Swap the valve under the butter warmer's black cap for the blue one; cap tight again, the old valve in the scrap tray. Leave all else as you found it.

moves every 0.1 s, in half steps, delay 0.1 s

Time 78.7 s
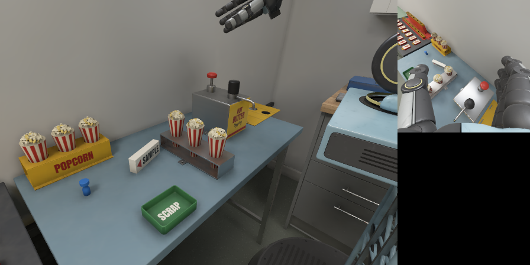C528 R523502446416555501499498600152t500408676i530590678m500590678r470590678e623390367

hold
R503506503491506494500t500503500i500497500m500497500r500497500
R506514506477516486500t500507500i500493500m500493500r500493500
R507520507469524480500t500510500i500490500m500490500r500490500
R509522508466528478500t500510499i500490499m500490499r500490499
R510522510466530475500t500509499i500490499m500490499r500490499
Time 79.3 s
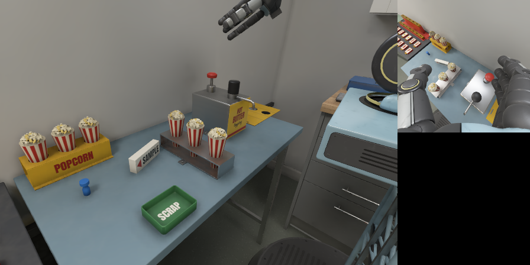C528 R525506447423564501513514598141t500416677i530581679m500581679r470581679e623390367

R509524511466532475500t500507500i500490500m500490500r500490500
R507524510469534478500t500507500i500490500m500490500r500490500
R507524507472534478500t500507500i500489500m500489500r500489500
R507522507473534476500t500507500i500489500m500489500r500489500
R507524510473536476500t500508499i500489500m500489500r500489500
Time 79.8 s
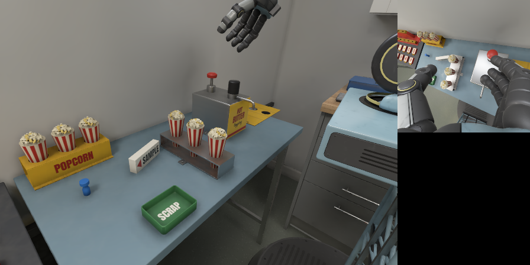C528 R528513449439579501547535581113t500428676i530564678m500564678r470564678e621390369

R507524510476538476500t500508499i500489500m500489500r500489500
R509524508477538478500t500509500i500489500m500489500r500489500
R509524508480538478500t500509500i500495500m500495500r500495500
R507524510480540478500t500510500i500495500m500495500r500495500
R507524507483540478500t500511500
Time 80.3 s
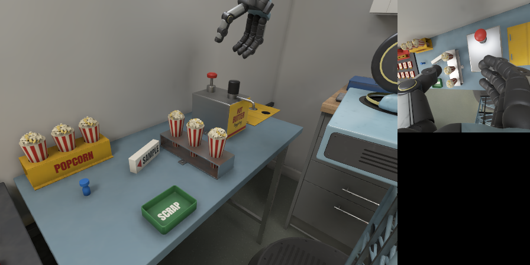C528 R530520452457590501578536551088t500439676i530551678m500551678r470551678e617390375

R507524507486540477500t500499500i500499500m500499500r500499500
R506524508486540477500t500507500i500494500m500494500r500494500
R507526510486542477500t500502500i500499500m500499500r500499500
R507528510488544477500t500505500
R509530508493544476500t500504500i500499500m500499500r500499500
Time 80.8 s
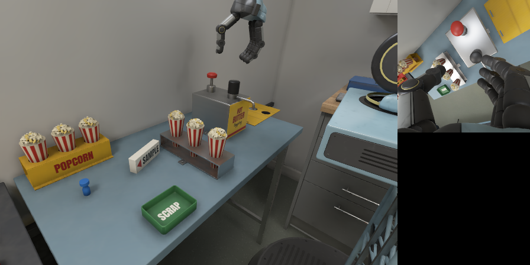C528 R533527454477597500597523512076t500447676i530546678m500546678r470546678e612391383

R509528508493544476500t500503500i500501500m500501500r500501500
R509530508494544477500
R507534507497542477500
R506528506500530483500
R503514503500514492500
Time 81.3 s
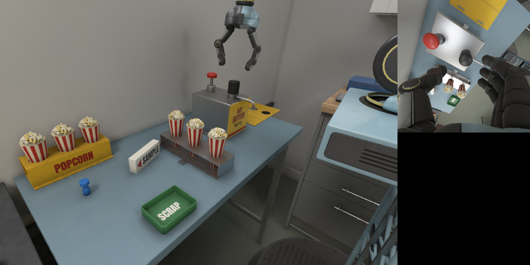C528 R535535457498600500596502473074t500450676i530547678m500547678r470547678e604393394

hold
R500498500
hold
hold
R500520500t500502500i500498500m500498500r500498500e499504516
R501540499t500505500i500495500m500495500r500495500e492508528
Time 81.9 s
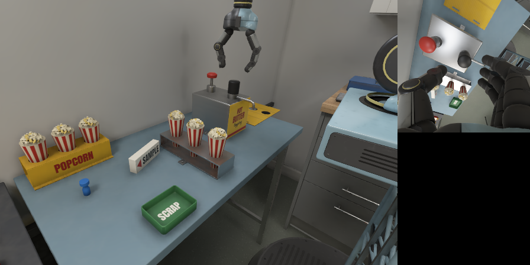C528 R535536457500600500595500470074t500450676i530547678m500547678r470547678e602394396

R500554500t500508500i500491500m500491500r500491500
R500558497t500511500i500489500m500489500r500489500
R500554497t500512500i500489500m500489500r500489500
R500548500t500512500i500489500m500489500r500489500
R503540500t500512500i500489500m500489500r500489500
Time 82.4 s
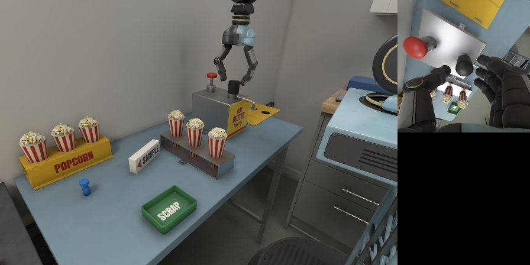C528 R535548456500600500595500470055t500459676i530537678m500537678r470537678e597397405

R501532499t500512500i500488500m500501500r500488500
R500518500t500502500i500501500m500499500r500501500
Rt500509497i500499499m500493498r500499499
Rt500518493i500495497m500486496r500495497
Rt500525489i500489496m500483495r500489496
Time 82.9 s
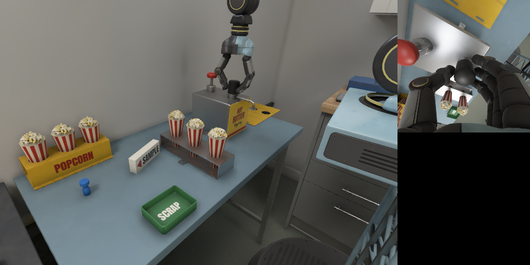C528 R535556456500600500595500470039t500469676i530526678m500532678r470526678e594399409

Rt500524490
Rt500525490i500493498m500480495r500493498
Rt500524491m500479495
hold
R504498499r500499500
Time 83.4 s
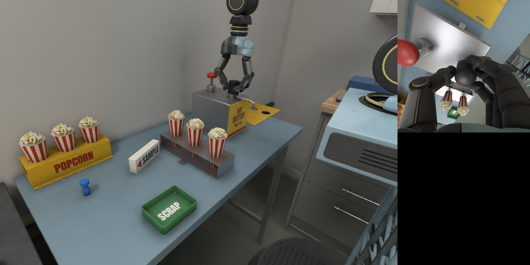C528 R535556457500600500595500470037t500472675i530515674m500533678r470514674e594399409

Rm500478494
Ri500499500
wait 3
R504498499499486501500
R504498499499472501500
R504498499501454501500
R506498497501438501500
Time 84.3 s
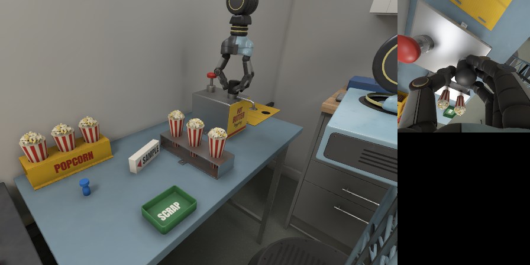C528 R535556457500600500597500476037t500473675i530514674m500533678r470514674e594399410

R506498497500422500500
R504498499500412500500e521500518
R506498500499408501500
R506498500499408501500
R504498501499408501500
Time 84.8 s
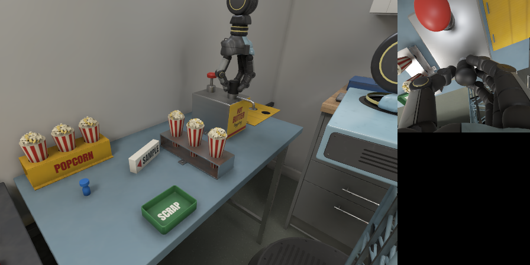C528 R535556456500600500592499540037t500473675i530513674m500533678r470514674e598399413

R504498501500406500500
R506498503499404501500e526504522
R504498504499404501500
R504498504499406501500
R501498504500406500500e527508527
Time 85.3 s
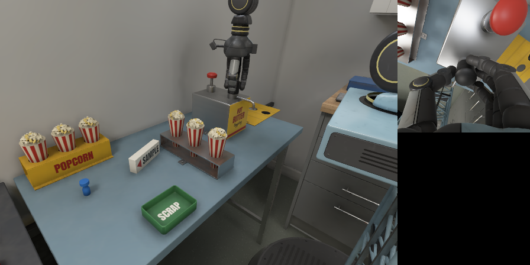C528 R536556455500600500520500598037t500473675i530513674m500533678r470514674e602400418

R501498504500404500500
R501498504497402500500
R500500506497402500500
R500500506499402499500e533516541
R499498504500400500500
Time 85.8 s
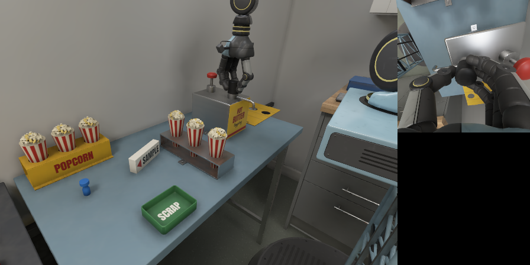C528 R536556456500600500436500577037t500473675i530513674m500533678r470514674e609402425

R499500504499398499500
R497500503499396499500e536526552
R497500503499396499500
R496500501499396499500t500522492
R496500499499394499500e540538559
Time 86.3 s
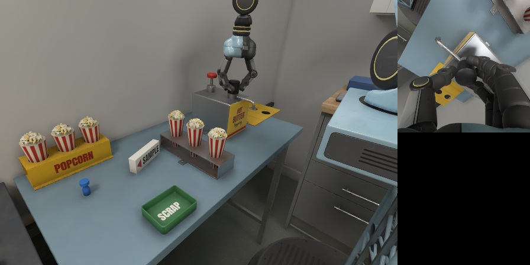C528 R537556457500600500400500493037t500473675i530513674m500533678r470514674e619408436

R496500499499394499500
R497500497499396499500e540546562
R497500497500398500500
R499502496500400500500
R497502494501404499500e530552555
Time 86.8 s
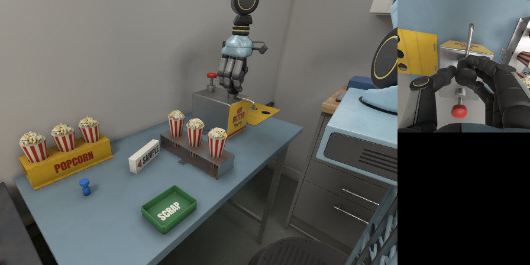C528 R536556457499600500449500414037t500473675i530513674m500533678r470514674e630419452

R499502493500404497500
R500502494499404499500
R501502493500404500500
R501502493500406500500e523556545
R503502491500408500500
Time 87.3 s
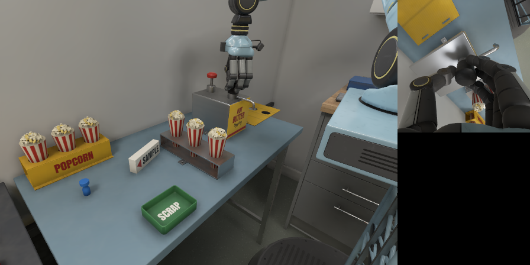C528 R535555457500600500526500403037t500473675i530513674m500533678r470514674e638433465

R504502493500410500500
R504502493501408499500e516556538
R506502494500408497500
R506502494499410499500
R506502494500420500500
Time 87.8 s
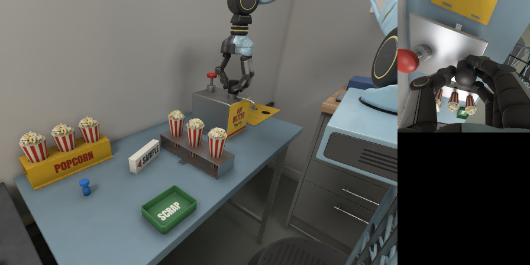C528 R535555457500600500593500464037t500473676i530513674m500533678r470514674e642448476

R507502496500454500500
R506502497500484500500e504514507
hold
hold
Rt500515495m500485497
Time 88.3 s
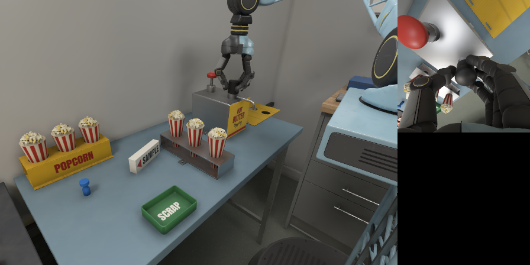C528 R535555456499600500600501501037t500473676i530513674m500533678r470514674e644454479

Rt500504499m500496499
R507502499499498499500t500499500m500501500
Ri500501500r500501500
Rt500500499i500502500m500501500r500502500
R504502499500506500500i500503500m500502500
R503502500501536499500t500498499i500505500m500504500r500504500
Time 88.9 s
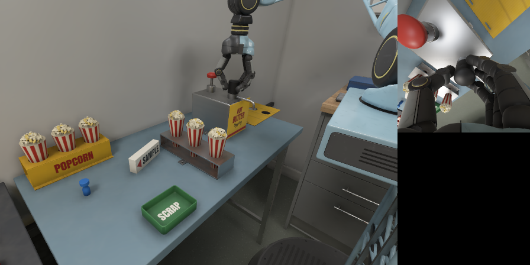C528 R535555456500600500600500501041t500469676i530513674m500534678r470514674e644454479

R503502500501570499500t500494500i500514502m500507500r500513502e490460476
R500500500501586499500t500491500i500519503m500509500r500519503
R501498501500590500500i500516503m500506499r500517503
R500498500500590500500t500496500i500510502m500502500r500511502e486446466
R501498499500590500500i500505501m500499500
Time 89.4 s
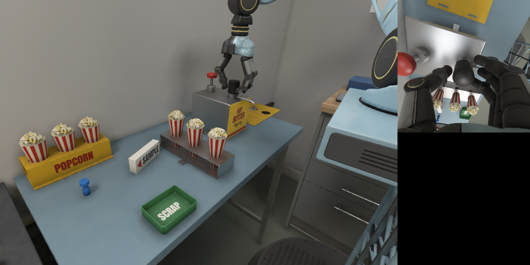C528 R535556456500600500583500444058t500461676i530532676m500543678r470532677e642444473

R500498500500590500500i500503501m500497500e481448462
R500500500500592500500m500497500
R500500500500594500500m500497500e476448456
R500498500501594499500m500497500
R500498500501594499500e473448454
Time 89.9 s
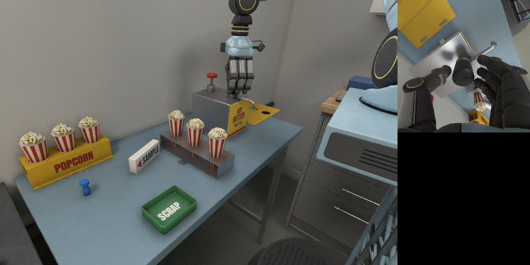C528 R536556456500600500520500402057t500460676i530537678m500540678r470537678e636429462

R499498501501596501500
R501500501501598501500
R500498500500598500500e464456448
R499498499500598500500
R500500500500598500500
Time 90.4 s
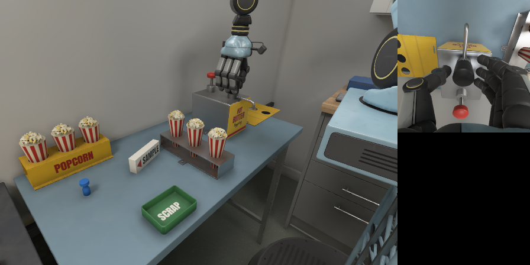C528 R536556456500600500428500430055t500460676i530537678m500538678r470537678e626415448

R500500500500600500500e463466449
R500498500500602500500
R501498501500602500500e466474455
R500498500501598501500
R500500500501598501500
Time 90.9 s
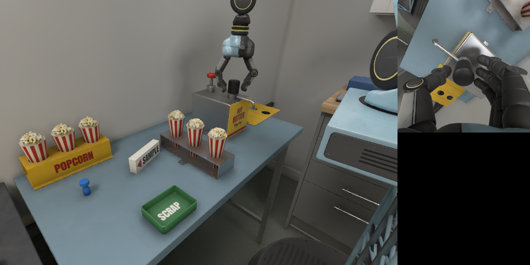C528 R536556456500600500400500509055t500460676i530537678m500538678r470537678e616406434

R499500499500598500500e469484464
R499498499500598500500
R501498501500598500500
R500500500500596500500e476490473
R499500499500594500500
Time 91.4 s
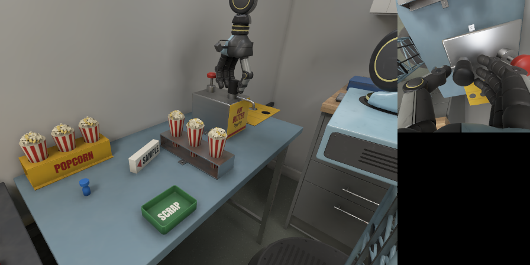C528 R536556456500600500456500590055t500460676i530537678m500538678r470537678e607402423

R500500500500594500500
R500498500500594500500
R500498500500594500500e483496480
R500500500500594500500
R500500500500592500500
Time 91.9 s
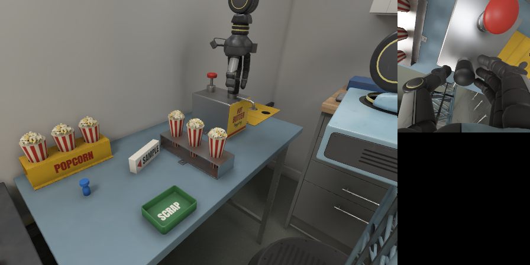C528 R535556456500600499543501591055t500460676i530537678m500538678r470537678e602400417

R500500500501590499500
R500500500501590499500
R500500500500590500500e489498486
R500500500500590500500
R501500501500590500500
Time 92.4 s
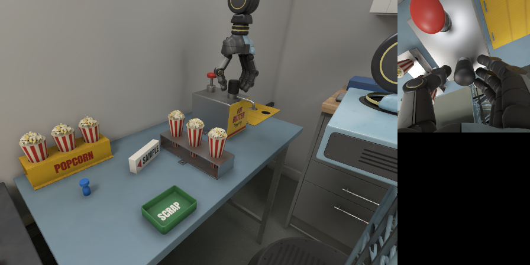C528 R535556456500600500596500526055t500460676i530537678m500538678r470537678e597399412

R499498499500588500500
R499498499500566500500
R500500500500530500500
hold
hold
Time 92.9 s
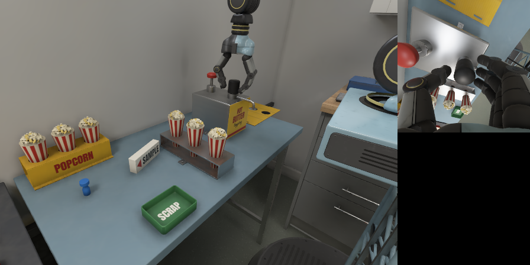C528 R535556456500600500593500463055t500460676i530537678m500538678r470537678e594398408

hold
Rt500503500i500496500m500496500r500497500
R503498500500498500500t500507500i500493500m500493500r500494500
Rt500510500i500490500m500490500r500491500
R500500500t500504500i500495500m500495500r500496500
Rt500504500i500496500m500499500r500496500
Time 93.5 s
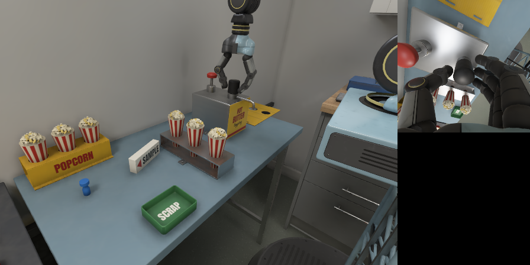C528 R536555456500600500593500464046t500464676i530532678m500533678r470533678e594398408

Rt500504499m500497499r500499500
Rt500514496i500493498m500491498r500494499
R500500500500494500500t500523492i500489496m500485496r500490497
R501500499500462500500t500525491i500489497m500484496r500489497
R501500499500430500500i500492498m500481495r500491498e514500514
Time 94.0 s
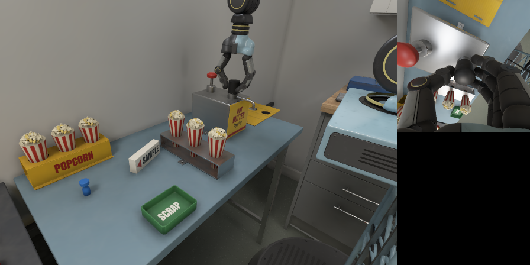C528 R535556456500600500594500466038t500470675i530522676m500532678r470524676e594398408

R504500499500414500500t500521493r500496500
R504500499500410500500t500517494i500500501m500483496r500500501
R504500499500408500500t500512496i500503501m500486497r500504501
R506500500500408500500t500509498i500505502m500488498r500505501e521502518
R506500500499408501500t500507498i500505501m500489498r500505501
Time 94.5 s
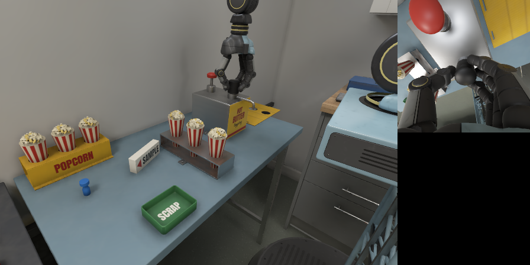C528 R535556456500600500595500532038t500472675i530515675m500533678r470517675e597399412

R504500501499408501500t500506498i500504501r500504501
R503500500500408500500t500506499i500503501m500488498
R503500500500408500500t500508498i500501501e521504521
R503500500500406500500t500510497i500499500m500487497r500499500
R503502500499406501500
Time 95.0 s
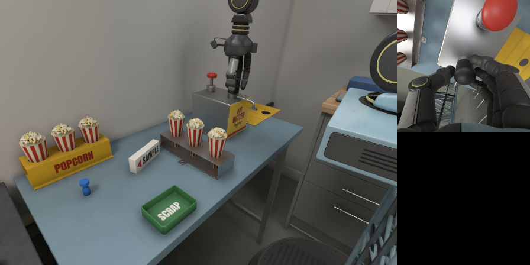C528 R536555456500600500530500595039t500470676i530522677m500532679r470523677e602400417

R501502499499406501500e526508528
R501502501500406500500t500508498m500489498
R501502501499404499500i500501500r500501500
R500500500499402499500m500488497e529514537
R500502500500400500500t500507498
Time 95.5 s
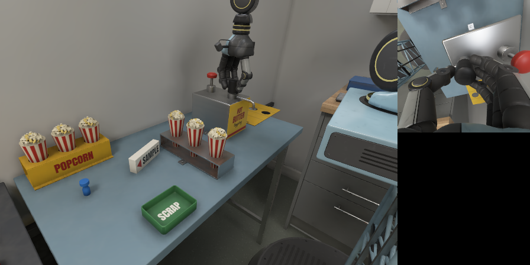C528 R536555456500600500444500583039t500471675i530520677m500533679r470522676e609402423

R501502499500400500500
R501502499499402499500t500508498m500487497e536522546
R500502500499402499500i500499500r500499500
R501502501499398499500
R500502500499396499500t500508498e540534556
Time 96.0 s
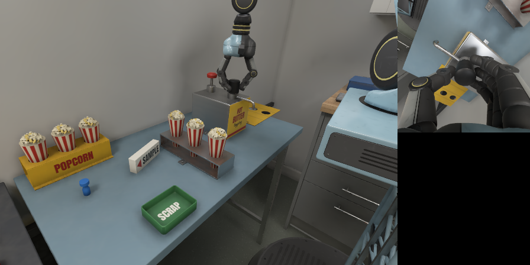C528 R536555456500600500401500514038t500471675i530521677m500532679r470523677e618406434

R500502500499396499500
R500502500497398500500
R499502499500398500500t500506499i500501501m500490498r500501501e542546560
R500502497500400500500t500505499
R500502497499404499500i500502500r500502500
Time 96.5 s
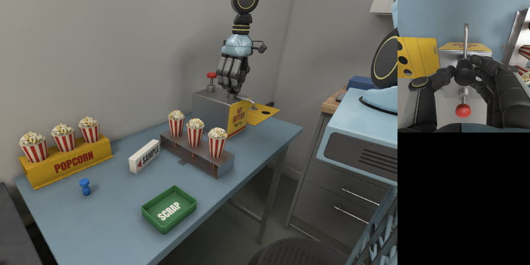C528 R536555457500600500440500420038t500471676i530521677m500532679r470522677e629416449

R499502499499406499500t500504499m500492498r500502500e532554556
R499504499500406500500t500504499i500502500
R500504497500404500500t500505499i500501500m500491498
R499504496499406499500t500508498i500499500m500490498r500499500e526560551
R500504497499408499500t500510498i500498500m500490498r500498500
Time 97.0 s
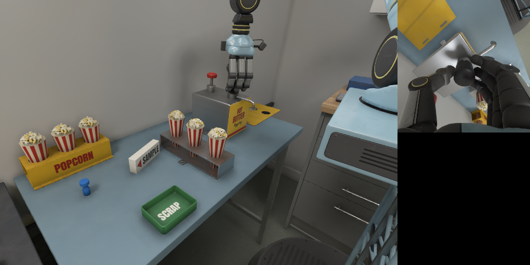C528 R536555457500600501525501403038t500469676i530523677m500531679r470524677e637430462

R500504497499410499500t500511497
R500504494499410499500e516558544
R500504494499410499500t500509498m500491498
R501504496499412499500t500507498i500501500m500492498r500501500
R501504493499412499500e512556534
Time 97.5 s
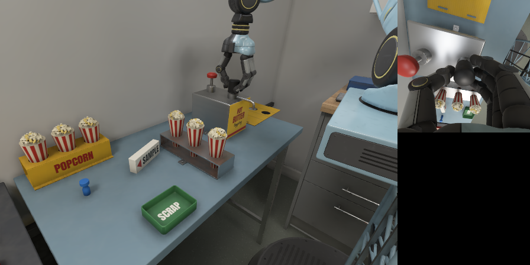C528 R535555457500600501585501448038t500470676i530521677m500531679r470523677e643445474

R503504494499436499500t500506498i500502500m500493498r500502500
R501504496499472499500t500506499m500492498
Rt500508498i500499500m500492498r500499500
Rt500512497i500498499m500490497r500498499
R501502496500500500500r500497499
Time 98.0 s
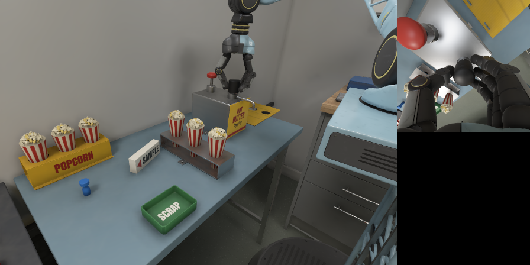C528 R535555457500600500600500499038t500469676i530523677m500530678r470524677e644453479

Rt500505499m500495499r500499500
R504504496499500499500t500499500i500502501m500499500r500502501
Rm500501500
Rt500499500i500503501r500503500
R500502497500524500500t500499500i500503500m500501500r500503500
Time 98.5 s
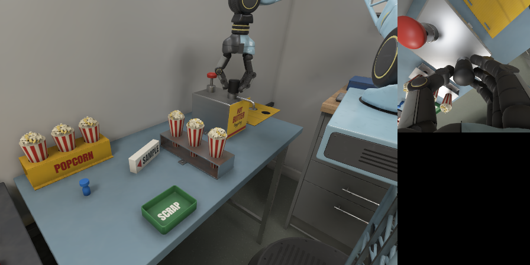C528 R536555457499600500600501500040t500468676i530522677m500531678r470524677e645453479

R500502497500558500500t500499500i500503500m500502500r500503500e491468483
R501500499500582500500t500495500i500506500m500505500r500506500
R500500500500588500500t500491500i500512501m500507500r500510501
R500498500500588500500m500505500r500509501e484448465
R500498500500590500500t500497500m500502500
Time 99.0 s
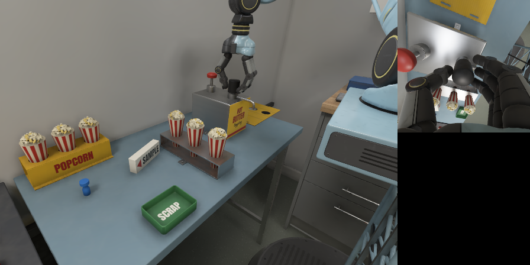C528 R536555456499600500586501449050t500463676i530530677m500536679r470531677e642444473

R500500500500592500500i500504500r500503500e478448462
R500498500500592500500t500501500i500502500r500502500
R499498501500590500500
R500498500500592500500e474450455
R500500500500594500500
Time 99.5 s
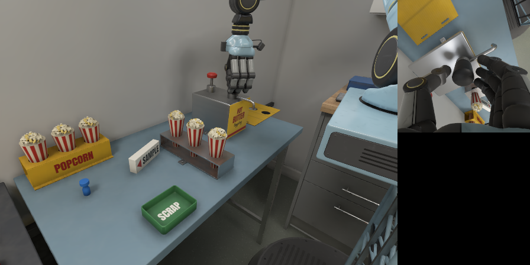C528 R536555456500600500526500403055t500459676i530537678m500538679r470537678e636429462

R500500500500594500500
R500498500500596500500e466452447
R500498500500598500500
R500498500500600500500e463458447
R500498500500600500500
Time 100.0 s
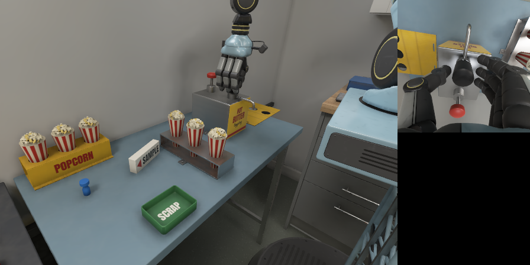C528 R536555456500600500434500425055t500460676i530537678m500538679r470537678e627416448

R500500500501600499500e461464448
R500500500501600499500
R499498501500600500500
R500498500501600501500e467476456
R500498500501598501500
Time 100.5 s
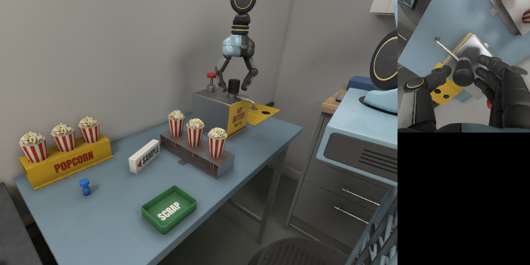C528 R536555456500600500401501511055t500460676i530537678m500538679r470537678e617407434

R500500500500598500500
R500500500500598500500
R500500500500598500500
R501498499500596500500e477490472
R500498500500594500500
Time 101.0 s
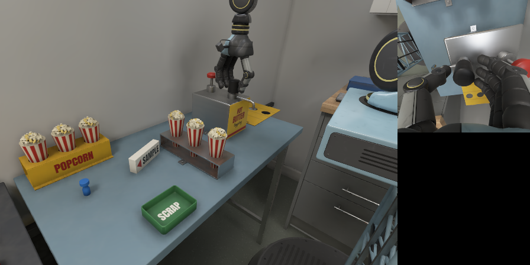C528 R536555456500600500442500581055t500460676i530537678m500538679r470537678e608402423

R500500500500594500500
R499500499500594500500
R499500499500592500500e483494478
R500500500501590499500
R501500501501590499500
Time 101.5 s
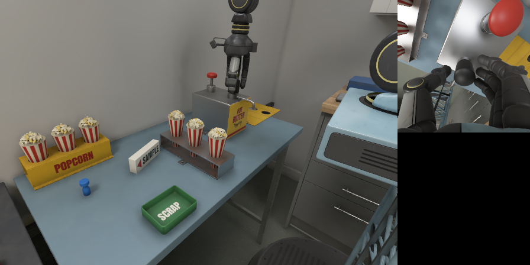C528 R536555456500600499535501594055t500460676i530537678m500538679r470537678e602400417

R500498500501590501500
R500498500501590501500e489496486
R500500500500592500500
R500500500500592500500
R499500499500586500500
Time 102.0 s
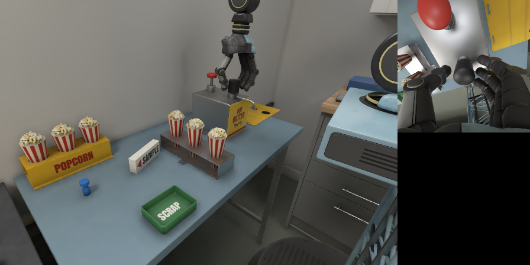C528 R536555456500600500594500534055t500460676i530537678m500538679r470537678e598399412

R500498500500556500500
hold
R501500501
R501500499500500500500
hold
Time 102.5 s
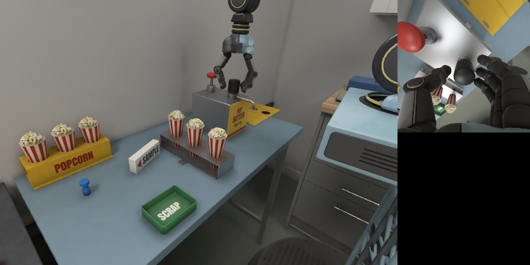C528 R536555456499600500600501492055t500460676i530537678m500538679r470537678e596398409

R500500500t500502500i500499500m500498500r500499500
Rt500505500i500495500m500494500r500495500
R500500500500498500500t500509500i500492500m500491500r500492500
Rt500506500i500495500m500494500r500495500
Rt500506500i500495500m500494500r500495500
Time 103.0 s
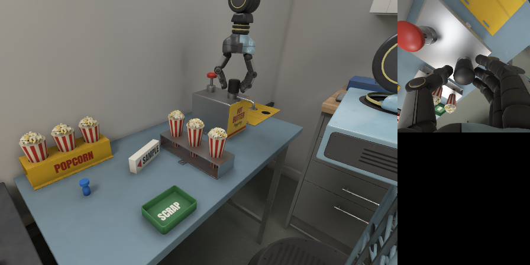C528 R536555456499600500600501493043t500465676i530532678m500532679r470532678e596398409

Rt500501500i500499500m500498499r500499500
Rt500509497i500496499m500494498r500496499
Rt500519494i500492498m500488497r500491498
R499500501500496500500t500526490i500488496m500484495r500487496
R500498500500466500500t500524491r500490497
R503498497500430500500t500521492i500493498m500481495
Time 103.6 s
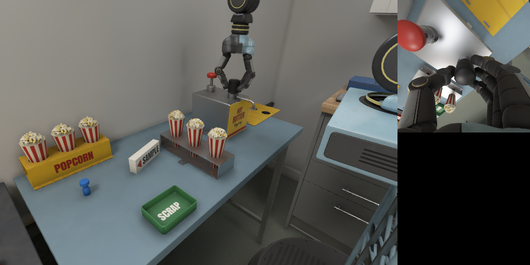C528 R535555456500600500600500497037t500472675i530521675m500532678r470520675e596398410

R504498499500412500500t500517494i500499500m500483496r500499500e520502514
R504498499500408500500t500514496i500502502m500485497r500502502
R504498499500408500500t500510497i500504502m500487497r500504502
R504498499500408500500t500508498i500505502m500488498r500504502
R504498499499406501500t500506498i500504501m500489498r500504501e524502521
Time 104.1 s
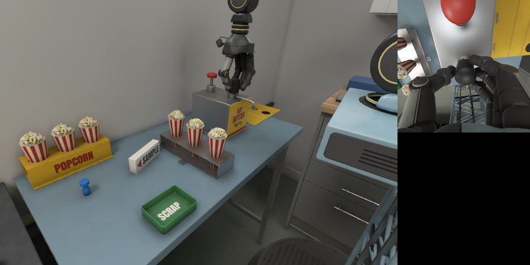C528 R535555456500600500577500564037t500472675i530519676m500533679r470519676e599399413

R503498500499406501500t500504499i500504501r500504501
R503500500500408500500t500503499m500490498
R501500499500408500500t500504499m500489497e523506522
R503500500500406500500t500506498m500488497
R503500500497404500500t500507498i500499500m500487497r500499500
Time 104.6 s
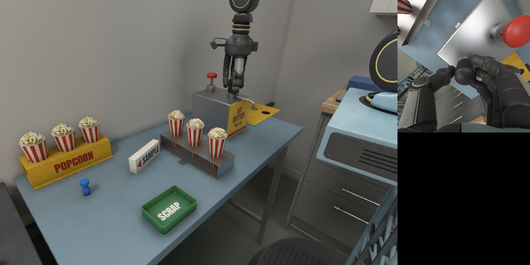C528 R536555456500600500491500600038t500471675i530524677m500533679r470524677e605400418

R501500499499404499500t500508498
R503500500500404500500t500508498m500486497e529510531
R501500499500404500500m500487497
R501500499499404499500t500506499m500489498
R501500499499402499500t500505499i500501500r500501500e534520542
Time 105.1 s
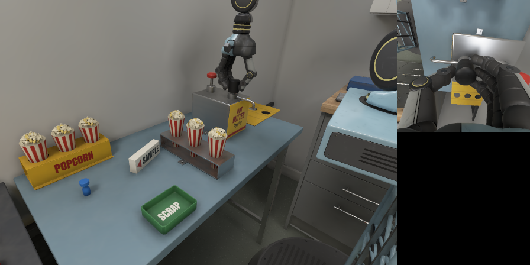C528 R537555456500600501416500554038t500472675i530523677m500533679r470523677e611402426

R501500499497400500500t500504499m500489498
R503500500497400500500t500503499i500502500m500490498r500502500
R500502500500400500500t500502499m500490498r500502500e539530552
R501502499500400500500
R503502500499400499500t500504499m500489497
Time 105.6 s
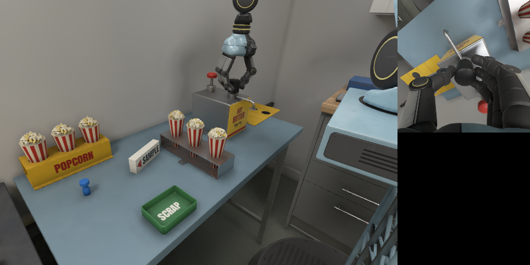C528 R536554456500600500406500465038t500471676i530525677m500532679r470525677e621408438

R500502500499400499500t500508498i500498500m500487497r500498500e540544559
R500500500500400500500t500510497i500497499m500486496r500496499
R501500499500402500500m500487497e537550559
R500502497499402499500i500498500m500488497
R500502497499404499500t500509498m500488497r500500501
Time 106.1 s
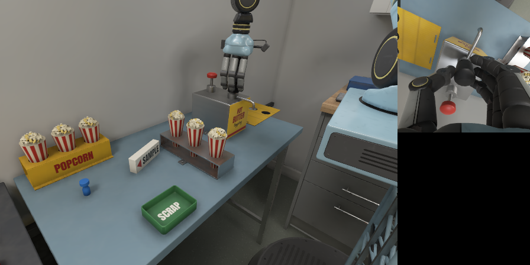C528 R536554457500600500464500407037t500471676i530523676m500532679r470522677e632420453

R500502497500404500500t500508498i500500501r500501500e529556551
R500502497500404500500t500507498i500501500m500490497r500501500
R501502496499406499500t500506498i500502500m500491498r500502500e524560549
R501502496499408499500
R500502494500408500500m500491498
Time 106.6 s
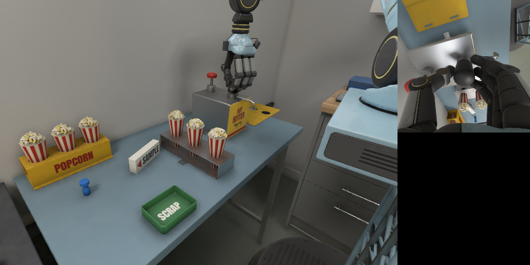C528 R536554457500600500558500419038t500469676i530523677m500531679r470523677e640435466

R500502494500408500500t500511497i500499500m500489497r500499500e514558539
R500502494499410499500t500514496i500497499m500488497r500497499
R500502494499412499500
R501502496499426499500e506546528
R501496496499460499500t500512497
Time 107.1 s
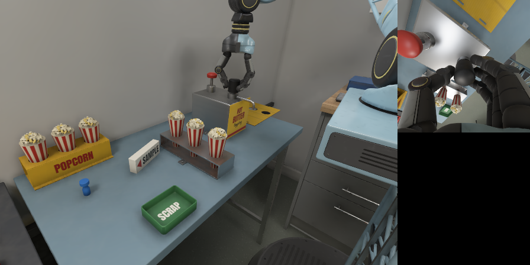C528 R535554457499600500599501489037t500470675i530522676m500531679r470521676e644449476

R501494496t500510498i500501501r500500501
Rm500489497r500501501
Rt500508498
Rt500507498i500502500m500490497r500502500
Rt500505499m500491498r500503501
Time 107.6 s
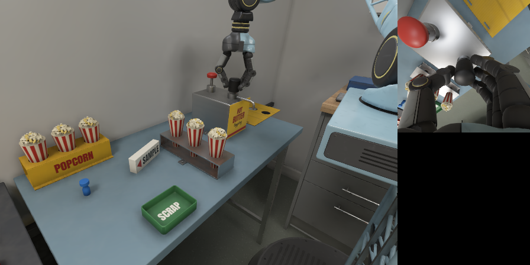C528 R535553456499600500600501500037t500470676i530523677m500531679r470522677e645452478

R501492499t500504499i500503500m500492498
R501474499500500500500i500502501m500491498
R500458497500504500500t500505499
R499456499500512500500t500507498i500499500m500490497r500500499
R492466500500528500500t500506498e497474483
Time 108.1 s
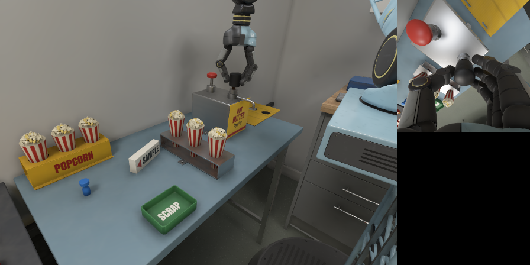C528 R535547456499600500600501497038t500470676i530526678m500531679r470524678e646450476

R486482503501552499500e483466480
R480494503499570499500t500507498
R479500504500578500500t500509498i500498500m500489497r500499500
R480502503500582500500t500510497m500488497r500498500
R480504503500584500500
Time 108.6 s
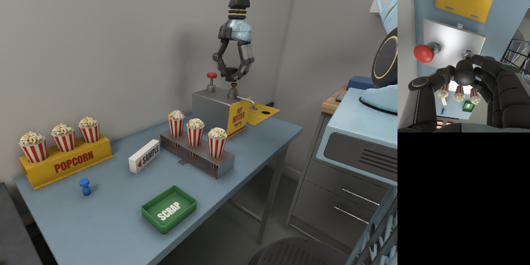C528 R531544457500600500583500444038t500470676i530523677m500531679r470524677e641439470

R479508504500584500500t500509498m500489498e462454468
R480508503500582500500t500507498e462458468
R480510503501582501500t500506499i500501500m500490498r500501501e460460466
R479512504503582500500t500504499i500502500r500502500e457462466
R479514504500582500500t500503499m500491497r500502500e454466466
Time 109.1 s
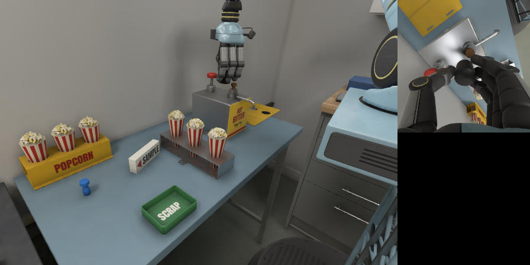C528 R526546458500600500518500402038t500471676i530523677m500532679r470523677e630427461

R477516503500584500500t500503499i500502500r500502500e453468468
R480520503501582501500m500490497e452474472
R480528503501578501500t500507499i500499500m500489498r500499500e450480476
R483534503500568500500t500511497i500497499m500488497r500497499e453490485
R489538503500548500500t500513496i500496499m500487497r500496499e462500496
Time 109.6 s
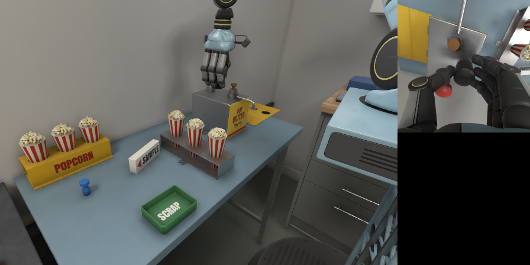C528 R520553459500600500446500416038t500470676i530525677m500531679r470524677e617419453

R494538500501526501500t500511497m500488497r500498500e473506504
R499534499501510501500t500509498i500499500m500489497
R500524500t500506498i500501500r500501500
Rt500504499i500502501m500489498r500502501
Rt500503500i500503501m500490498r500503501
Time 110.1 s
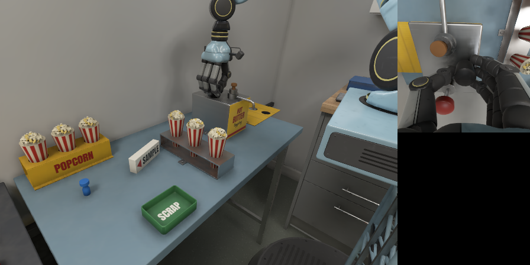C528 R519561459500600500431500427037t500471676i530522677m500532679r470522677e610421454

hold
R500502500t500504499r500501500
Rt500503499m500494499
Rt500501500i500499500m500499500r500499500
Rt500499500i500499500m500501500r500499500
R500502500500498500500i500501500r500501500
R500494500t500499500m500501500r500502500
R500474500t500499500i500502500m500501500
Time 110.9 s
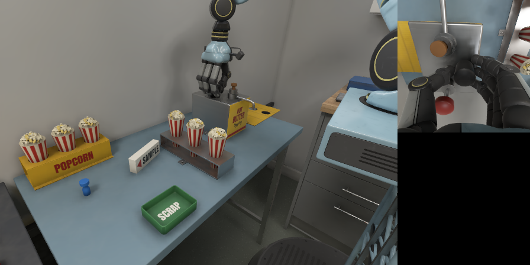C528 R519561459500600500432500427041t500469676i530524677m500533679r470524677e610421454

R503456500t500495500i500505500m500504500r500505500
R507448499501500501500t500492499i500510500m500506499r500510500
R517452497504500507500i500510500r500510500
R532464495507500515500t500496500m500502500
R544476493510500521500m500499499
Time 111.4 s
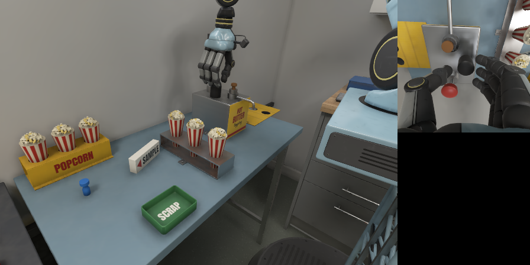C528 R521550459496600503432499427054t500462676i530534677m500539678r470534678e616415447

R549480492512502523500i500502501m500498500e553446409
R549486492513502521500e539444392
R549494492513500521500r500501500e526450391
R545504494510500521500e516462407
R528504497507500513500e507480448
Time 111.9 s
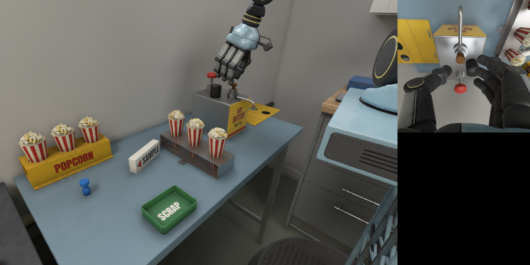C528 R532546457478597513432494427053t500461676i530537678m500537678r470536678e628400421

Re503494486
hold
hold
R500516500t500502500i500497500m500498500r500499501
R499532499t500506500i500494500m500494500r500495501
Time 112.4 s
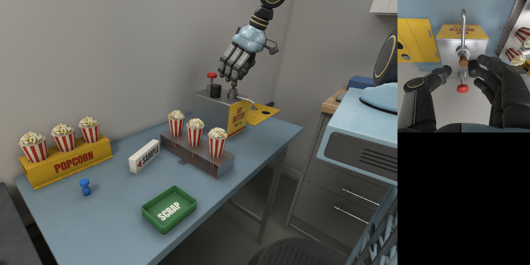C528 R536547457472595516433493426053t500461676i530537678m500537678r470537678e629398415

R497534500t500509500i500491500m500491500r500492500
R500524500t500511500i500489500m500489500r500489500
R501514499t500512500i500489500m500489500r500489500
Rt500505500i500494500m500495500r500495500
Rt500505500i500495500m500495500r500495500
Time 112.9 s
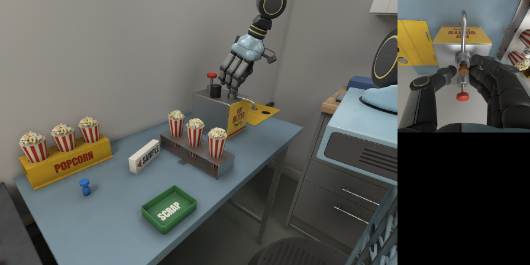C528 R536554456472595516433493426027t500474676i530523678m500524678r470525678e624399418

Rt500503499i500498499m500498499r500498499
Rt500511496i500494498m500494498r500494498
Rt500501500i500499500m500499500r500499500
Rt500504499i500498500m500497500r500498500
Rt500508497i500496499m500493498r500496499
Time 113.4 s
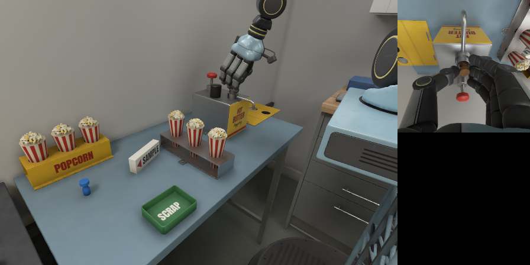C528 R536554456473595516433493426020t500478675i530519678m500521678r470520678e623399418

Rt500511496i500494498m500492497r500494498
R500498500t500508497i500497499m500493498r500497499
R500484500t500506498i500499500m500494498
R500470500t500504500i500501501m500495499r500501501
R500460500t500502500r500502501
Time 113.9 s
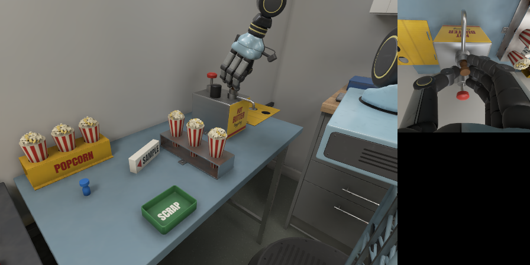C528 R536551456473595516433493426018t500481674i530515676m500522678r470516676e624399418

R500458500t500501500i500502501m500495499
R500462500t500499500m500496499r500502501
R500470500i500502500
R500482500t500499500i500502500m500497499r500502500
Rr500502500
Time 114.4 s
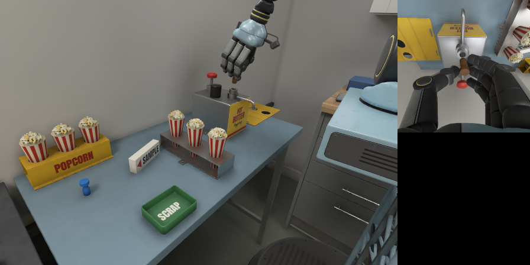C528 R536542456473595516433493426019t500478675i530517677m500521678r470518678e632397412

Rm500498499
Rt500501500
R497500497499500501500t500503499i500499500m500497499r500499500
R488502477496500501500t500504499m500496499
R477506452494500500500
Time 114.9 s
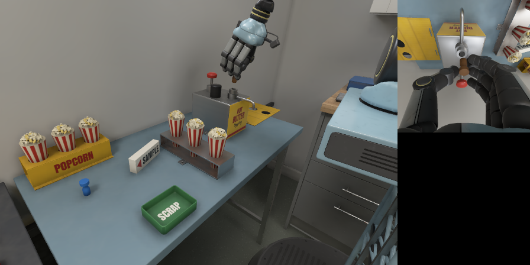C528 R536541456472595516433493426019t500478676i530518677m500521678r470520678e633397412

R464512423494498500500
R454514401t500502500m500497499
R452514397497498500500t500501500e456496488
R454516401494498500500t500501500i500501500m500498499r500501500e469506517
R460516413t500500499e472510529
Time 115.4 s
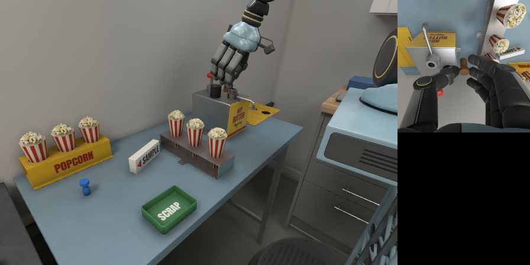C528 R526544435472595512433490426019t500478676i530517677m500521678r470519678e623395407

R463514421m500498500e469510529
R464514423t500501500e463510529
R465516427497498500500t500502499m500497499r500499500e459512527
R468516430t500505499i500498500m500496499r500498500e456514530
R468516430e454516533
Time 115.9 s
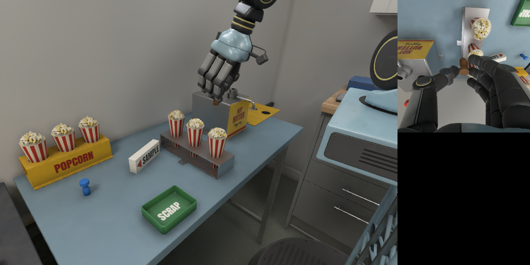C528 R515549411472596509434488426019t500478675i530518677m500520678r470519678e613397413

R467516431t500504499i500499500e449520537
R467516431t500502500e444526543
R468518432t500501500i500501500m500497499r500501500e438530549
R467518431t500500501e430538552
R465522427500498500500e418550557
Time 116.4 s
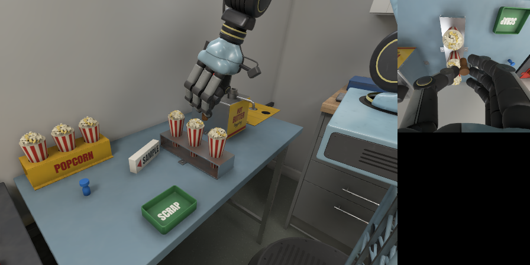C528 R506554392472596509434488426019t500478676i530517677m500521678r470518678e598403423

R465524424i500501500m500498499r500501500e407560560
R467524425501498501500t500501499e406558542
R467524431e411542508
R470524434501500501500e418528481
R471526435e421524470
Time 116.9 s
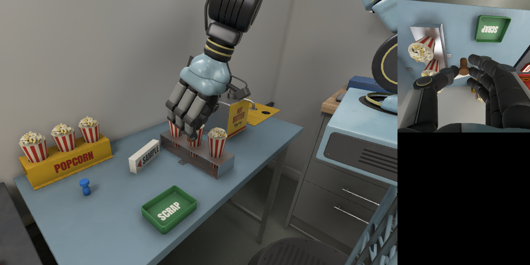C528 R498560375472596510435488425019t500478676i530518678m500520678r470519678e574417434

R471530435503500500500e418528467
R471532435e415534464
R470536434503500500500e416538463
R470546434e412546458
R471558435504500501500e409554453
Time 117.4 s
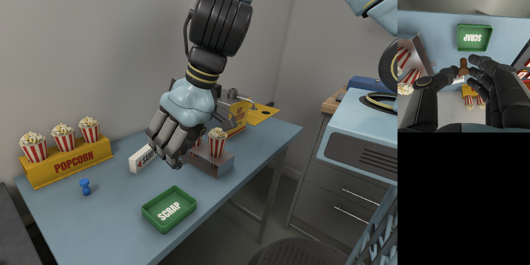C528 R489569355473595512434491425019t500478676i530518678m500520678r470519678e550426425

R475562448e418554455
R486560466504498501500e436548468
R494542486
R499520496
hold
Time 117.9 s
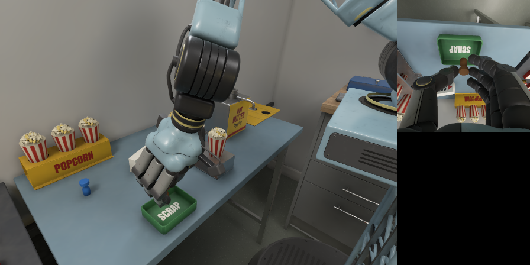C528 R484584345472595515435493424019t500478676i530518678m500520678r470519678e531439415

hold
hold
R503514508
R504528516500500497500
R504534516
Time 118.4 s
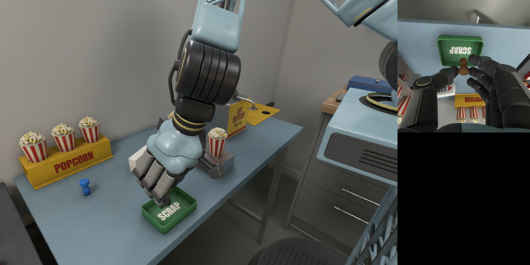C528 R485586346472595515435493424019t500478676i530518678m500520678r470519678e531440415

R502532510
R501526504
R501518501
R500508500
hold
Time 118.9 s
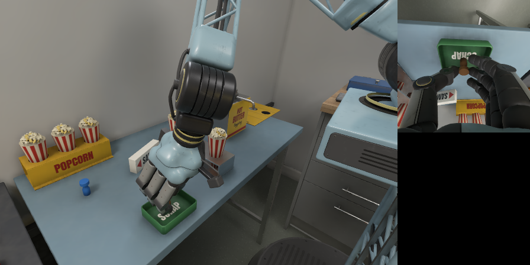C528 R485593348473595515435493424019t500478676i530518678m500520678r470519678e527444416

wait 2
Rm500499500
Rt500499500m500499500
Ri500501500m500501500r500501500
R500498500t500499500
R500488500t500499500i500502500m500502500r500502500e506496506
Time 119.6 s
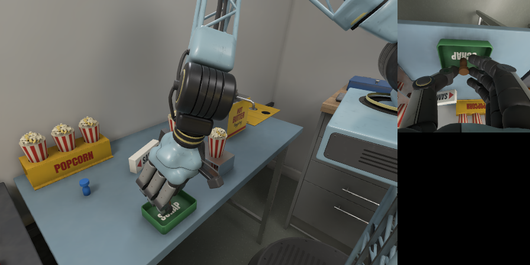C528 R485593348473595515435493424021t500477676i530518678m500521678r470520678e527445415

R499476501500498500500t500498500i500502500m500502500r500502500
R489468503500494500500t500495500i500507500m500505500r500506500
R473466504500490500500t500492500i500510500m500508500r500509500
R442470510499478499500t500490500i500512501m500510500r500511501
R414474516499466499500t500491500i500510501m500508500r500509501e512510539
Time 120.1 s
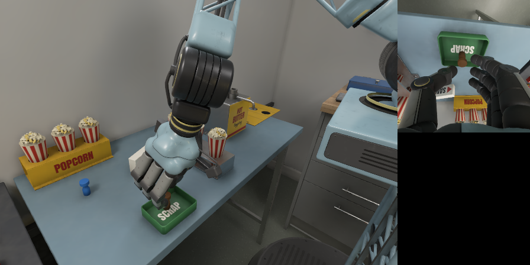C528 R482587348472595514438494422030t500472676i530525678m500526678r470526678e530441417

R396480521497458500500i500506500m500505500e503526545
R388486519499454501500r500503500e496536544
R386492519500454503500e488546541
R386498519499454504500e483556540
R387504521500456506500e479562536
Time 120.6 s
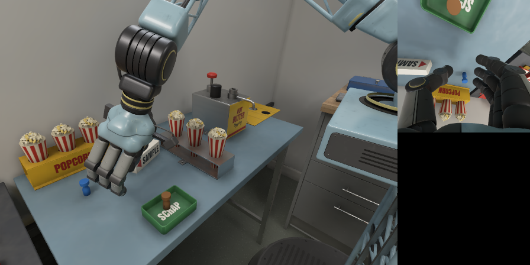C528 R455582353470595502472493404047t500464676i530534678m500534678r470535678e530448428

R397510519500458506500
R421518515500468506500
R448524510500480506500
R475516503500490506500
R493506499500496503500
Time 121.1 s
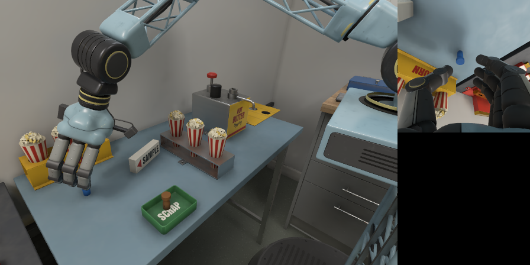C528 R432584357468594492503493400047t500463676i530534678m500534678r470535678e525464434

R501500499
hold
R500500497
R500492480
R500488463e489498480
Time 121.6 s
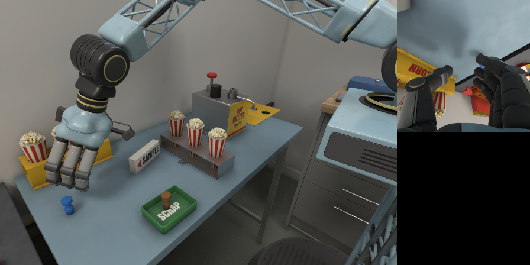C528 R430586357467594491506493400047t500463676i530534678m500534678r470535678e524465434

R500494455e484504476
R500506460
R500506475
R500502492
hold
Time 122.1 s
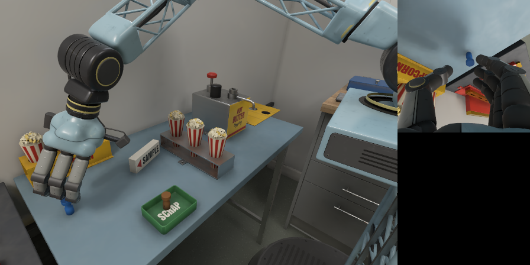C528 R429585347467594491506493400047t500463676i530534678m500534678r470535678e521465428

hold
R498494490
R497490483
R496496482
R496508484
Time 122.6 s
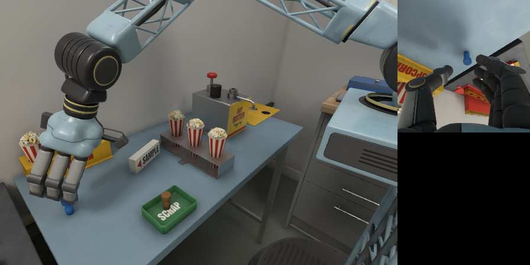C528 R429584345467594491506493400047t500463676i530534678m500534678r470535678e520465427

hold
hold
hold
hold
R500514497t500502500i500499500m500498500r500497500
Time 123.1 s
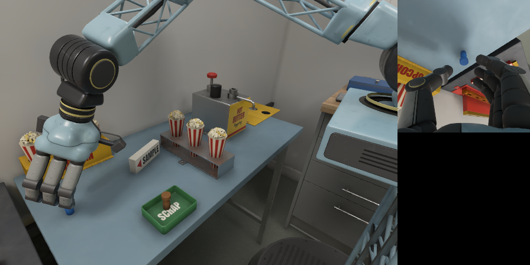C528 R428585343467594491506493400047t500463676i530534678m500534678r470535678e519465425

R500526497t500506500i500495500m500494500r500494500
R500532500t500509500i500492500m500491500r500491500
R501528501t500511500i500489500m500489500r500489500e492520503
R501522501t500506500i500490500m500494500r500494500
R500516500t500506500i500495500m500494500r500494500
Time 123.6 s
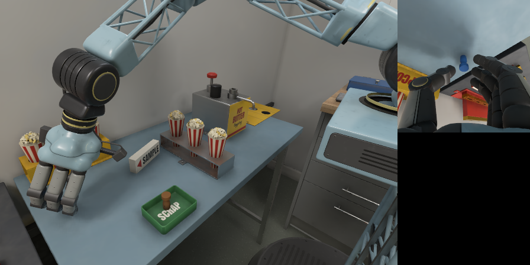C528 R428591343467594491506493400031t500471676i530527678m500526678r470526678e517469425

R500510500t500502500i500501500m500499500r500498500
Rt500508498i500498500m500496499r500495499
Rt500502500i500499500m500499500r500498500
Rt500504499m500497499r500498499
Rt500506498i500497499m500495499r500497499
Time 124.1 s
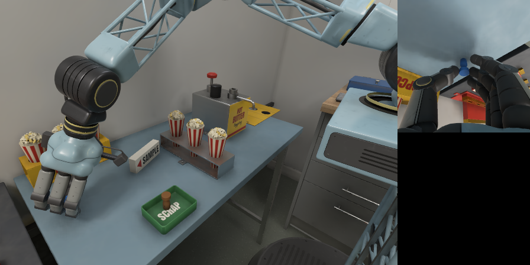C528 R428594343467594491506493400020t500478676i530521678m500521678r470520678e516470425

R500496500t500508497m500494498r500496499
R500484500t500505498m500495498r500498499
R500472500m500495499r500499500
R501464499t500502500m500495499
R500460500t500501500i500501500r500501500
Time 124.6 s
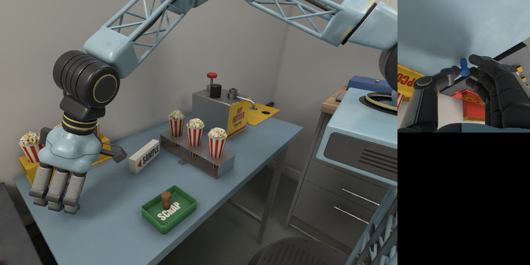C528 R428592343467594491506493400018t500480675i530519677m500522678r470516677e517468425

R501452501t500500501r500501500e514478508
R501446501i500501501m500496499e516478510
R500454500i500501501m500497499r500501501
R499466499t500501499
R500482500i500501500
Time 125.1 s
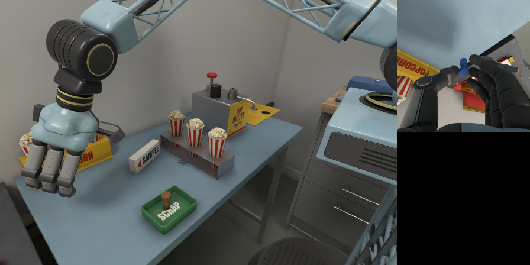C528 R428578343467594491506493400020t500478676i530520678m500521679r470518677e521462426

Rr500501500
Rt500501500
hold
R501496501
R509480508500502500500
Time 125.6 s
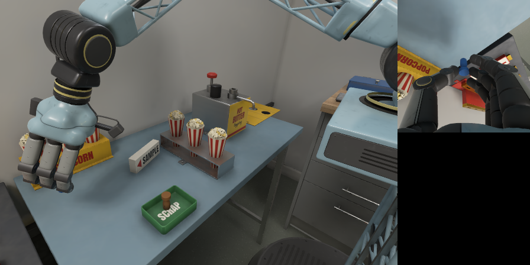C528 R428576343467594491506493400020t500477676i530521678m500521678r470519678e521461426

R519460521501504499500m500498499
R539444541501508499500e545452525
R558442557501512499500t500501499e563440536
R570444574503516497500e577432539
R574448579503516497500e582434539
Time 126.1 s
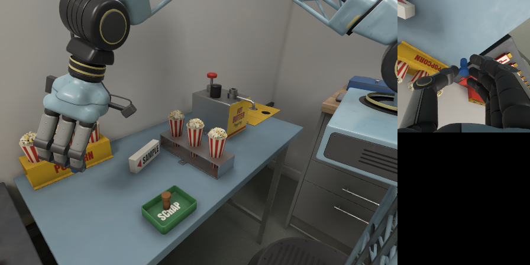C528 R436566351467594494500494400020t500477676i530521678m500521678r470519678e531450431

R577456581503516497500t500502500m500498500e587438537
R579460583501518499500t500504499i500499500m500497500r500498500e591438533
R581462583501518499500t500505498i500498499m500496499e595442529
R580464581501516496500t500504499e596446525
R579468583501516496500t500502500i500499500m500496499e598450520
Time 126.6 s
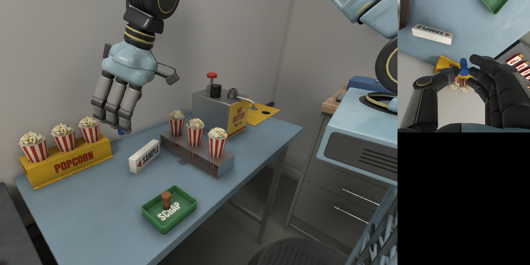C528 R455555371467594500486495401019t500478676i530521678m500521679r470518678e555433440

R577470581501518499500t500501500i500500501m500497499r500501500e599454516
R576472577501516499500t500501500i500501501e598458512
R571474576501516499500e595462509
R567478572500516497500t500501500
R564480569499514499500
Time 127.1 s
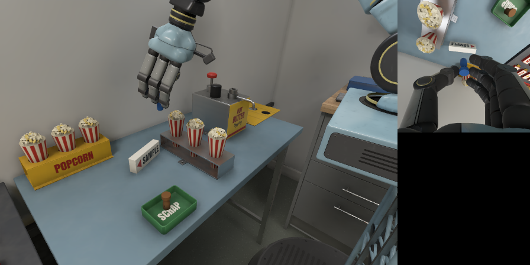C528 R477545394468594507470496405019t500478676i530520678m500521679r470518678e582420444

R563480567500514500500m500498499e586476501
R563482564501514499500e582480499
R561484563501512499500
R559484563500512500500e579476479
R560486562500512500500e578478478
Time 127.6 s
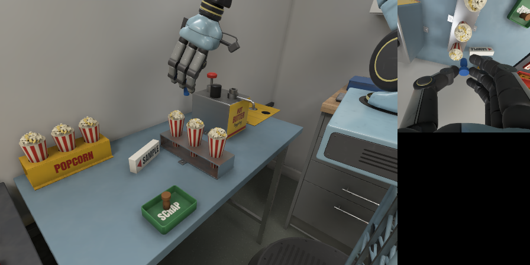C528 R493541411469595510459496409020t500478676i530520678m500521678r470518678e606414444

R559488560500512500500i500501500e575488487
R559490563500514500500e579508511
R561490566500514500500e584514518
R564490566500514500500e584512509
R566492567500514500500e585510499
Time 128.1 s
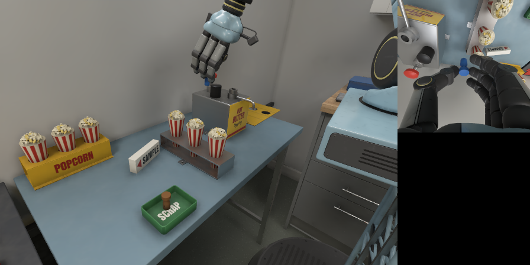C528 R511537430470594514447495415020t500478676i530521678m500521678r470518678e629413443

R569496573499514501500e585512496
R573502577499516501500t500501499e586516495
R576510580499516501500e581520495
R563522564499514501500e559518497
R541532543500510500500e527510501
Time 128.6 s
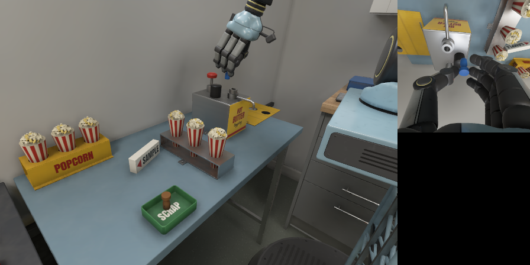C528 R530537450470594516436493423020t500478676i530521678m500521678r470518678e652417443

R520528522e506504503
R506512506t500502500e497498500
R503502500i500499500e497496497
Re497496497
R499500501500500500500
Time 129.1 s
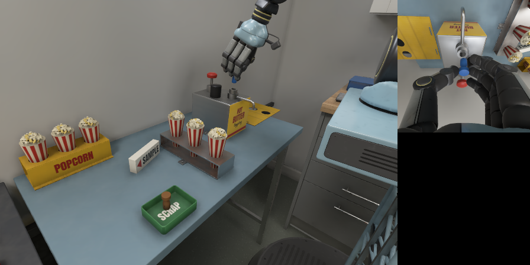C528 R536542456470594517433493426020t500478676i530521678m500521678r470518678e656419444

hold
hold
R499508499501500499500
R497520500501500496500i500501500
R499524501503500494500m500498500
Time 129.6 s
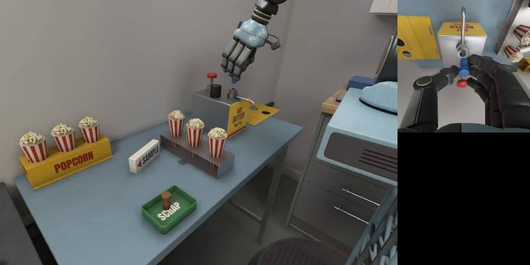C528 R536542456471594518433493426020t500478676i530520678m500521678r470518678e656419444

R499520501501500496500t500501500
R501516499
R500512500
R500510500
R500508500t500501499
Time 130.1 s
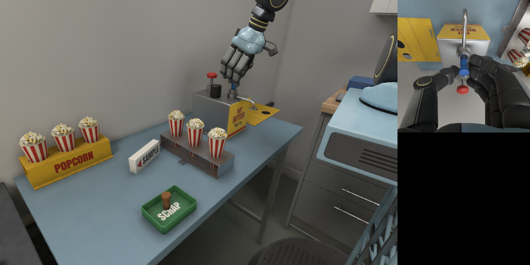C528 R536548457474595518433496426020t500478676i530521678m500521679r470518678e650418445

R500512500
R500518500
R500522500
R500522500
R500514500
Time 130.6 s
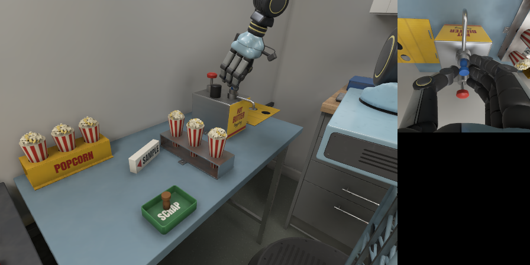C528 R536552457474595518433496426020t500478676i530521678m500521679r470518678e647418446

R501506499
hold
hold
hold
Rm500499500
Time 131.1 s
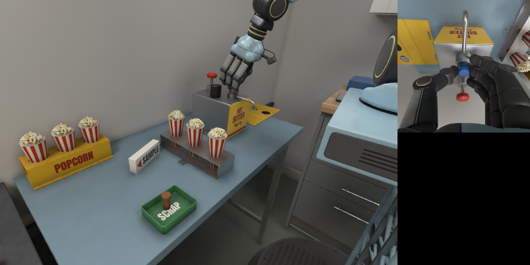C528 R536554456474595518433496426020t500478676i530521678m500521679r470518678e646418447

Rt500499500m500501500
R499500501i500501500r500501500
R499498501t500499500m500501500
R500488500t500499500i500502500m500501500r500502500
R500476500t500498500i500503500m500502500r500503500
R493470501499500496500t500494500i500506500m500505500r500507500
R480470503494500492500t500491500i500508500m500508499r500510500e496516524
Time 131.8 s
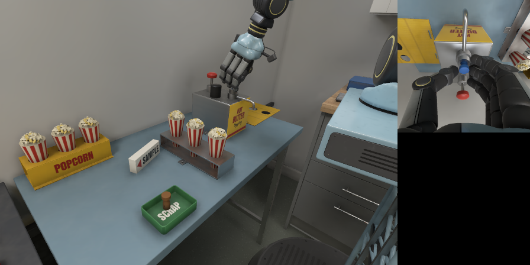C528 R536552457474595518433496426022t500476676i530522678m500522679r470520678e647417446

R462480507489500483500t500489500i500510500m500510499r500512500e475542562
R449490509483500478500t500488500i500511500m500511500r500512500e443548573
R442496508481502476500t500488500i500511500m500511500r500512500e420542564
R445502505484502476500t500490500i500509500m500510500r500510500e413538557
R449512506486500477500
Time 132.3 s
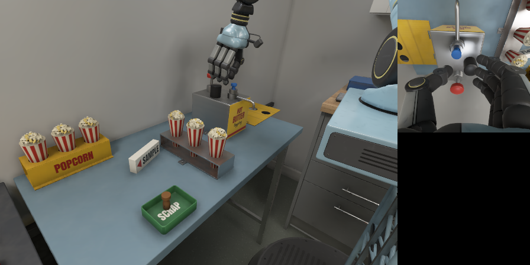C528 R526546458489599508432498427051t500462676i530537678m500536678r470536678e637426459

R465514505490500485500
R484506502m500501500
R501498499
hold
R499502501500500500500t500501500i500499500m500499500r500499500
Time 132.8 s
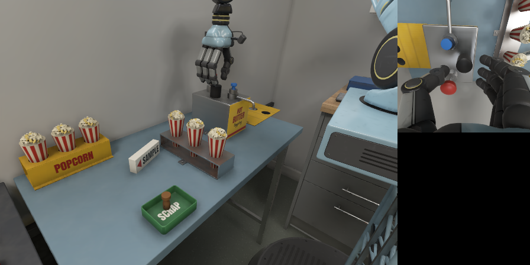C528 R519548459500600500432500427063t500456676i530542678m500542678r470542678e624432466

R500512500t500504500i500496500m500496500r500496500
R504528501t500508500i500492500m500492500r500492500
R503538503t500511500i500490500m500490500r500490500
R501540501t500512500i500489500m500489500r500489500
R500536500t500504499i500498499m500498499r500498499
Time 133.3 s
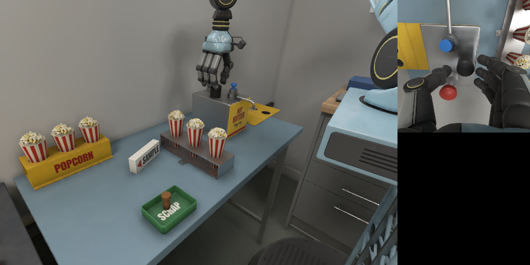C528 R519554459500600500432500427050t500462676i530535678m500536678r470536678e622434468

R500530500t500513496i500493498m500493498r500493498e493516513
R500520500t500521493i500489497m500488497r500489497
Rt500525491i500486497m500485497r500487497
Rt500521493m500484496
Rt500520493i500493499m500478495r500494499
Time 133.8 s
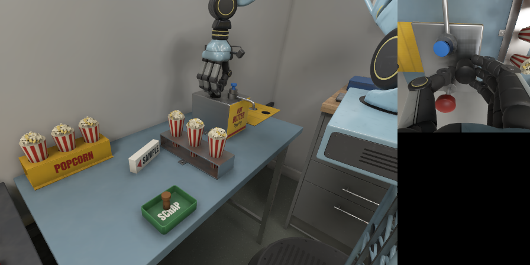C528 R519560459500600500432500427037t500474674i530521676m500534678r470522675e621437470

Rt500516495m500478495
Rt500513496i500499500m500481497r500500501
Rt500510497i500501500m500483497r500502501
Rt500507499i500503501m500484498r500504502
R500504500t500504500i500504501m500486498r500505502
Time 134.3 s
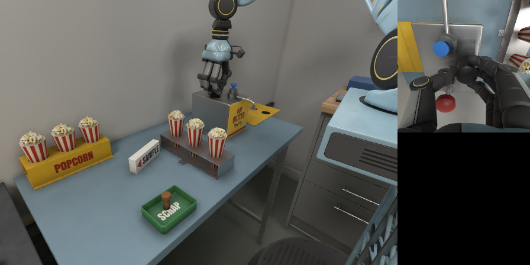C528 R519560459500600500432500427037t500475674i530517675m500535678r470517675e621437470

R500490500t500502500i500505502m500488499r500505502
R501470501t500502500r500504501
R503456500500492500500t500501499i500504501m500490498r500504500
R504452496500478500500t500501500m500492498e523494494
R510460496500456500500i500503500r500503500e528510505
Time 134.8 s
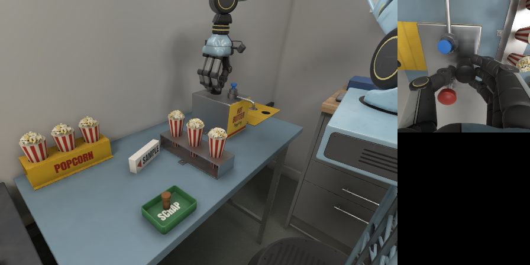C528 R519556459500600500432500426038t500472676i530522677m500533679r470523677e623434468

R514470494499436499500t500504499i500501500m500491498r500501501e533524518
R517478491499422499500t500508498i500498500m500490498r500498500e531534525
R517484491500418500500t500511496i500496499m500489497r500496499e533538527
R517486491500418500500t500510497i500497499r500497499e530540527
R520488491500418500500e527542527
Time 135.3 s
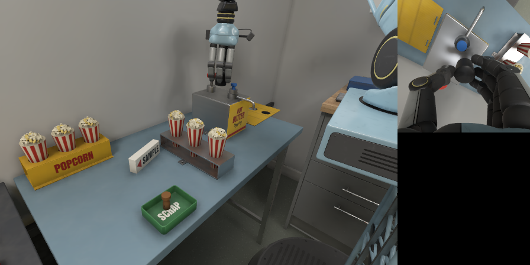C528 R523546457500600500487500401038t500471676i530523677m500532679r470524677e632441472

R520492491499418499500t500507498m500488497e524544527
R518492493499418499500e523546525
R517492491500418500500e520548525
R517494491500418500500e519548524
R518496490500418500500e517548522
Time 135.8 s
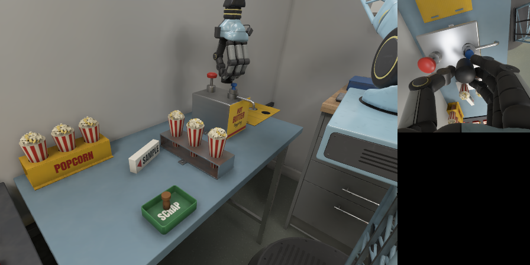C528 R528543455500600500560500420038t500471675i530522676m500532679r470523677e639453479

R517496491499418499500e517548522
R517498491499418499500e513546521
R517500491500420500500e510546518
R515504493500432500500e507542515
R511508494500450500500e504534513
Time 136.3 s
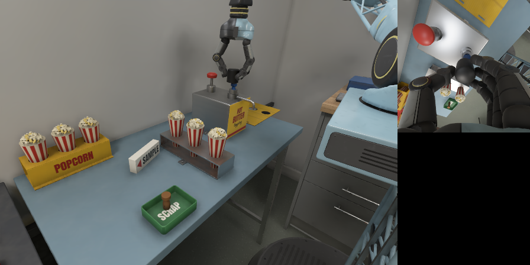C528 R532543453500600500597500478038t500471675i530522676m500532679r470523677e644466485

R506508497500470500500t500506499i500500501
hold
hold
R502508513504500499500i500501500m500490498r500501501
R504518524508500497500t500505499
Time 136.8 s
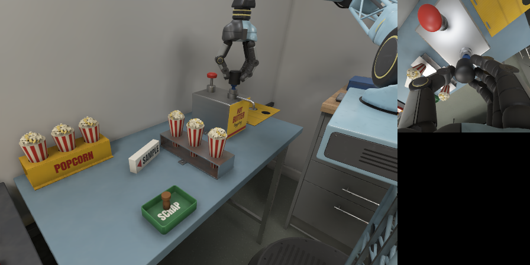C528 R534544452499600500599501510038t500471676i530522677m500532679r470523677e645471487

R503528517507502499500t500504499i500502500m500491498
R501532504t500503499r500501500
R500530500m500492498r500501500
R500524500i500501500e499518507
R500520500t500505499m500491498
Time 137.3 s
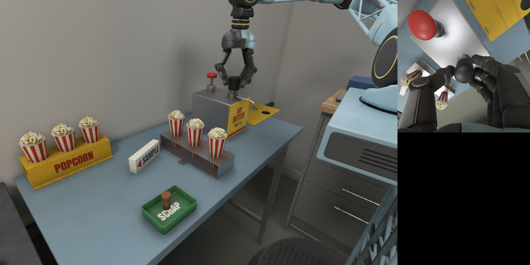C528 R535551456500600504600499510038t500470676i530524677m500532679r470524677e644472487

R500516500t500507499i500499500m500490498r500499500
R499510499t500507498m500489497
R499508499t500507498
Rm500490498
Rt500505499
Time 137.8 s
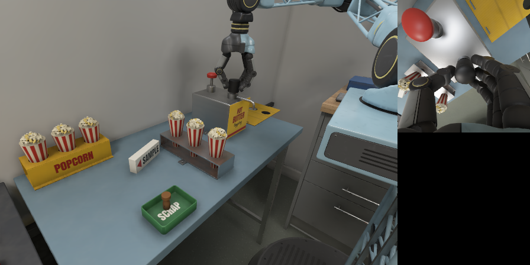C528 R535553456500600505600499510037t500471676i530523677m500532678r470524677e644474488

R501506499500502500500
R500506500497514500500
R499506501496530501500
R500506503496548501500e504490496
R499506501499564501500
R500506503500578500500e498468487
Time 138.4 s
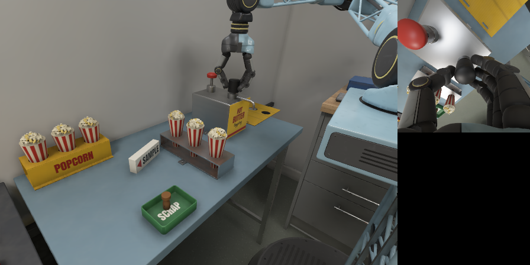C528 R535554456500600502599500489038t500471676i530523677m500532678r470524677e644472488

R500506503500586500500t500505499
R500506503500588500500e497460483
R500504503500588500500
R501504504500590500500e497458480
R501504504500592500500
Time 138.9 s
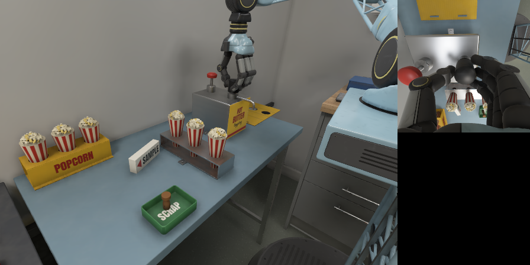C528 R535554457502600501564500423038t500471676i530523677m500532678r470524677e643461483

R503504503500592500500e496454476
R503504503500590500500
R503504503500590500500e494454472
R504504501501592499500e493454470
R504504501501594499500
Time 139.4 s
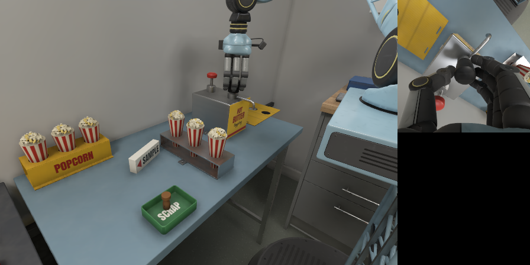C528 R535554457502600499493499400038t500471676i530523677m500532678r470524677e642448476

R504504501501594501500e490446462
R504504501501594501500t500504499m500491499
R506504500500594500500e484448459
R504504499500594500500
R504504499500596500500e478446454
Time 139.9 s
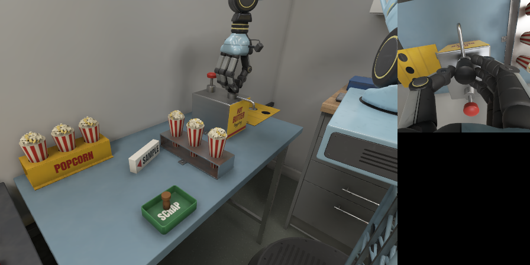C528 R536554457501600499420500441038t500471676i530523677m500532678r470524677e639434466

R504502499500596500500
R503502497500598500500e471446447
R503502497501598499500
R501502496500598500500e461450442
R500502497500600500500
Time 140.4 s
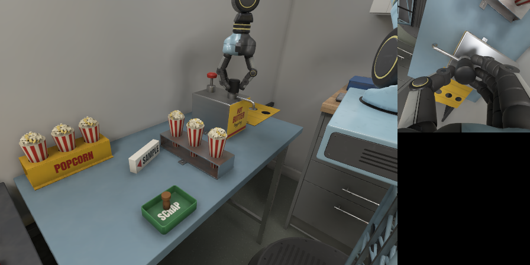C528 R536554457499600498406500534038t500471676i530523677m500532678r470524677e631419451

R500502497500602500500e458456442
R499502496500602500500
R499502496500602500500e457466444
R497502497500600500500
R497502497500598500500e459474451
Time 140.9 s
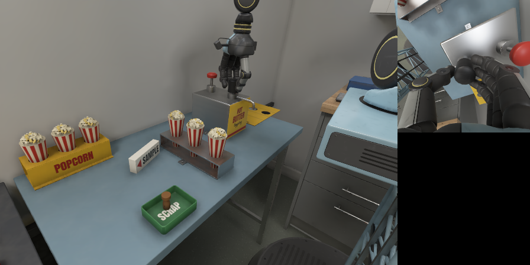C528 R536554456498600499463500593038t500471676i530523677m500532679r470524677e621407436

R497502497500598500500i500501500m500490498r500501500
R496502499500598500500e461482459
R496500499500598500500
R494500500500596500500t500506499i500499500r500499500e469488469
R494502500503594500500t500507499m500489498
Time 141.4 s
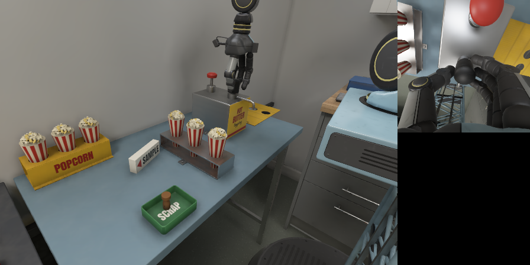C528 R536555456499600501559500581038t500470676i530524677m500532678r470524677e610402424

R496502501501594499500e473494476
R496500501500594500500t500506499m500490498
R494502503500592500500t500504499i500501500m500491498r500501500
R496502501501568501500t500502499i500502500m500492498r500502500
R497500503501532501500m500493498
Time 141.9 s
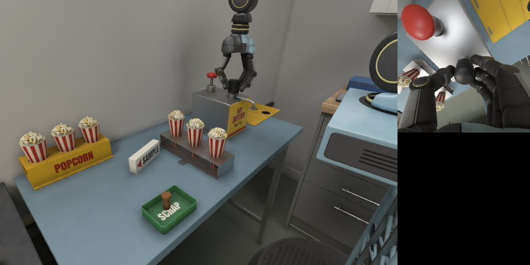C528 R535555456500600502599500515038t500471676i530523677m500532679r470523677e603400417

R499500501t500501500m500493499
Rt500503499m500491498
R499500501500500500500t500506498i500499500m500490498r500499500
Rt500503499m500495499
R499502501500498500500t500499500i500501500m500501500r500501500
hold
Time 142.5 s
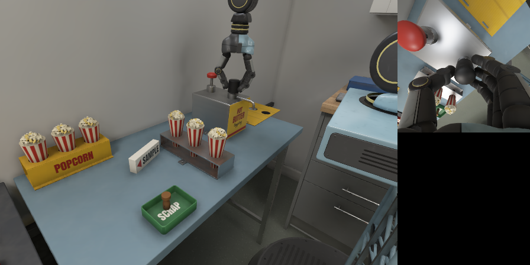C528 R535555456500600502600500493038t500471676i530524677m500532679r470525677e602400415

R499500501t500498500i500502500m500501500r500502500
R499500501500476500500i500502500r500502500e507502513
R500500500499438499500t500498500i500502500m500501500r500502500
R501500501499414499500t500494500i500506500m500505500r500506500
R501502501499408499500t500492500i500510500m500508499r500510500e524510529
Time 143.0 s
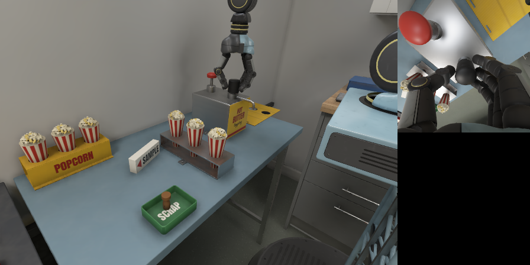C528 R535555456501600502600499507043t500469676i530526677m500535679r470527677e603400418

R500502500499408499500t500493500m500506499
R501500501497406500500i500506501m500501500
R500500500497404500500m500498500e531512536
R501500501499404499500m500497500
R503502503499404499500m500497500e534518542
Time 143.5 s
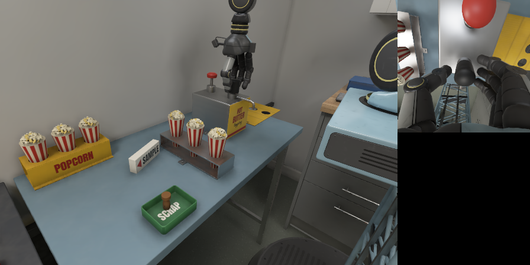C528 R535555456500600501551499586056t500461676i530537678m500540678r470537678e610403426

R500502500499402501500
R503502500497400500500e541526549
R501500501497400500500
R500500500500400500500e540532553
R500502500500400500500
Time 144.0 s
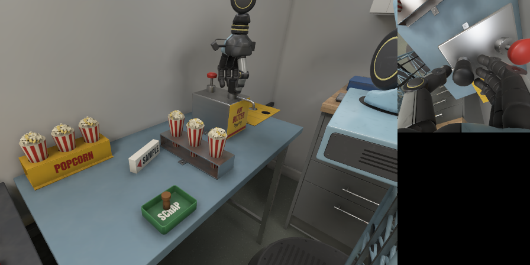C528 R535555456500600500470500595054t500460676i530537678m500538678r470537678e620409438

R500502500499400499500e539542558
R500502500499400499500
R500500500500402500500e539548555
R501500499500402500500
R501502501499402499500e533554555
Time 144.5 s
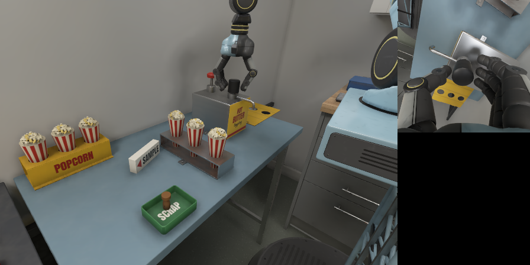C528 R535555457500600500403500523054t500460676i530537678m500538678r470537678e630420453

R500502500499404499500
R499500499500406500500e529556551
R500500497500406500500
R500502500499408499500e522556544
R500502500499412499500
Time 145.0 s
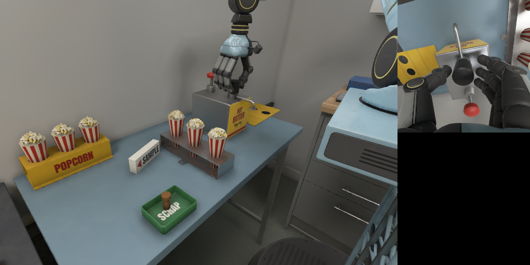C528 R535555457500600500422500437054t500460676i530537678m500538678r470537678e639435467

R500500500500412500500e517554537
R501500499500412500500
R500502500500412500500e512554534
R499500499500412500500
R500500500500412500500e509552528
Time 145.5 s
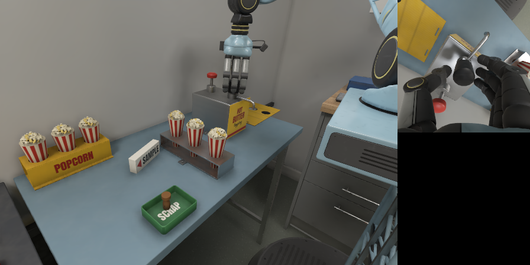C528 R535555457500600500486500401054t500460676i530537678m500538678r470537678e643450477

R500500500500412500500
R500502500499412499500e506550525
R499500499500414500500
R499500499500416500500e504546521
R501500499500416500500
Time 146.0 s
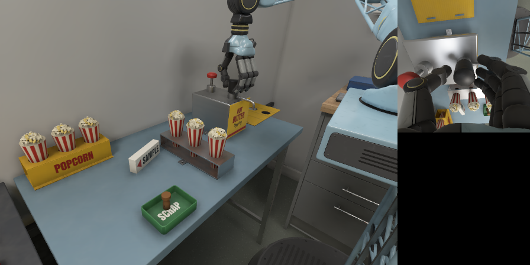C528 R535555457500600500564500423054t500460676i530537678m500538678r470537678e645463483

R500502500500414500500e502546518
R500500500500414500500
R500500500500420500500e499542516
R500500500500448500500
hold
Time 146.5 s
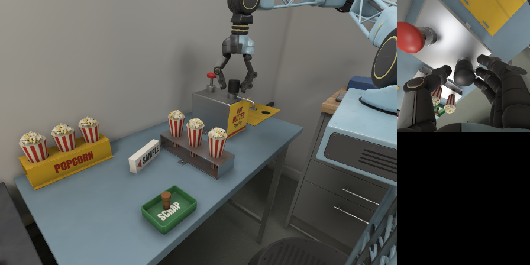C528 R535555457500600500600500500054t500460676i530537678m500538678r470537678e646475488

R499500499500498500500
hold
R500500500t500502500i500498500m500498500
R501496499500500500500t500505500i500495500m500495500r500496501
R501492499500498500500t500508500i500494500m500492500r500492501
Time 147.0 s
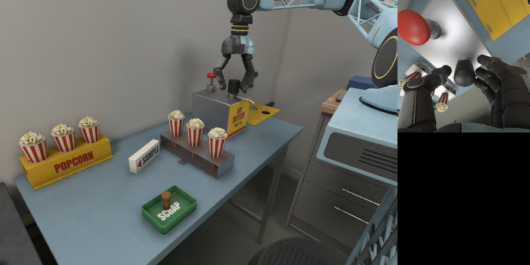C528 R535555457500600500600500508053t500461676i530537678m500537678r470537678e646476489

R501494499t500505500i500494500m500495500r500490500
Rt500505500i500494500m500495500r500495500
Rt500501500i500499500m500499500r500499500
Rt500509498i500496499m500495499r500497499
Rt500519494i500492497m500490497r500491497
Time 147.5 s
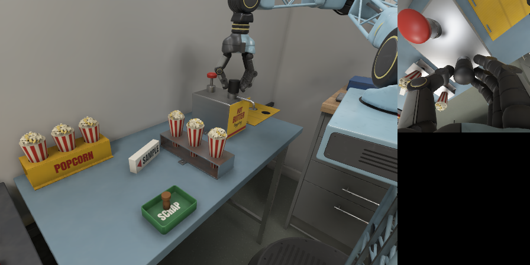C528 R535554456499600500600501509041t500467676i530529678m500531678r470528678e646476488

R500500500500504500500t500526490i500488496m500485495r500487496
R500500500500532500500t500522491i500492497r500491497
R503500500500566500500t500521493i500494499m500483496r500494499e498468487
R504498501501584499500t500516496i500499501m500484497r500500501
R506498500500588500500t500514496i500501501e504456482
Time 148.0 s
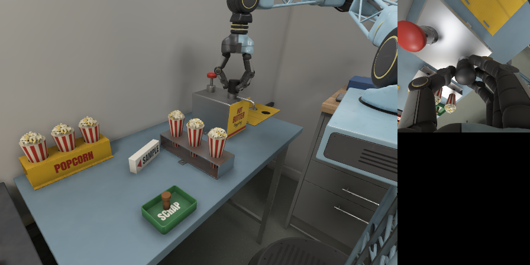C528 R535554456500600500600500493037t500472675i530519675m500532678r470517674e646472487

R506498500500588500500t500512496i500503501m500488497r500503501
R506500500500588500500t500509497i500504501m500490498r500504501e501456479
R504500499501588499500t500506498i500505501m500492498r500505501
R504498499500590500500t500505499i500505502r500505502e498454476
R504500499501590501500i500503501m500491498r500503501
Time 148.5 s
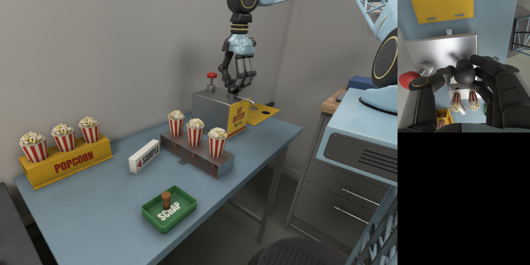C528 R535554457500600500564500423038t500471676i530521676m500532678r470519676e645459482

R504500499501588501500t500509498i500500501m500490498r500500501e496452473
R504500499500588500500i500499499r500499499
R503500500500588500500t500510497e490450470
R504498499500590500500t500509498m500492499
R503500497500592500500t500508498i500501501m500491498r500501501e486446463
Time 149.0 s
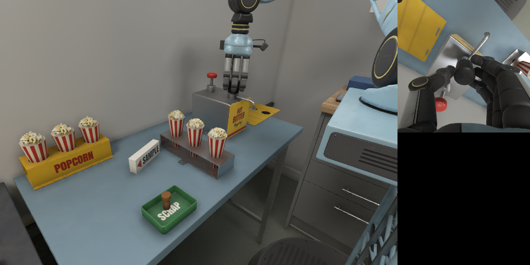C528 R536554457500600500479500402038t500470676i530523677m500531679r470522677e643446474

R503500497500592500500r500501501
R503500497500592500500t500507498e481446459
R503500497500592500500t500506498m500492498
R501498499500592500500t500505499e474446455
R500498497500594500500i500501500r500501500
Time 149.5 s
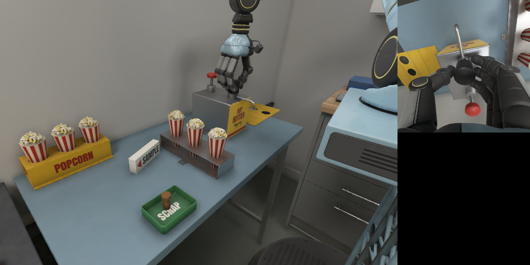C528 R536554457500600500417500445038t500470676i530524677m500532679r470523677e638431464

R500500497500596500500t500504499m500493498e468448449
R500498497500598500500
R500498497500600500500m500492498e464450445
R499498499501600499500t500506498m500491498
R499498499500598500500i500499500r500499500e461458445
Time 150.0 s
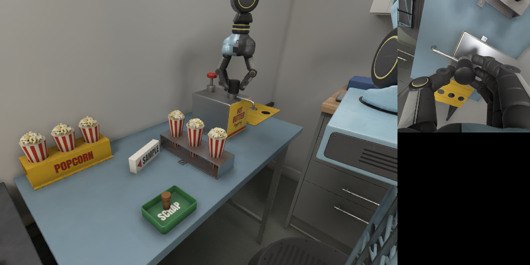C528 R536554456500600500408500540039t500470676i530525678m500532679r470524677e629417450

R499498499501600501500t500507498e466464447
R500498500501602501500m500491498
R499498499500602500500
R499498501500600500500e463474452
R499498501500600500500t500506499m500492499
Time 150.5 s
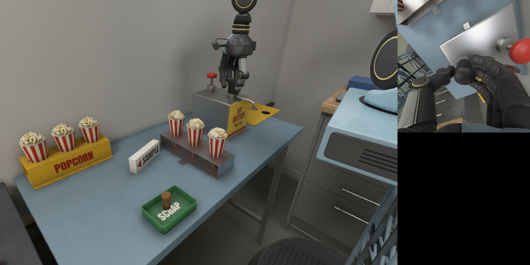C528 R536555456500600500479500598038t500470676i530524677m500532679r470523677e618407435

R499498501500598500500m500492498e469482461
R499498501501598499500t500505499r500501500
R499498501501596499500t500504499i500501500m500493498e471486466
R499498501500596500500t500504499
R501498501501594501500t500503499i500502500m500494499r500501500
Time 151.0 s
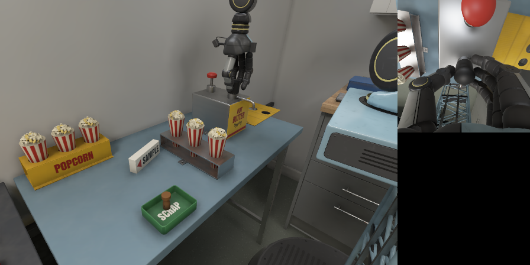C528 R535555456500600500565500576038t500470676i530524677m500532679r470523677e609402424

R500498500501594501500i500501500m500493498e477490472
R499498501500594500500t500505498
R500498503499594499500t500506498i500499500m500491498r500499500
R500498500501576499500t500508498i500498500
R500498500501540499500t500509498m500490498r500498500
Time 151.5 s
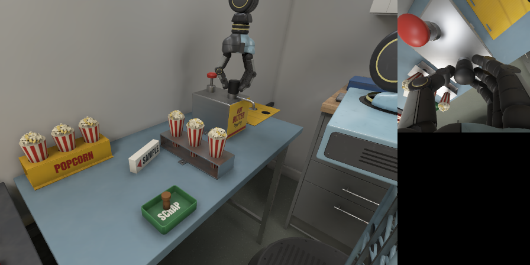C528 R535555457500600499600500496038t500470676i530525678m500531679r470524677e603400417

hold
Rt500507498m500491498
Rt500505499m500492498r500501500
Rt500503499i500501500
Rt500502499i500502500m500493498r500502500
hold
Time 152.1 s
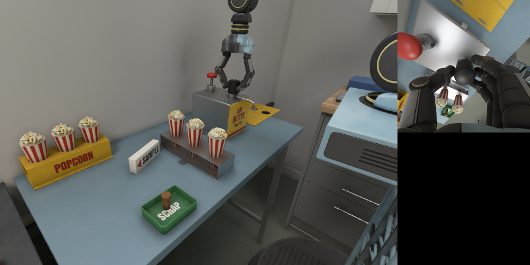C528 R535555457500600500598500479039t500470676i530524678m500532679r470523677e601399416

hold
R500496500t500506499i500499500m500491498r500499500
Rt500509498i500497500m500490498r500498500
Rt500510497i500497499m500489497r500497499
Rt500507498m500491498r500498500
R501498499t500502499i500501500m500497499r500501500
Rt500499500i500502501m500500499
Rt500499500i500503501m500501500r500503500
R500498500500494500500t500499500i500503500e509502506
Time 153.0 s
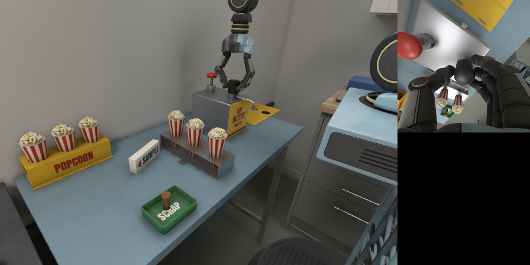C528 R535555456500600500598500479040t500469676i530524677m500532679r470523677e601399416

R500498500500464500500t500499500i500503500m500501500r500502500
R500500500500428500500t500497500i500504500m500503500r500503500
R500500500500408500500t500493500i500508501m500506500r500509501e521506524
R501502499500404500500t500490499i500510500m500507499r500512500
R501502501499406501500t500494499i500508500m500503499r500510500
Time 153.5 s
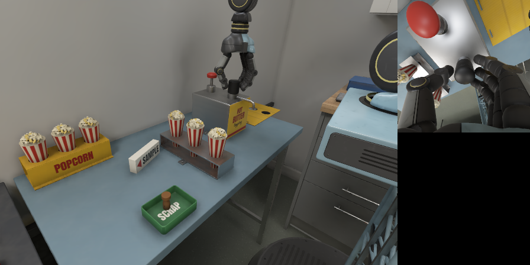C528 R535554456500600500594500533050t500464676i530531678m500537679r470530678e605400419

R500500500499406501500m500500499r500505500e526510531
R500500500500406500500m500498500
R501500499500404500500e530514535
R500500500500402500500
R501500501500402500500r500501500e534520542
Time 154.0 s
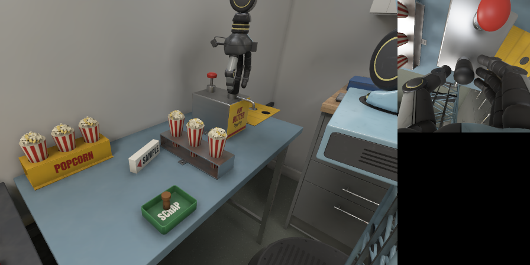C528 R535554456500600500541500591055t500460675i530537678m500538678r470537678e612403427

R500500500499402499500
R500500500499400499500e537528551
R500502500500398500500
R500502500499398501500e542536555
R501500499499400499500e542542558
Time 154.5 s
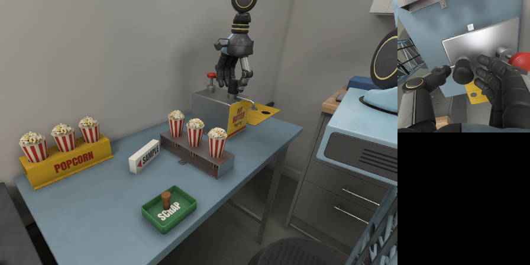C528 R536554457500600500442500582054t500460675i530537678m500538678r470538678e621409439

R501500501499402499500
R500502500500402500500e537546556
R499502499500402500500
R500502500499404499500e534552556
R500500500499406499500
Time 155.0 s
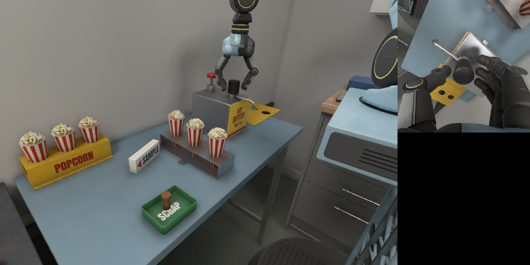C528 R535554456500600500401500511054t500460675i530537678m500537678r470538678e632421454

R500500500500408500500e530554549
R501500499500408500500
R501502499500408500500e523556545
R500502500499410499500
R499500499499410499500e516556541
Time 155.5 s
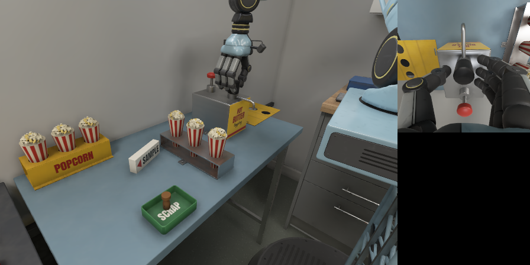C528 R536554456500600500435500424054t500460675i530537678m500537678r470538678e640436467

R499500499500412500500
R500502500500412500500e514554534
R500500500500412500500
R500500500500414500500e510552530
R500500497500414500500
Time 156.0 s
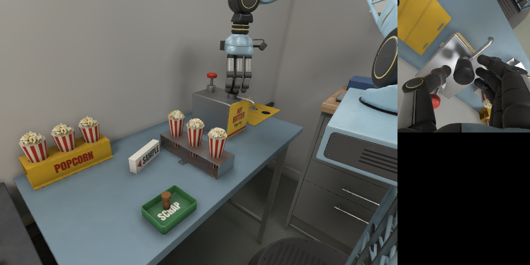C528 R536554457500600500512500401054t500460675i530537678m500537678r470538678e644451477

R500502500499414499500e504552527
R499500499499414499500
R500500500500414500500e503548523
R500500500500414500500
R500502500500416500500e502546518
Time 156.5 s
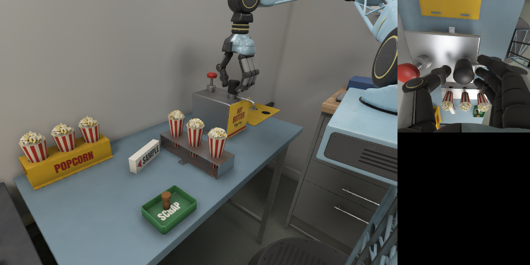C528 R536554456500600500581500441054t500460675i530537678m500537678r470538678e646464484

R499502499500416500500
R499500499500416500500e500544517
R500500500500430500500
R500500500500462500500
hold
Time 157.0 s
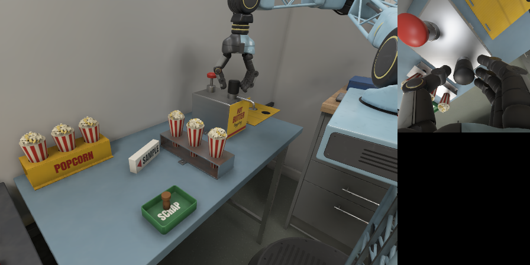C528 R535554457500600500600500508054t500460675i530537678m500537678r470538678e646476488

hold
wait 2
R500500500i500499500m500499500
Rt500504501i500496501m500495500r500496501
R500500500500498500500t500507500i500492500m500492500r500493500
R500500500t500510500i500490500m500490500r500490500
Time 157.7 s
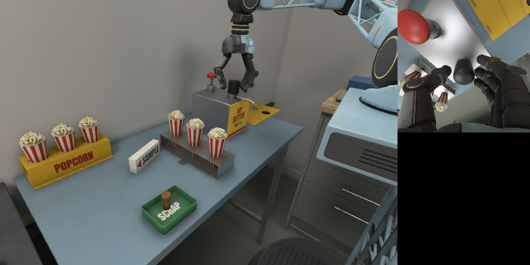C528 R535554457500600500600500509052t500460676i530536678m500536678r470537678e646476489

Rt500511500i500489500m500489500r500489500
Rt500512500i500489500m500500499r500488500
Rt500499500i500495500m500501499r500495500
Ri500496500r500495500
Rt500507498i500498499m500493499r500499499
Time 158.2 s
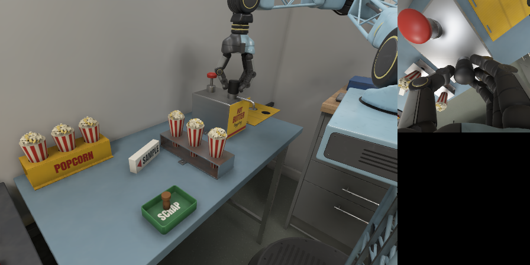C528 R535554457500600500599500510040t500469677i530521678m500533679r470522678e646476489

Rt500519495i500493498m500488498r500494498
Rt500528490i500489496m500484496r500490496
Rt500529489i500489496m500483495r500489496
Ri500492497m500481495
R506500500500506500500m500479494
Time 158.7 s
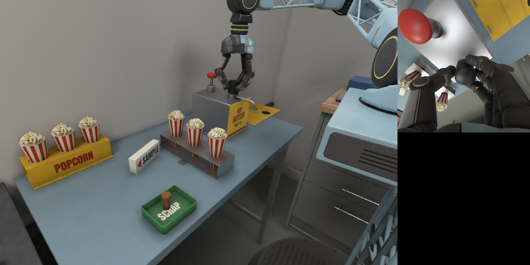C528 R535555457500600500599500510037t500472676i530511675m500533679r470511674e646476489

R506500500500536500500i500498499m500478494e506486494
R504500501500568500500r500499500
R506500500500584500500e504460484
R507500501500588500500
R506500500500588500500e504458482
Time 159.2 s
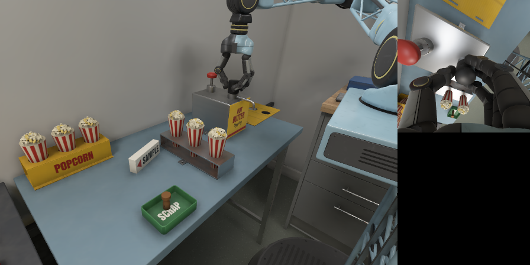C528 R535555457500600500595500469037t500472676i530510674m500533678r470509674e645470487

R507500499500588500500
R507500499500586500500e503454477
R506500497503586500500e498452476
R506500497503588500500
R506498497500588500500e496450473
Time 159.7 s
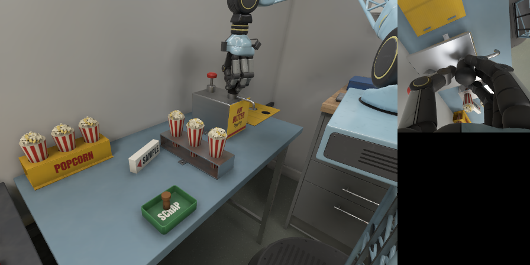C528 R535555457500600500543500410037t500473676i530510674m500533678r470509674e645458481

R506498497500588500500
R504500496500590500500e491446469
R503498494501592499500e488446466
R503498494501592499500
R501498496503592500500m500476493r500499499e483442461
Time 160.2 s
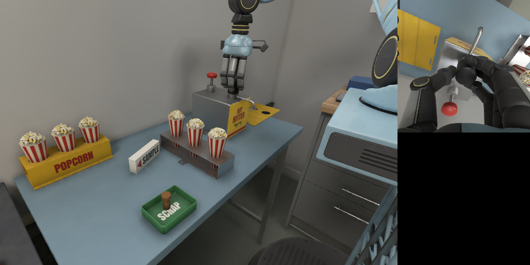C528 R536555458500600500454500411037t500473675i530510674m500533679r470509674e643445473

R500498494503592500500
R500498494500594500500
R499498496500594500500e473442454
R499498496501594499500e470446454
R497498497501596499500
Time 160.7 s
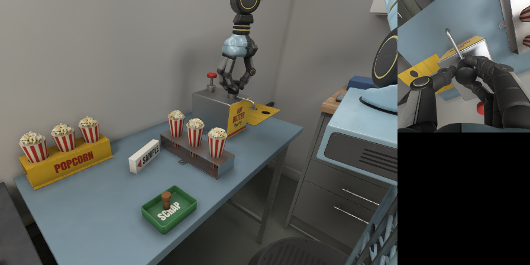C528 R537555457500600499405500469037t500473675i530510674m500534679r470509673e638429462

R496498499501598499500e463446447
R496498499501598499500
R496498501500598500500e460452444
R496498501500600500500e460456447
R496498501501602499500e459462448
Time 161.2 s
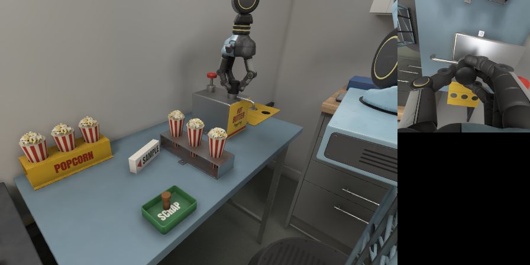C528 R537555456500600500417500556037t500473675i530510674m500533678r470509673e628415447

R496498504501602499500
R496496504500604500500e459468448
R497496506500604500500i500499500
R497496506500602500500e464476456
R499496507500600500500
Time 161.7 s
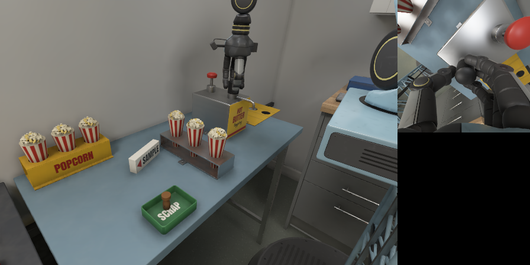C528 R536555455500600500498500600037t500473676i530510674m500533678r470509673e616406433

R500496508500600500500
R500496506500600500500e473486465
R501496507500594500500
R504496507500586500500
R503496506500578500500
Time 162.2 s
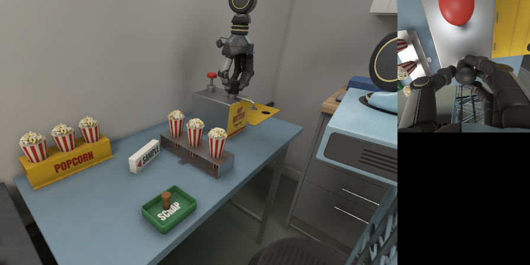C528 R535555456500600500582500557037t500473676i530510674m500533678r470509673e608402424

R503496506500566500500e489494483
R506496506500558500500
R506496506500556500500i500502501m500475492
R506498503500556500500
R506498503500556500500
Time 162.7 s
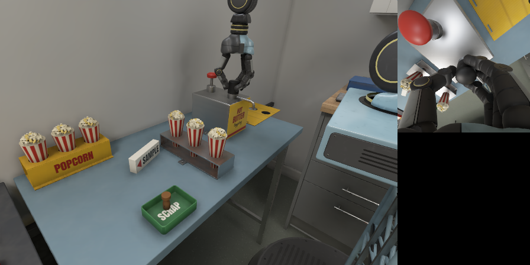C528 R535555456500600500600500508036t500474675i530508674m500533679r470510673e604400419

R506498503500546500500
R507498501
R507498501500510500500
hold
hold
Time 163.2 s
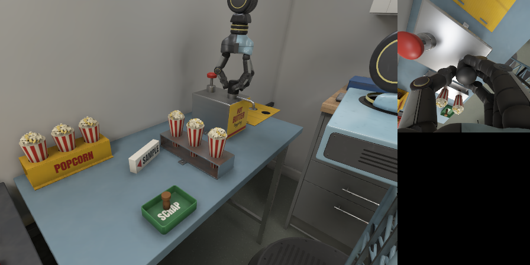C528 R535555457500600500598500480037t500474675i530508674m500535679r470510673e601400416

Rt500512496i500502501m500486497r500499500
R507498501500502500500t500499500i500499500m500499500r500499500
Ri500501500m500501500r500501500
R506500500
Rt500501499i500502500m500502500r500502500
R503500500500494500500i500502500r500503500
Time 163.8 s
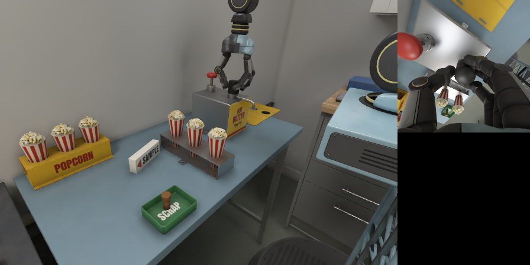C528 R535555457499600500598501479042t500470676i530509674m500535679r470510673e602400416

R503502500500462500500t500498500i500507501m500505500r500508501
R503502500500430500500t500493499i500517502m500507499r500518503
R503502500500414500500t500488500i500522503m500509500r500528504
R501502499500412500500i500520503m500506500r500520504e520508528
R499502499500412500500t500496501i500513502m500502500r500510502
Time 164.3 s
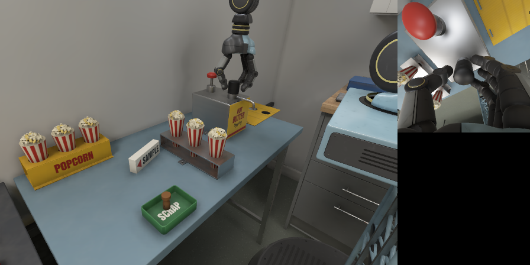C528 R536555457499600500595501530059t500462676i530527677m500544679r470532677e604400418

R500502500500418500500m500499499
R501502499500450500500i500503500m500498499
R501502499500482500500t500501500m500498500
R500500500i500501500m500498500
Rm500497500
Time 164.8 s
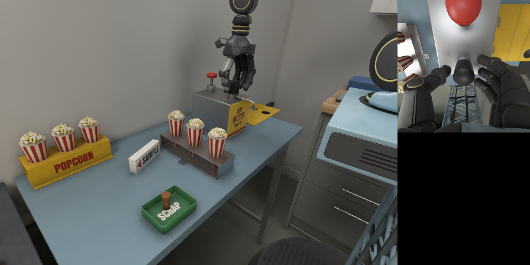C528 R536556456500600500570500571060t500460676i530537678m500543678r470537678e607402423

Rt500502500i500498500m500499500r500498500
Rt500506500i500495500m500496500r500495500
R503498500t500509500i500492500m500493500r500491500
Rt500511500i500490500m500490500r500490500
Rt500512500i500489500m500489500r500489500
Rt500500499i500490500m500488500r500495500
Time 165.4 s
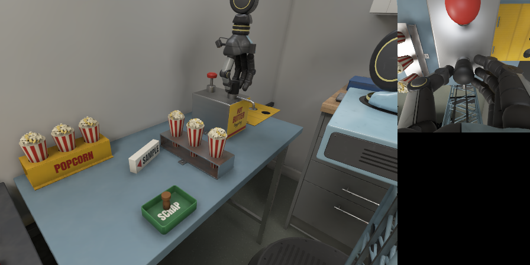C528 R536555456499600500571500571045t500467676i530530678m500535678r470529678e608401423

Ri500495500m500493500r500495500
Rt500508498i500499499m500498499r500498499
Rt500520495i500496498m500495498r500493498
Rt500530490i500491496m500490496r500489496
Rt500530488i500489496m500485495r500489496
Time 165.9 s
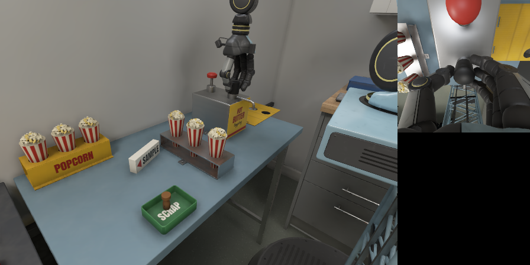C528 R536555456499600500571500571038t500470676i530519677m500532678r470519677e608401423

Rt500528489m500482495
Ri500496499m500480495
Ri500499500
Rm500479495
hold
R506500506500504500500
R506500506500538500500e497500494
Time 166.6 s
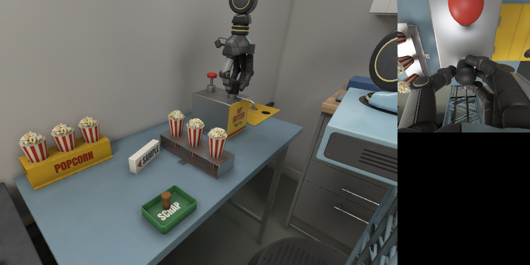C528 R535556456500600500571500570037t500473676i530511674m500533678r470511674e607401423

R506498506500574500500e489496486
R504498507500580500500e484494482
R506498506500568500500t500525490i500504502m500478494r500499500
R507498507500562500500
R509500506500558500500
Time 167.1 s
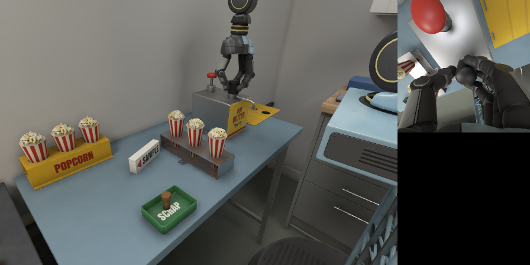C528 R535556456500600500595500532037t500474675i530508673m500534679r470510673e604401420

R509500503500558500500
R509500503500558500500
R509500503500542500500
R509500503500522500500
Rm500476493
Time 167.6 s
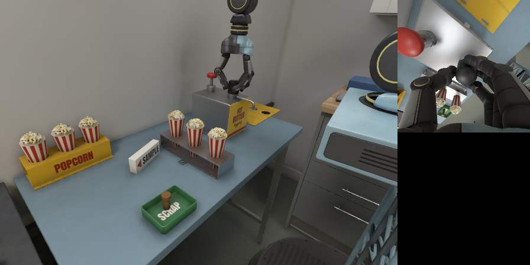C528 R535556456499600500598501482037t500474675i530509674m500535679r470510674e601400416

R510500501
Rt500522491m500479494
Rt500510497i500502501m500490498
R510500501499502499500t500499500i500501500m500500501
Rm500501500r500501500
Rr500502500
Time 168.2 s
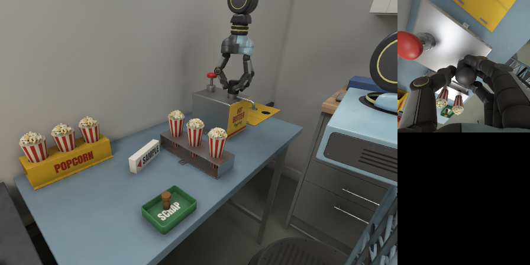C528 R535556456500600500598500480040t500472676i530509674m500534679r470510674e601400416

Rt500502499i500502500m500502499
Rt500501499i500503500m500503500r500503500
R503486500t500498499i500508501m500506500r500508501
R503464500t500494499i500518503m500507500r500518503
R501446499t500490499i500523503m500509499r500522503e525484463
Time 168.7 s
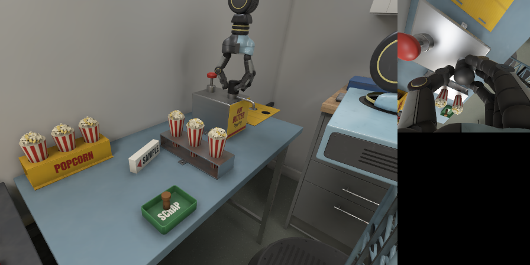C528 R536555457500600500598500479047t500467676i530513674m500538679r470514674e601399415

R500438500501498501500t500487500i500522503m500510499r500521503e527484459
R493434507503492503500t500488501i500518502m500510500r500517502
R485430513506486506500t500492500i500512501m500507500r500512501
R479432519507480507500t500496500i500507500m500503500
R479440521510476507500t500499500m500500499
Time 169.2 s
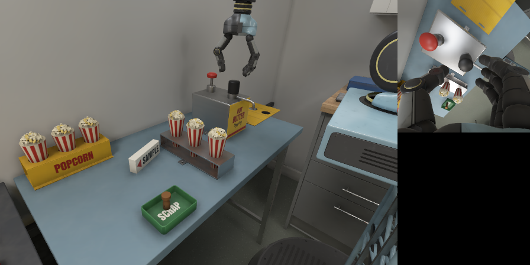C528 R535540458498600502599502483073t500454676i530540678m500551678r470541678e607395403

R480456520510478507500m500498500
R486470514507484507500m500498500
R492484509504490504500m500497500
Rm500497500
R499498501m500497500
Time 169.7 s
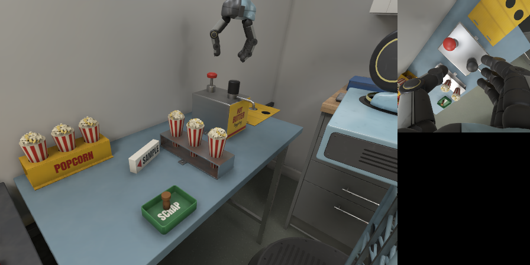C528 R530527462491599509600509502074t500452676i530545678m500550678r470545678e610393396

Rm500497500
Rm500497500
hold
hold
hold
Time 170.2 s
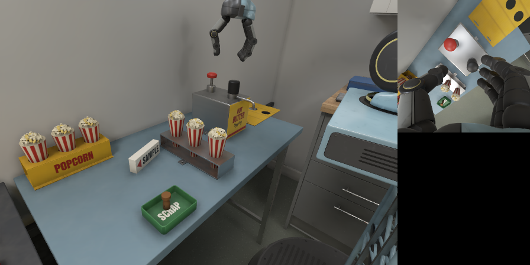C528 R530527463491599509600509502071t500452676i530545678m500546678r470545678e610393396

hold
hold
hold
hold
hold
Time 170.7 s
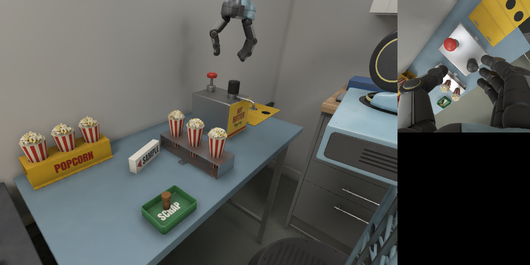C528 R530527463491599509600509502070t500452676i530545678m500546678r470545678e610393396

done
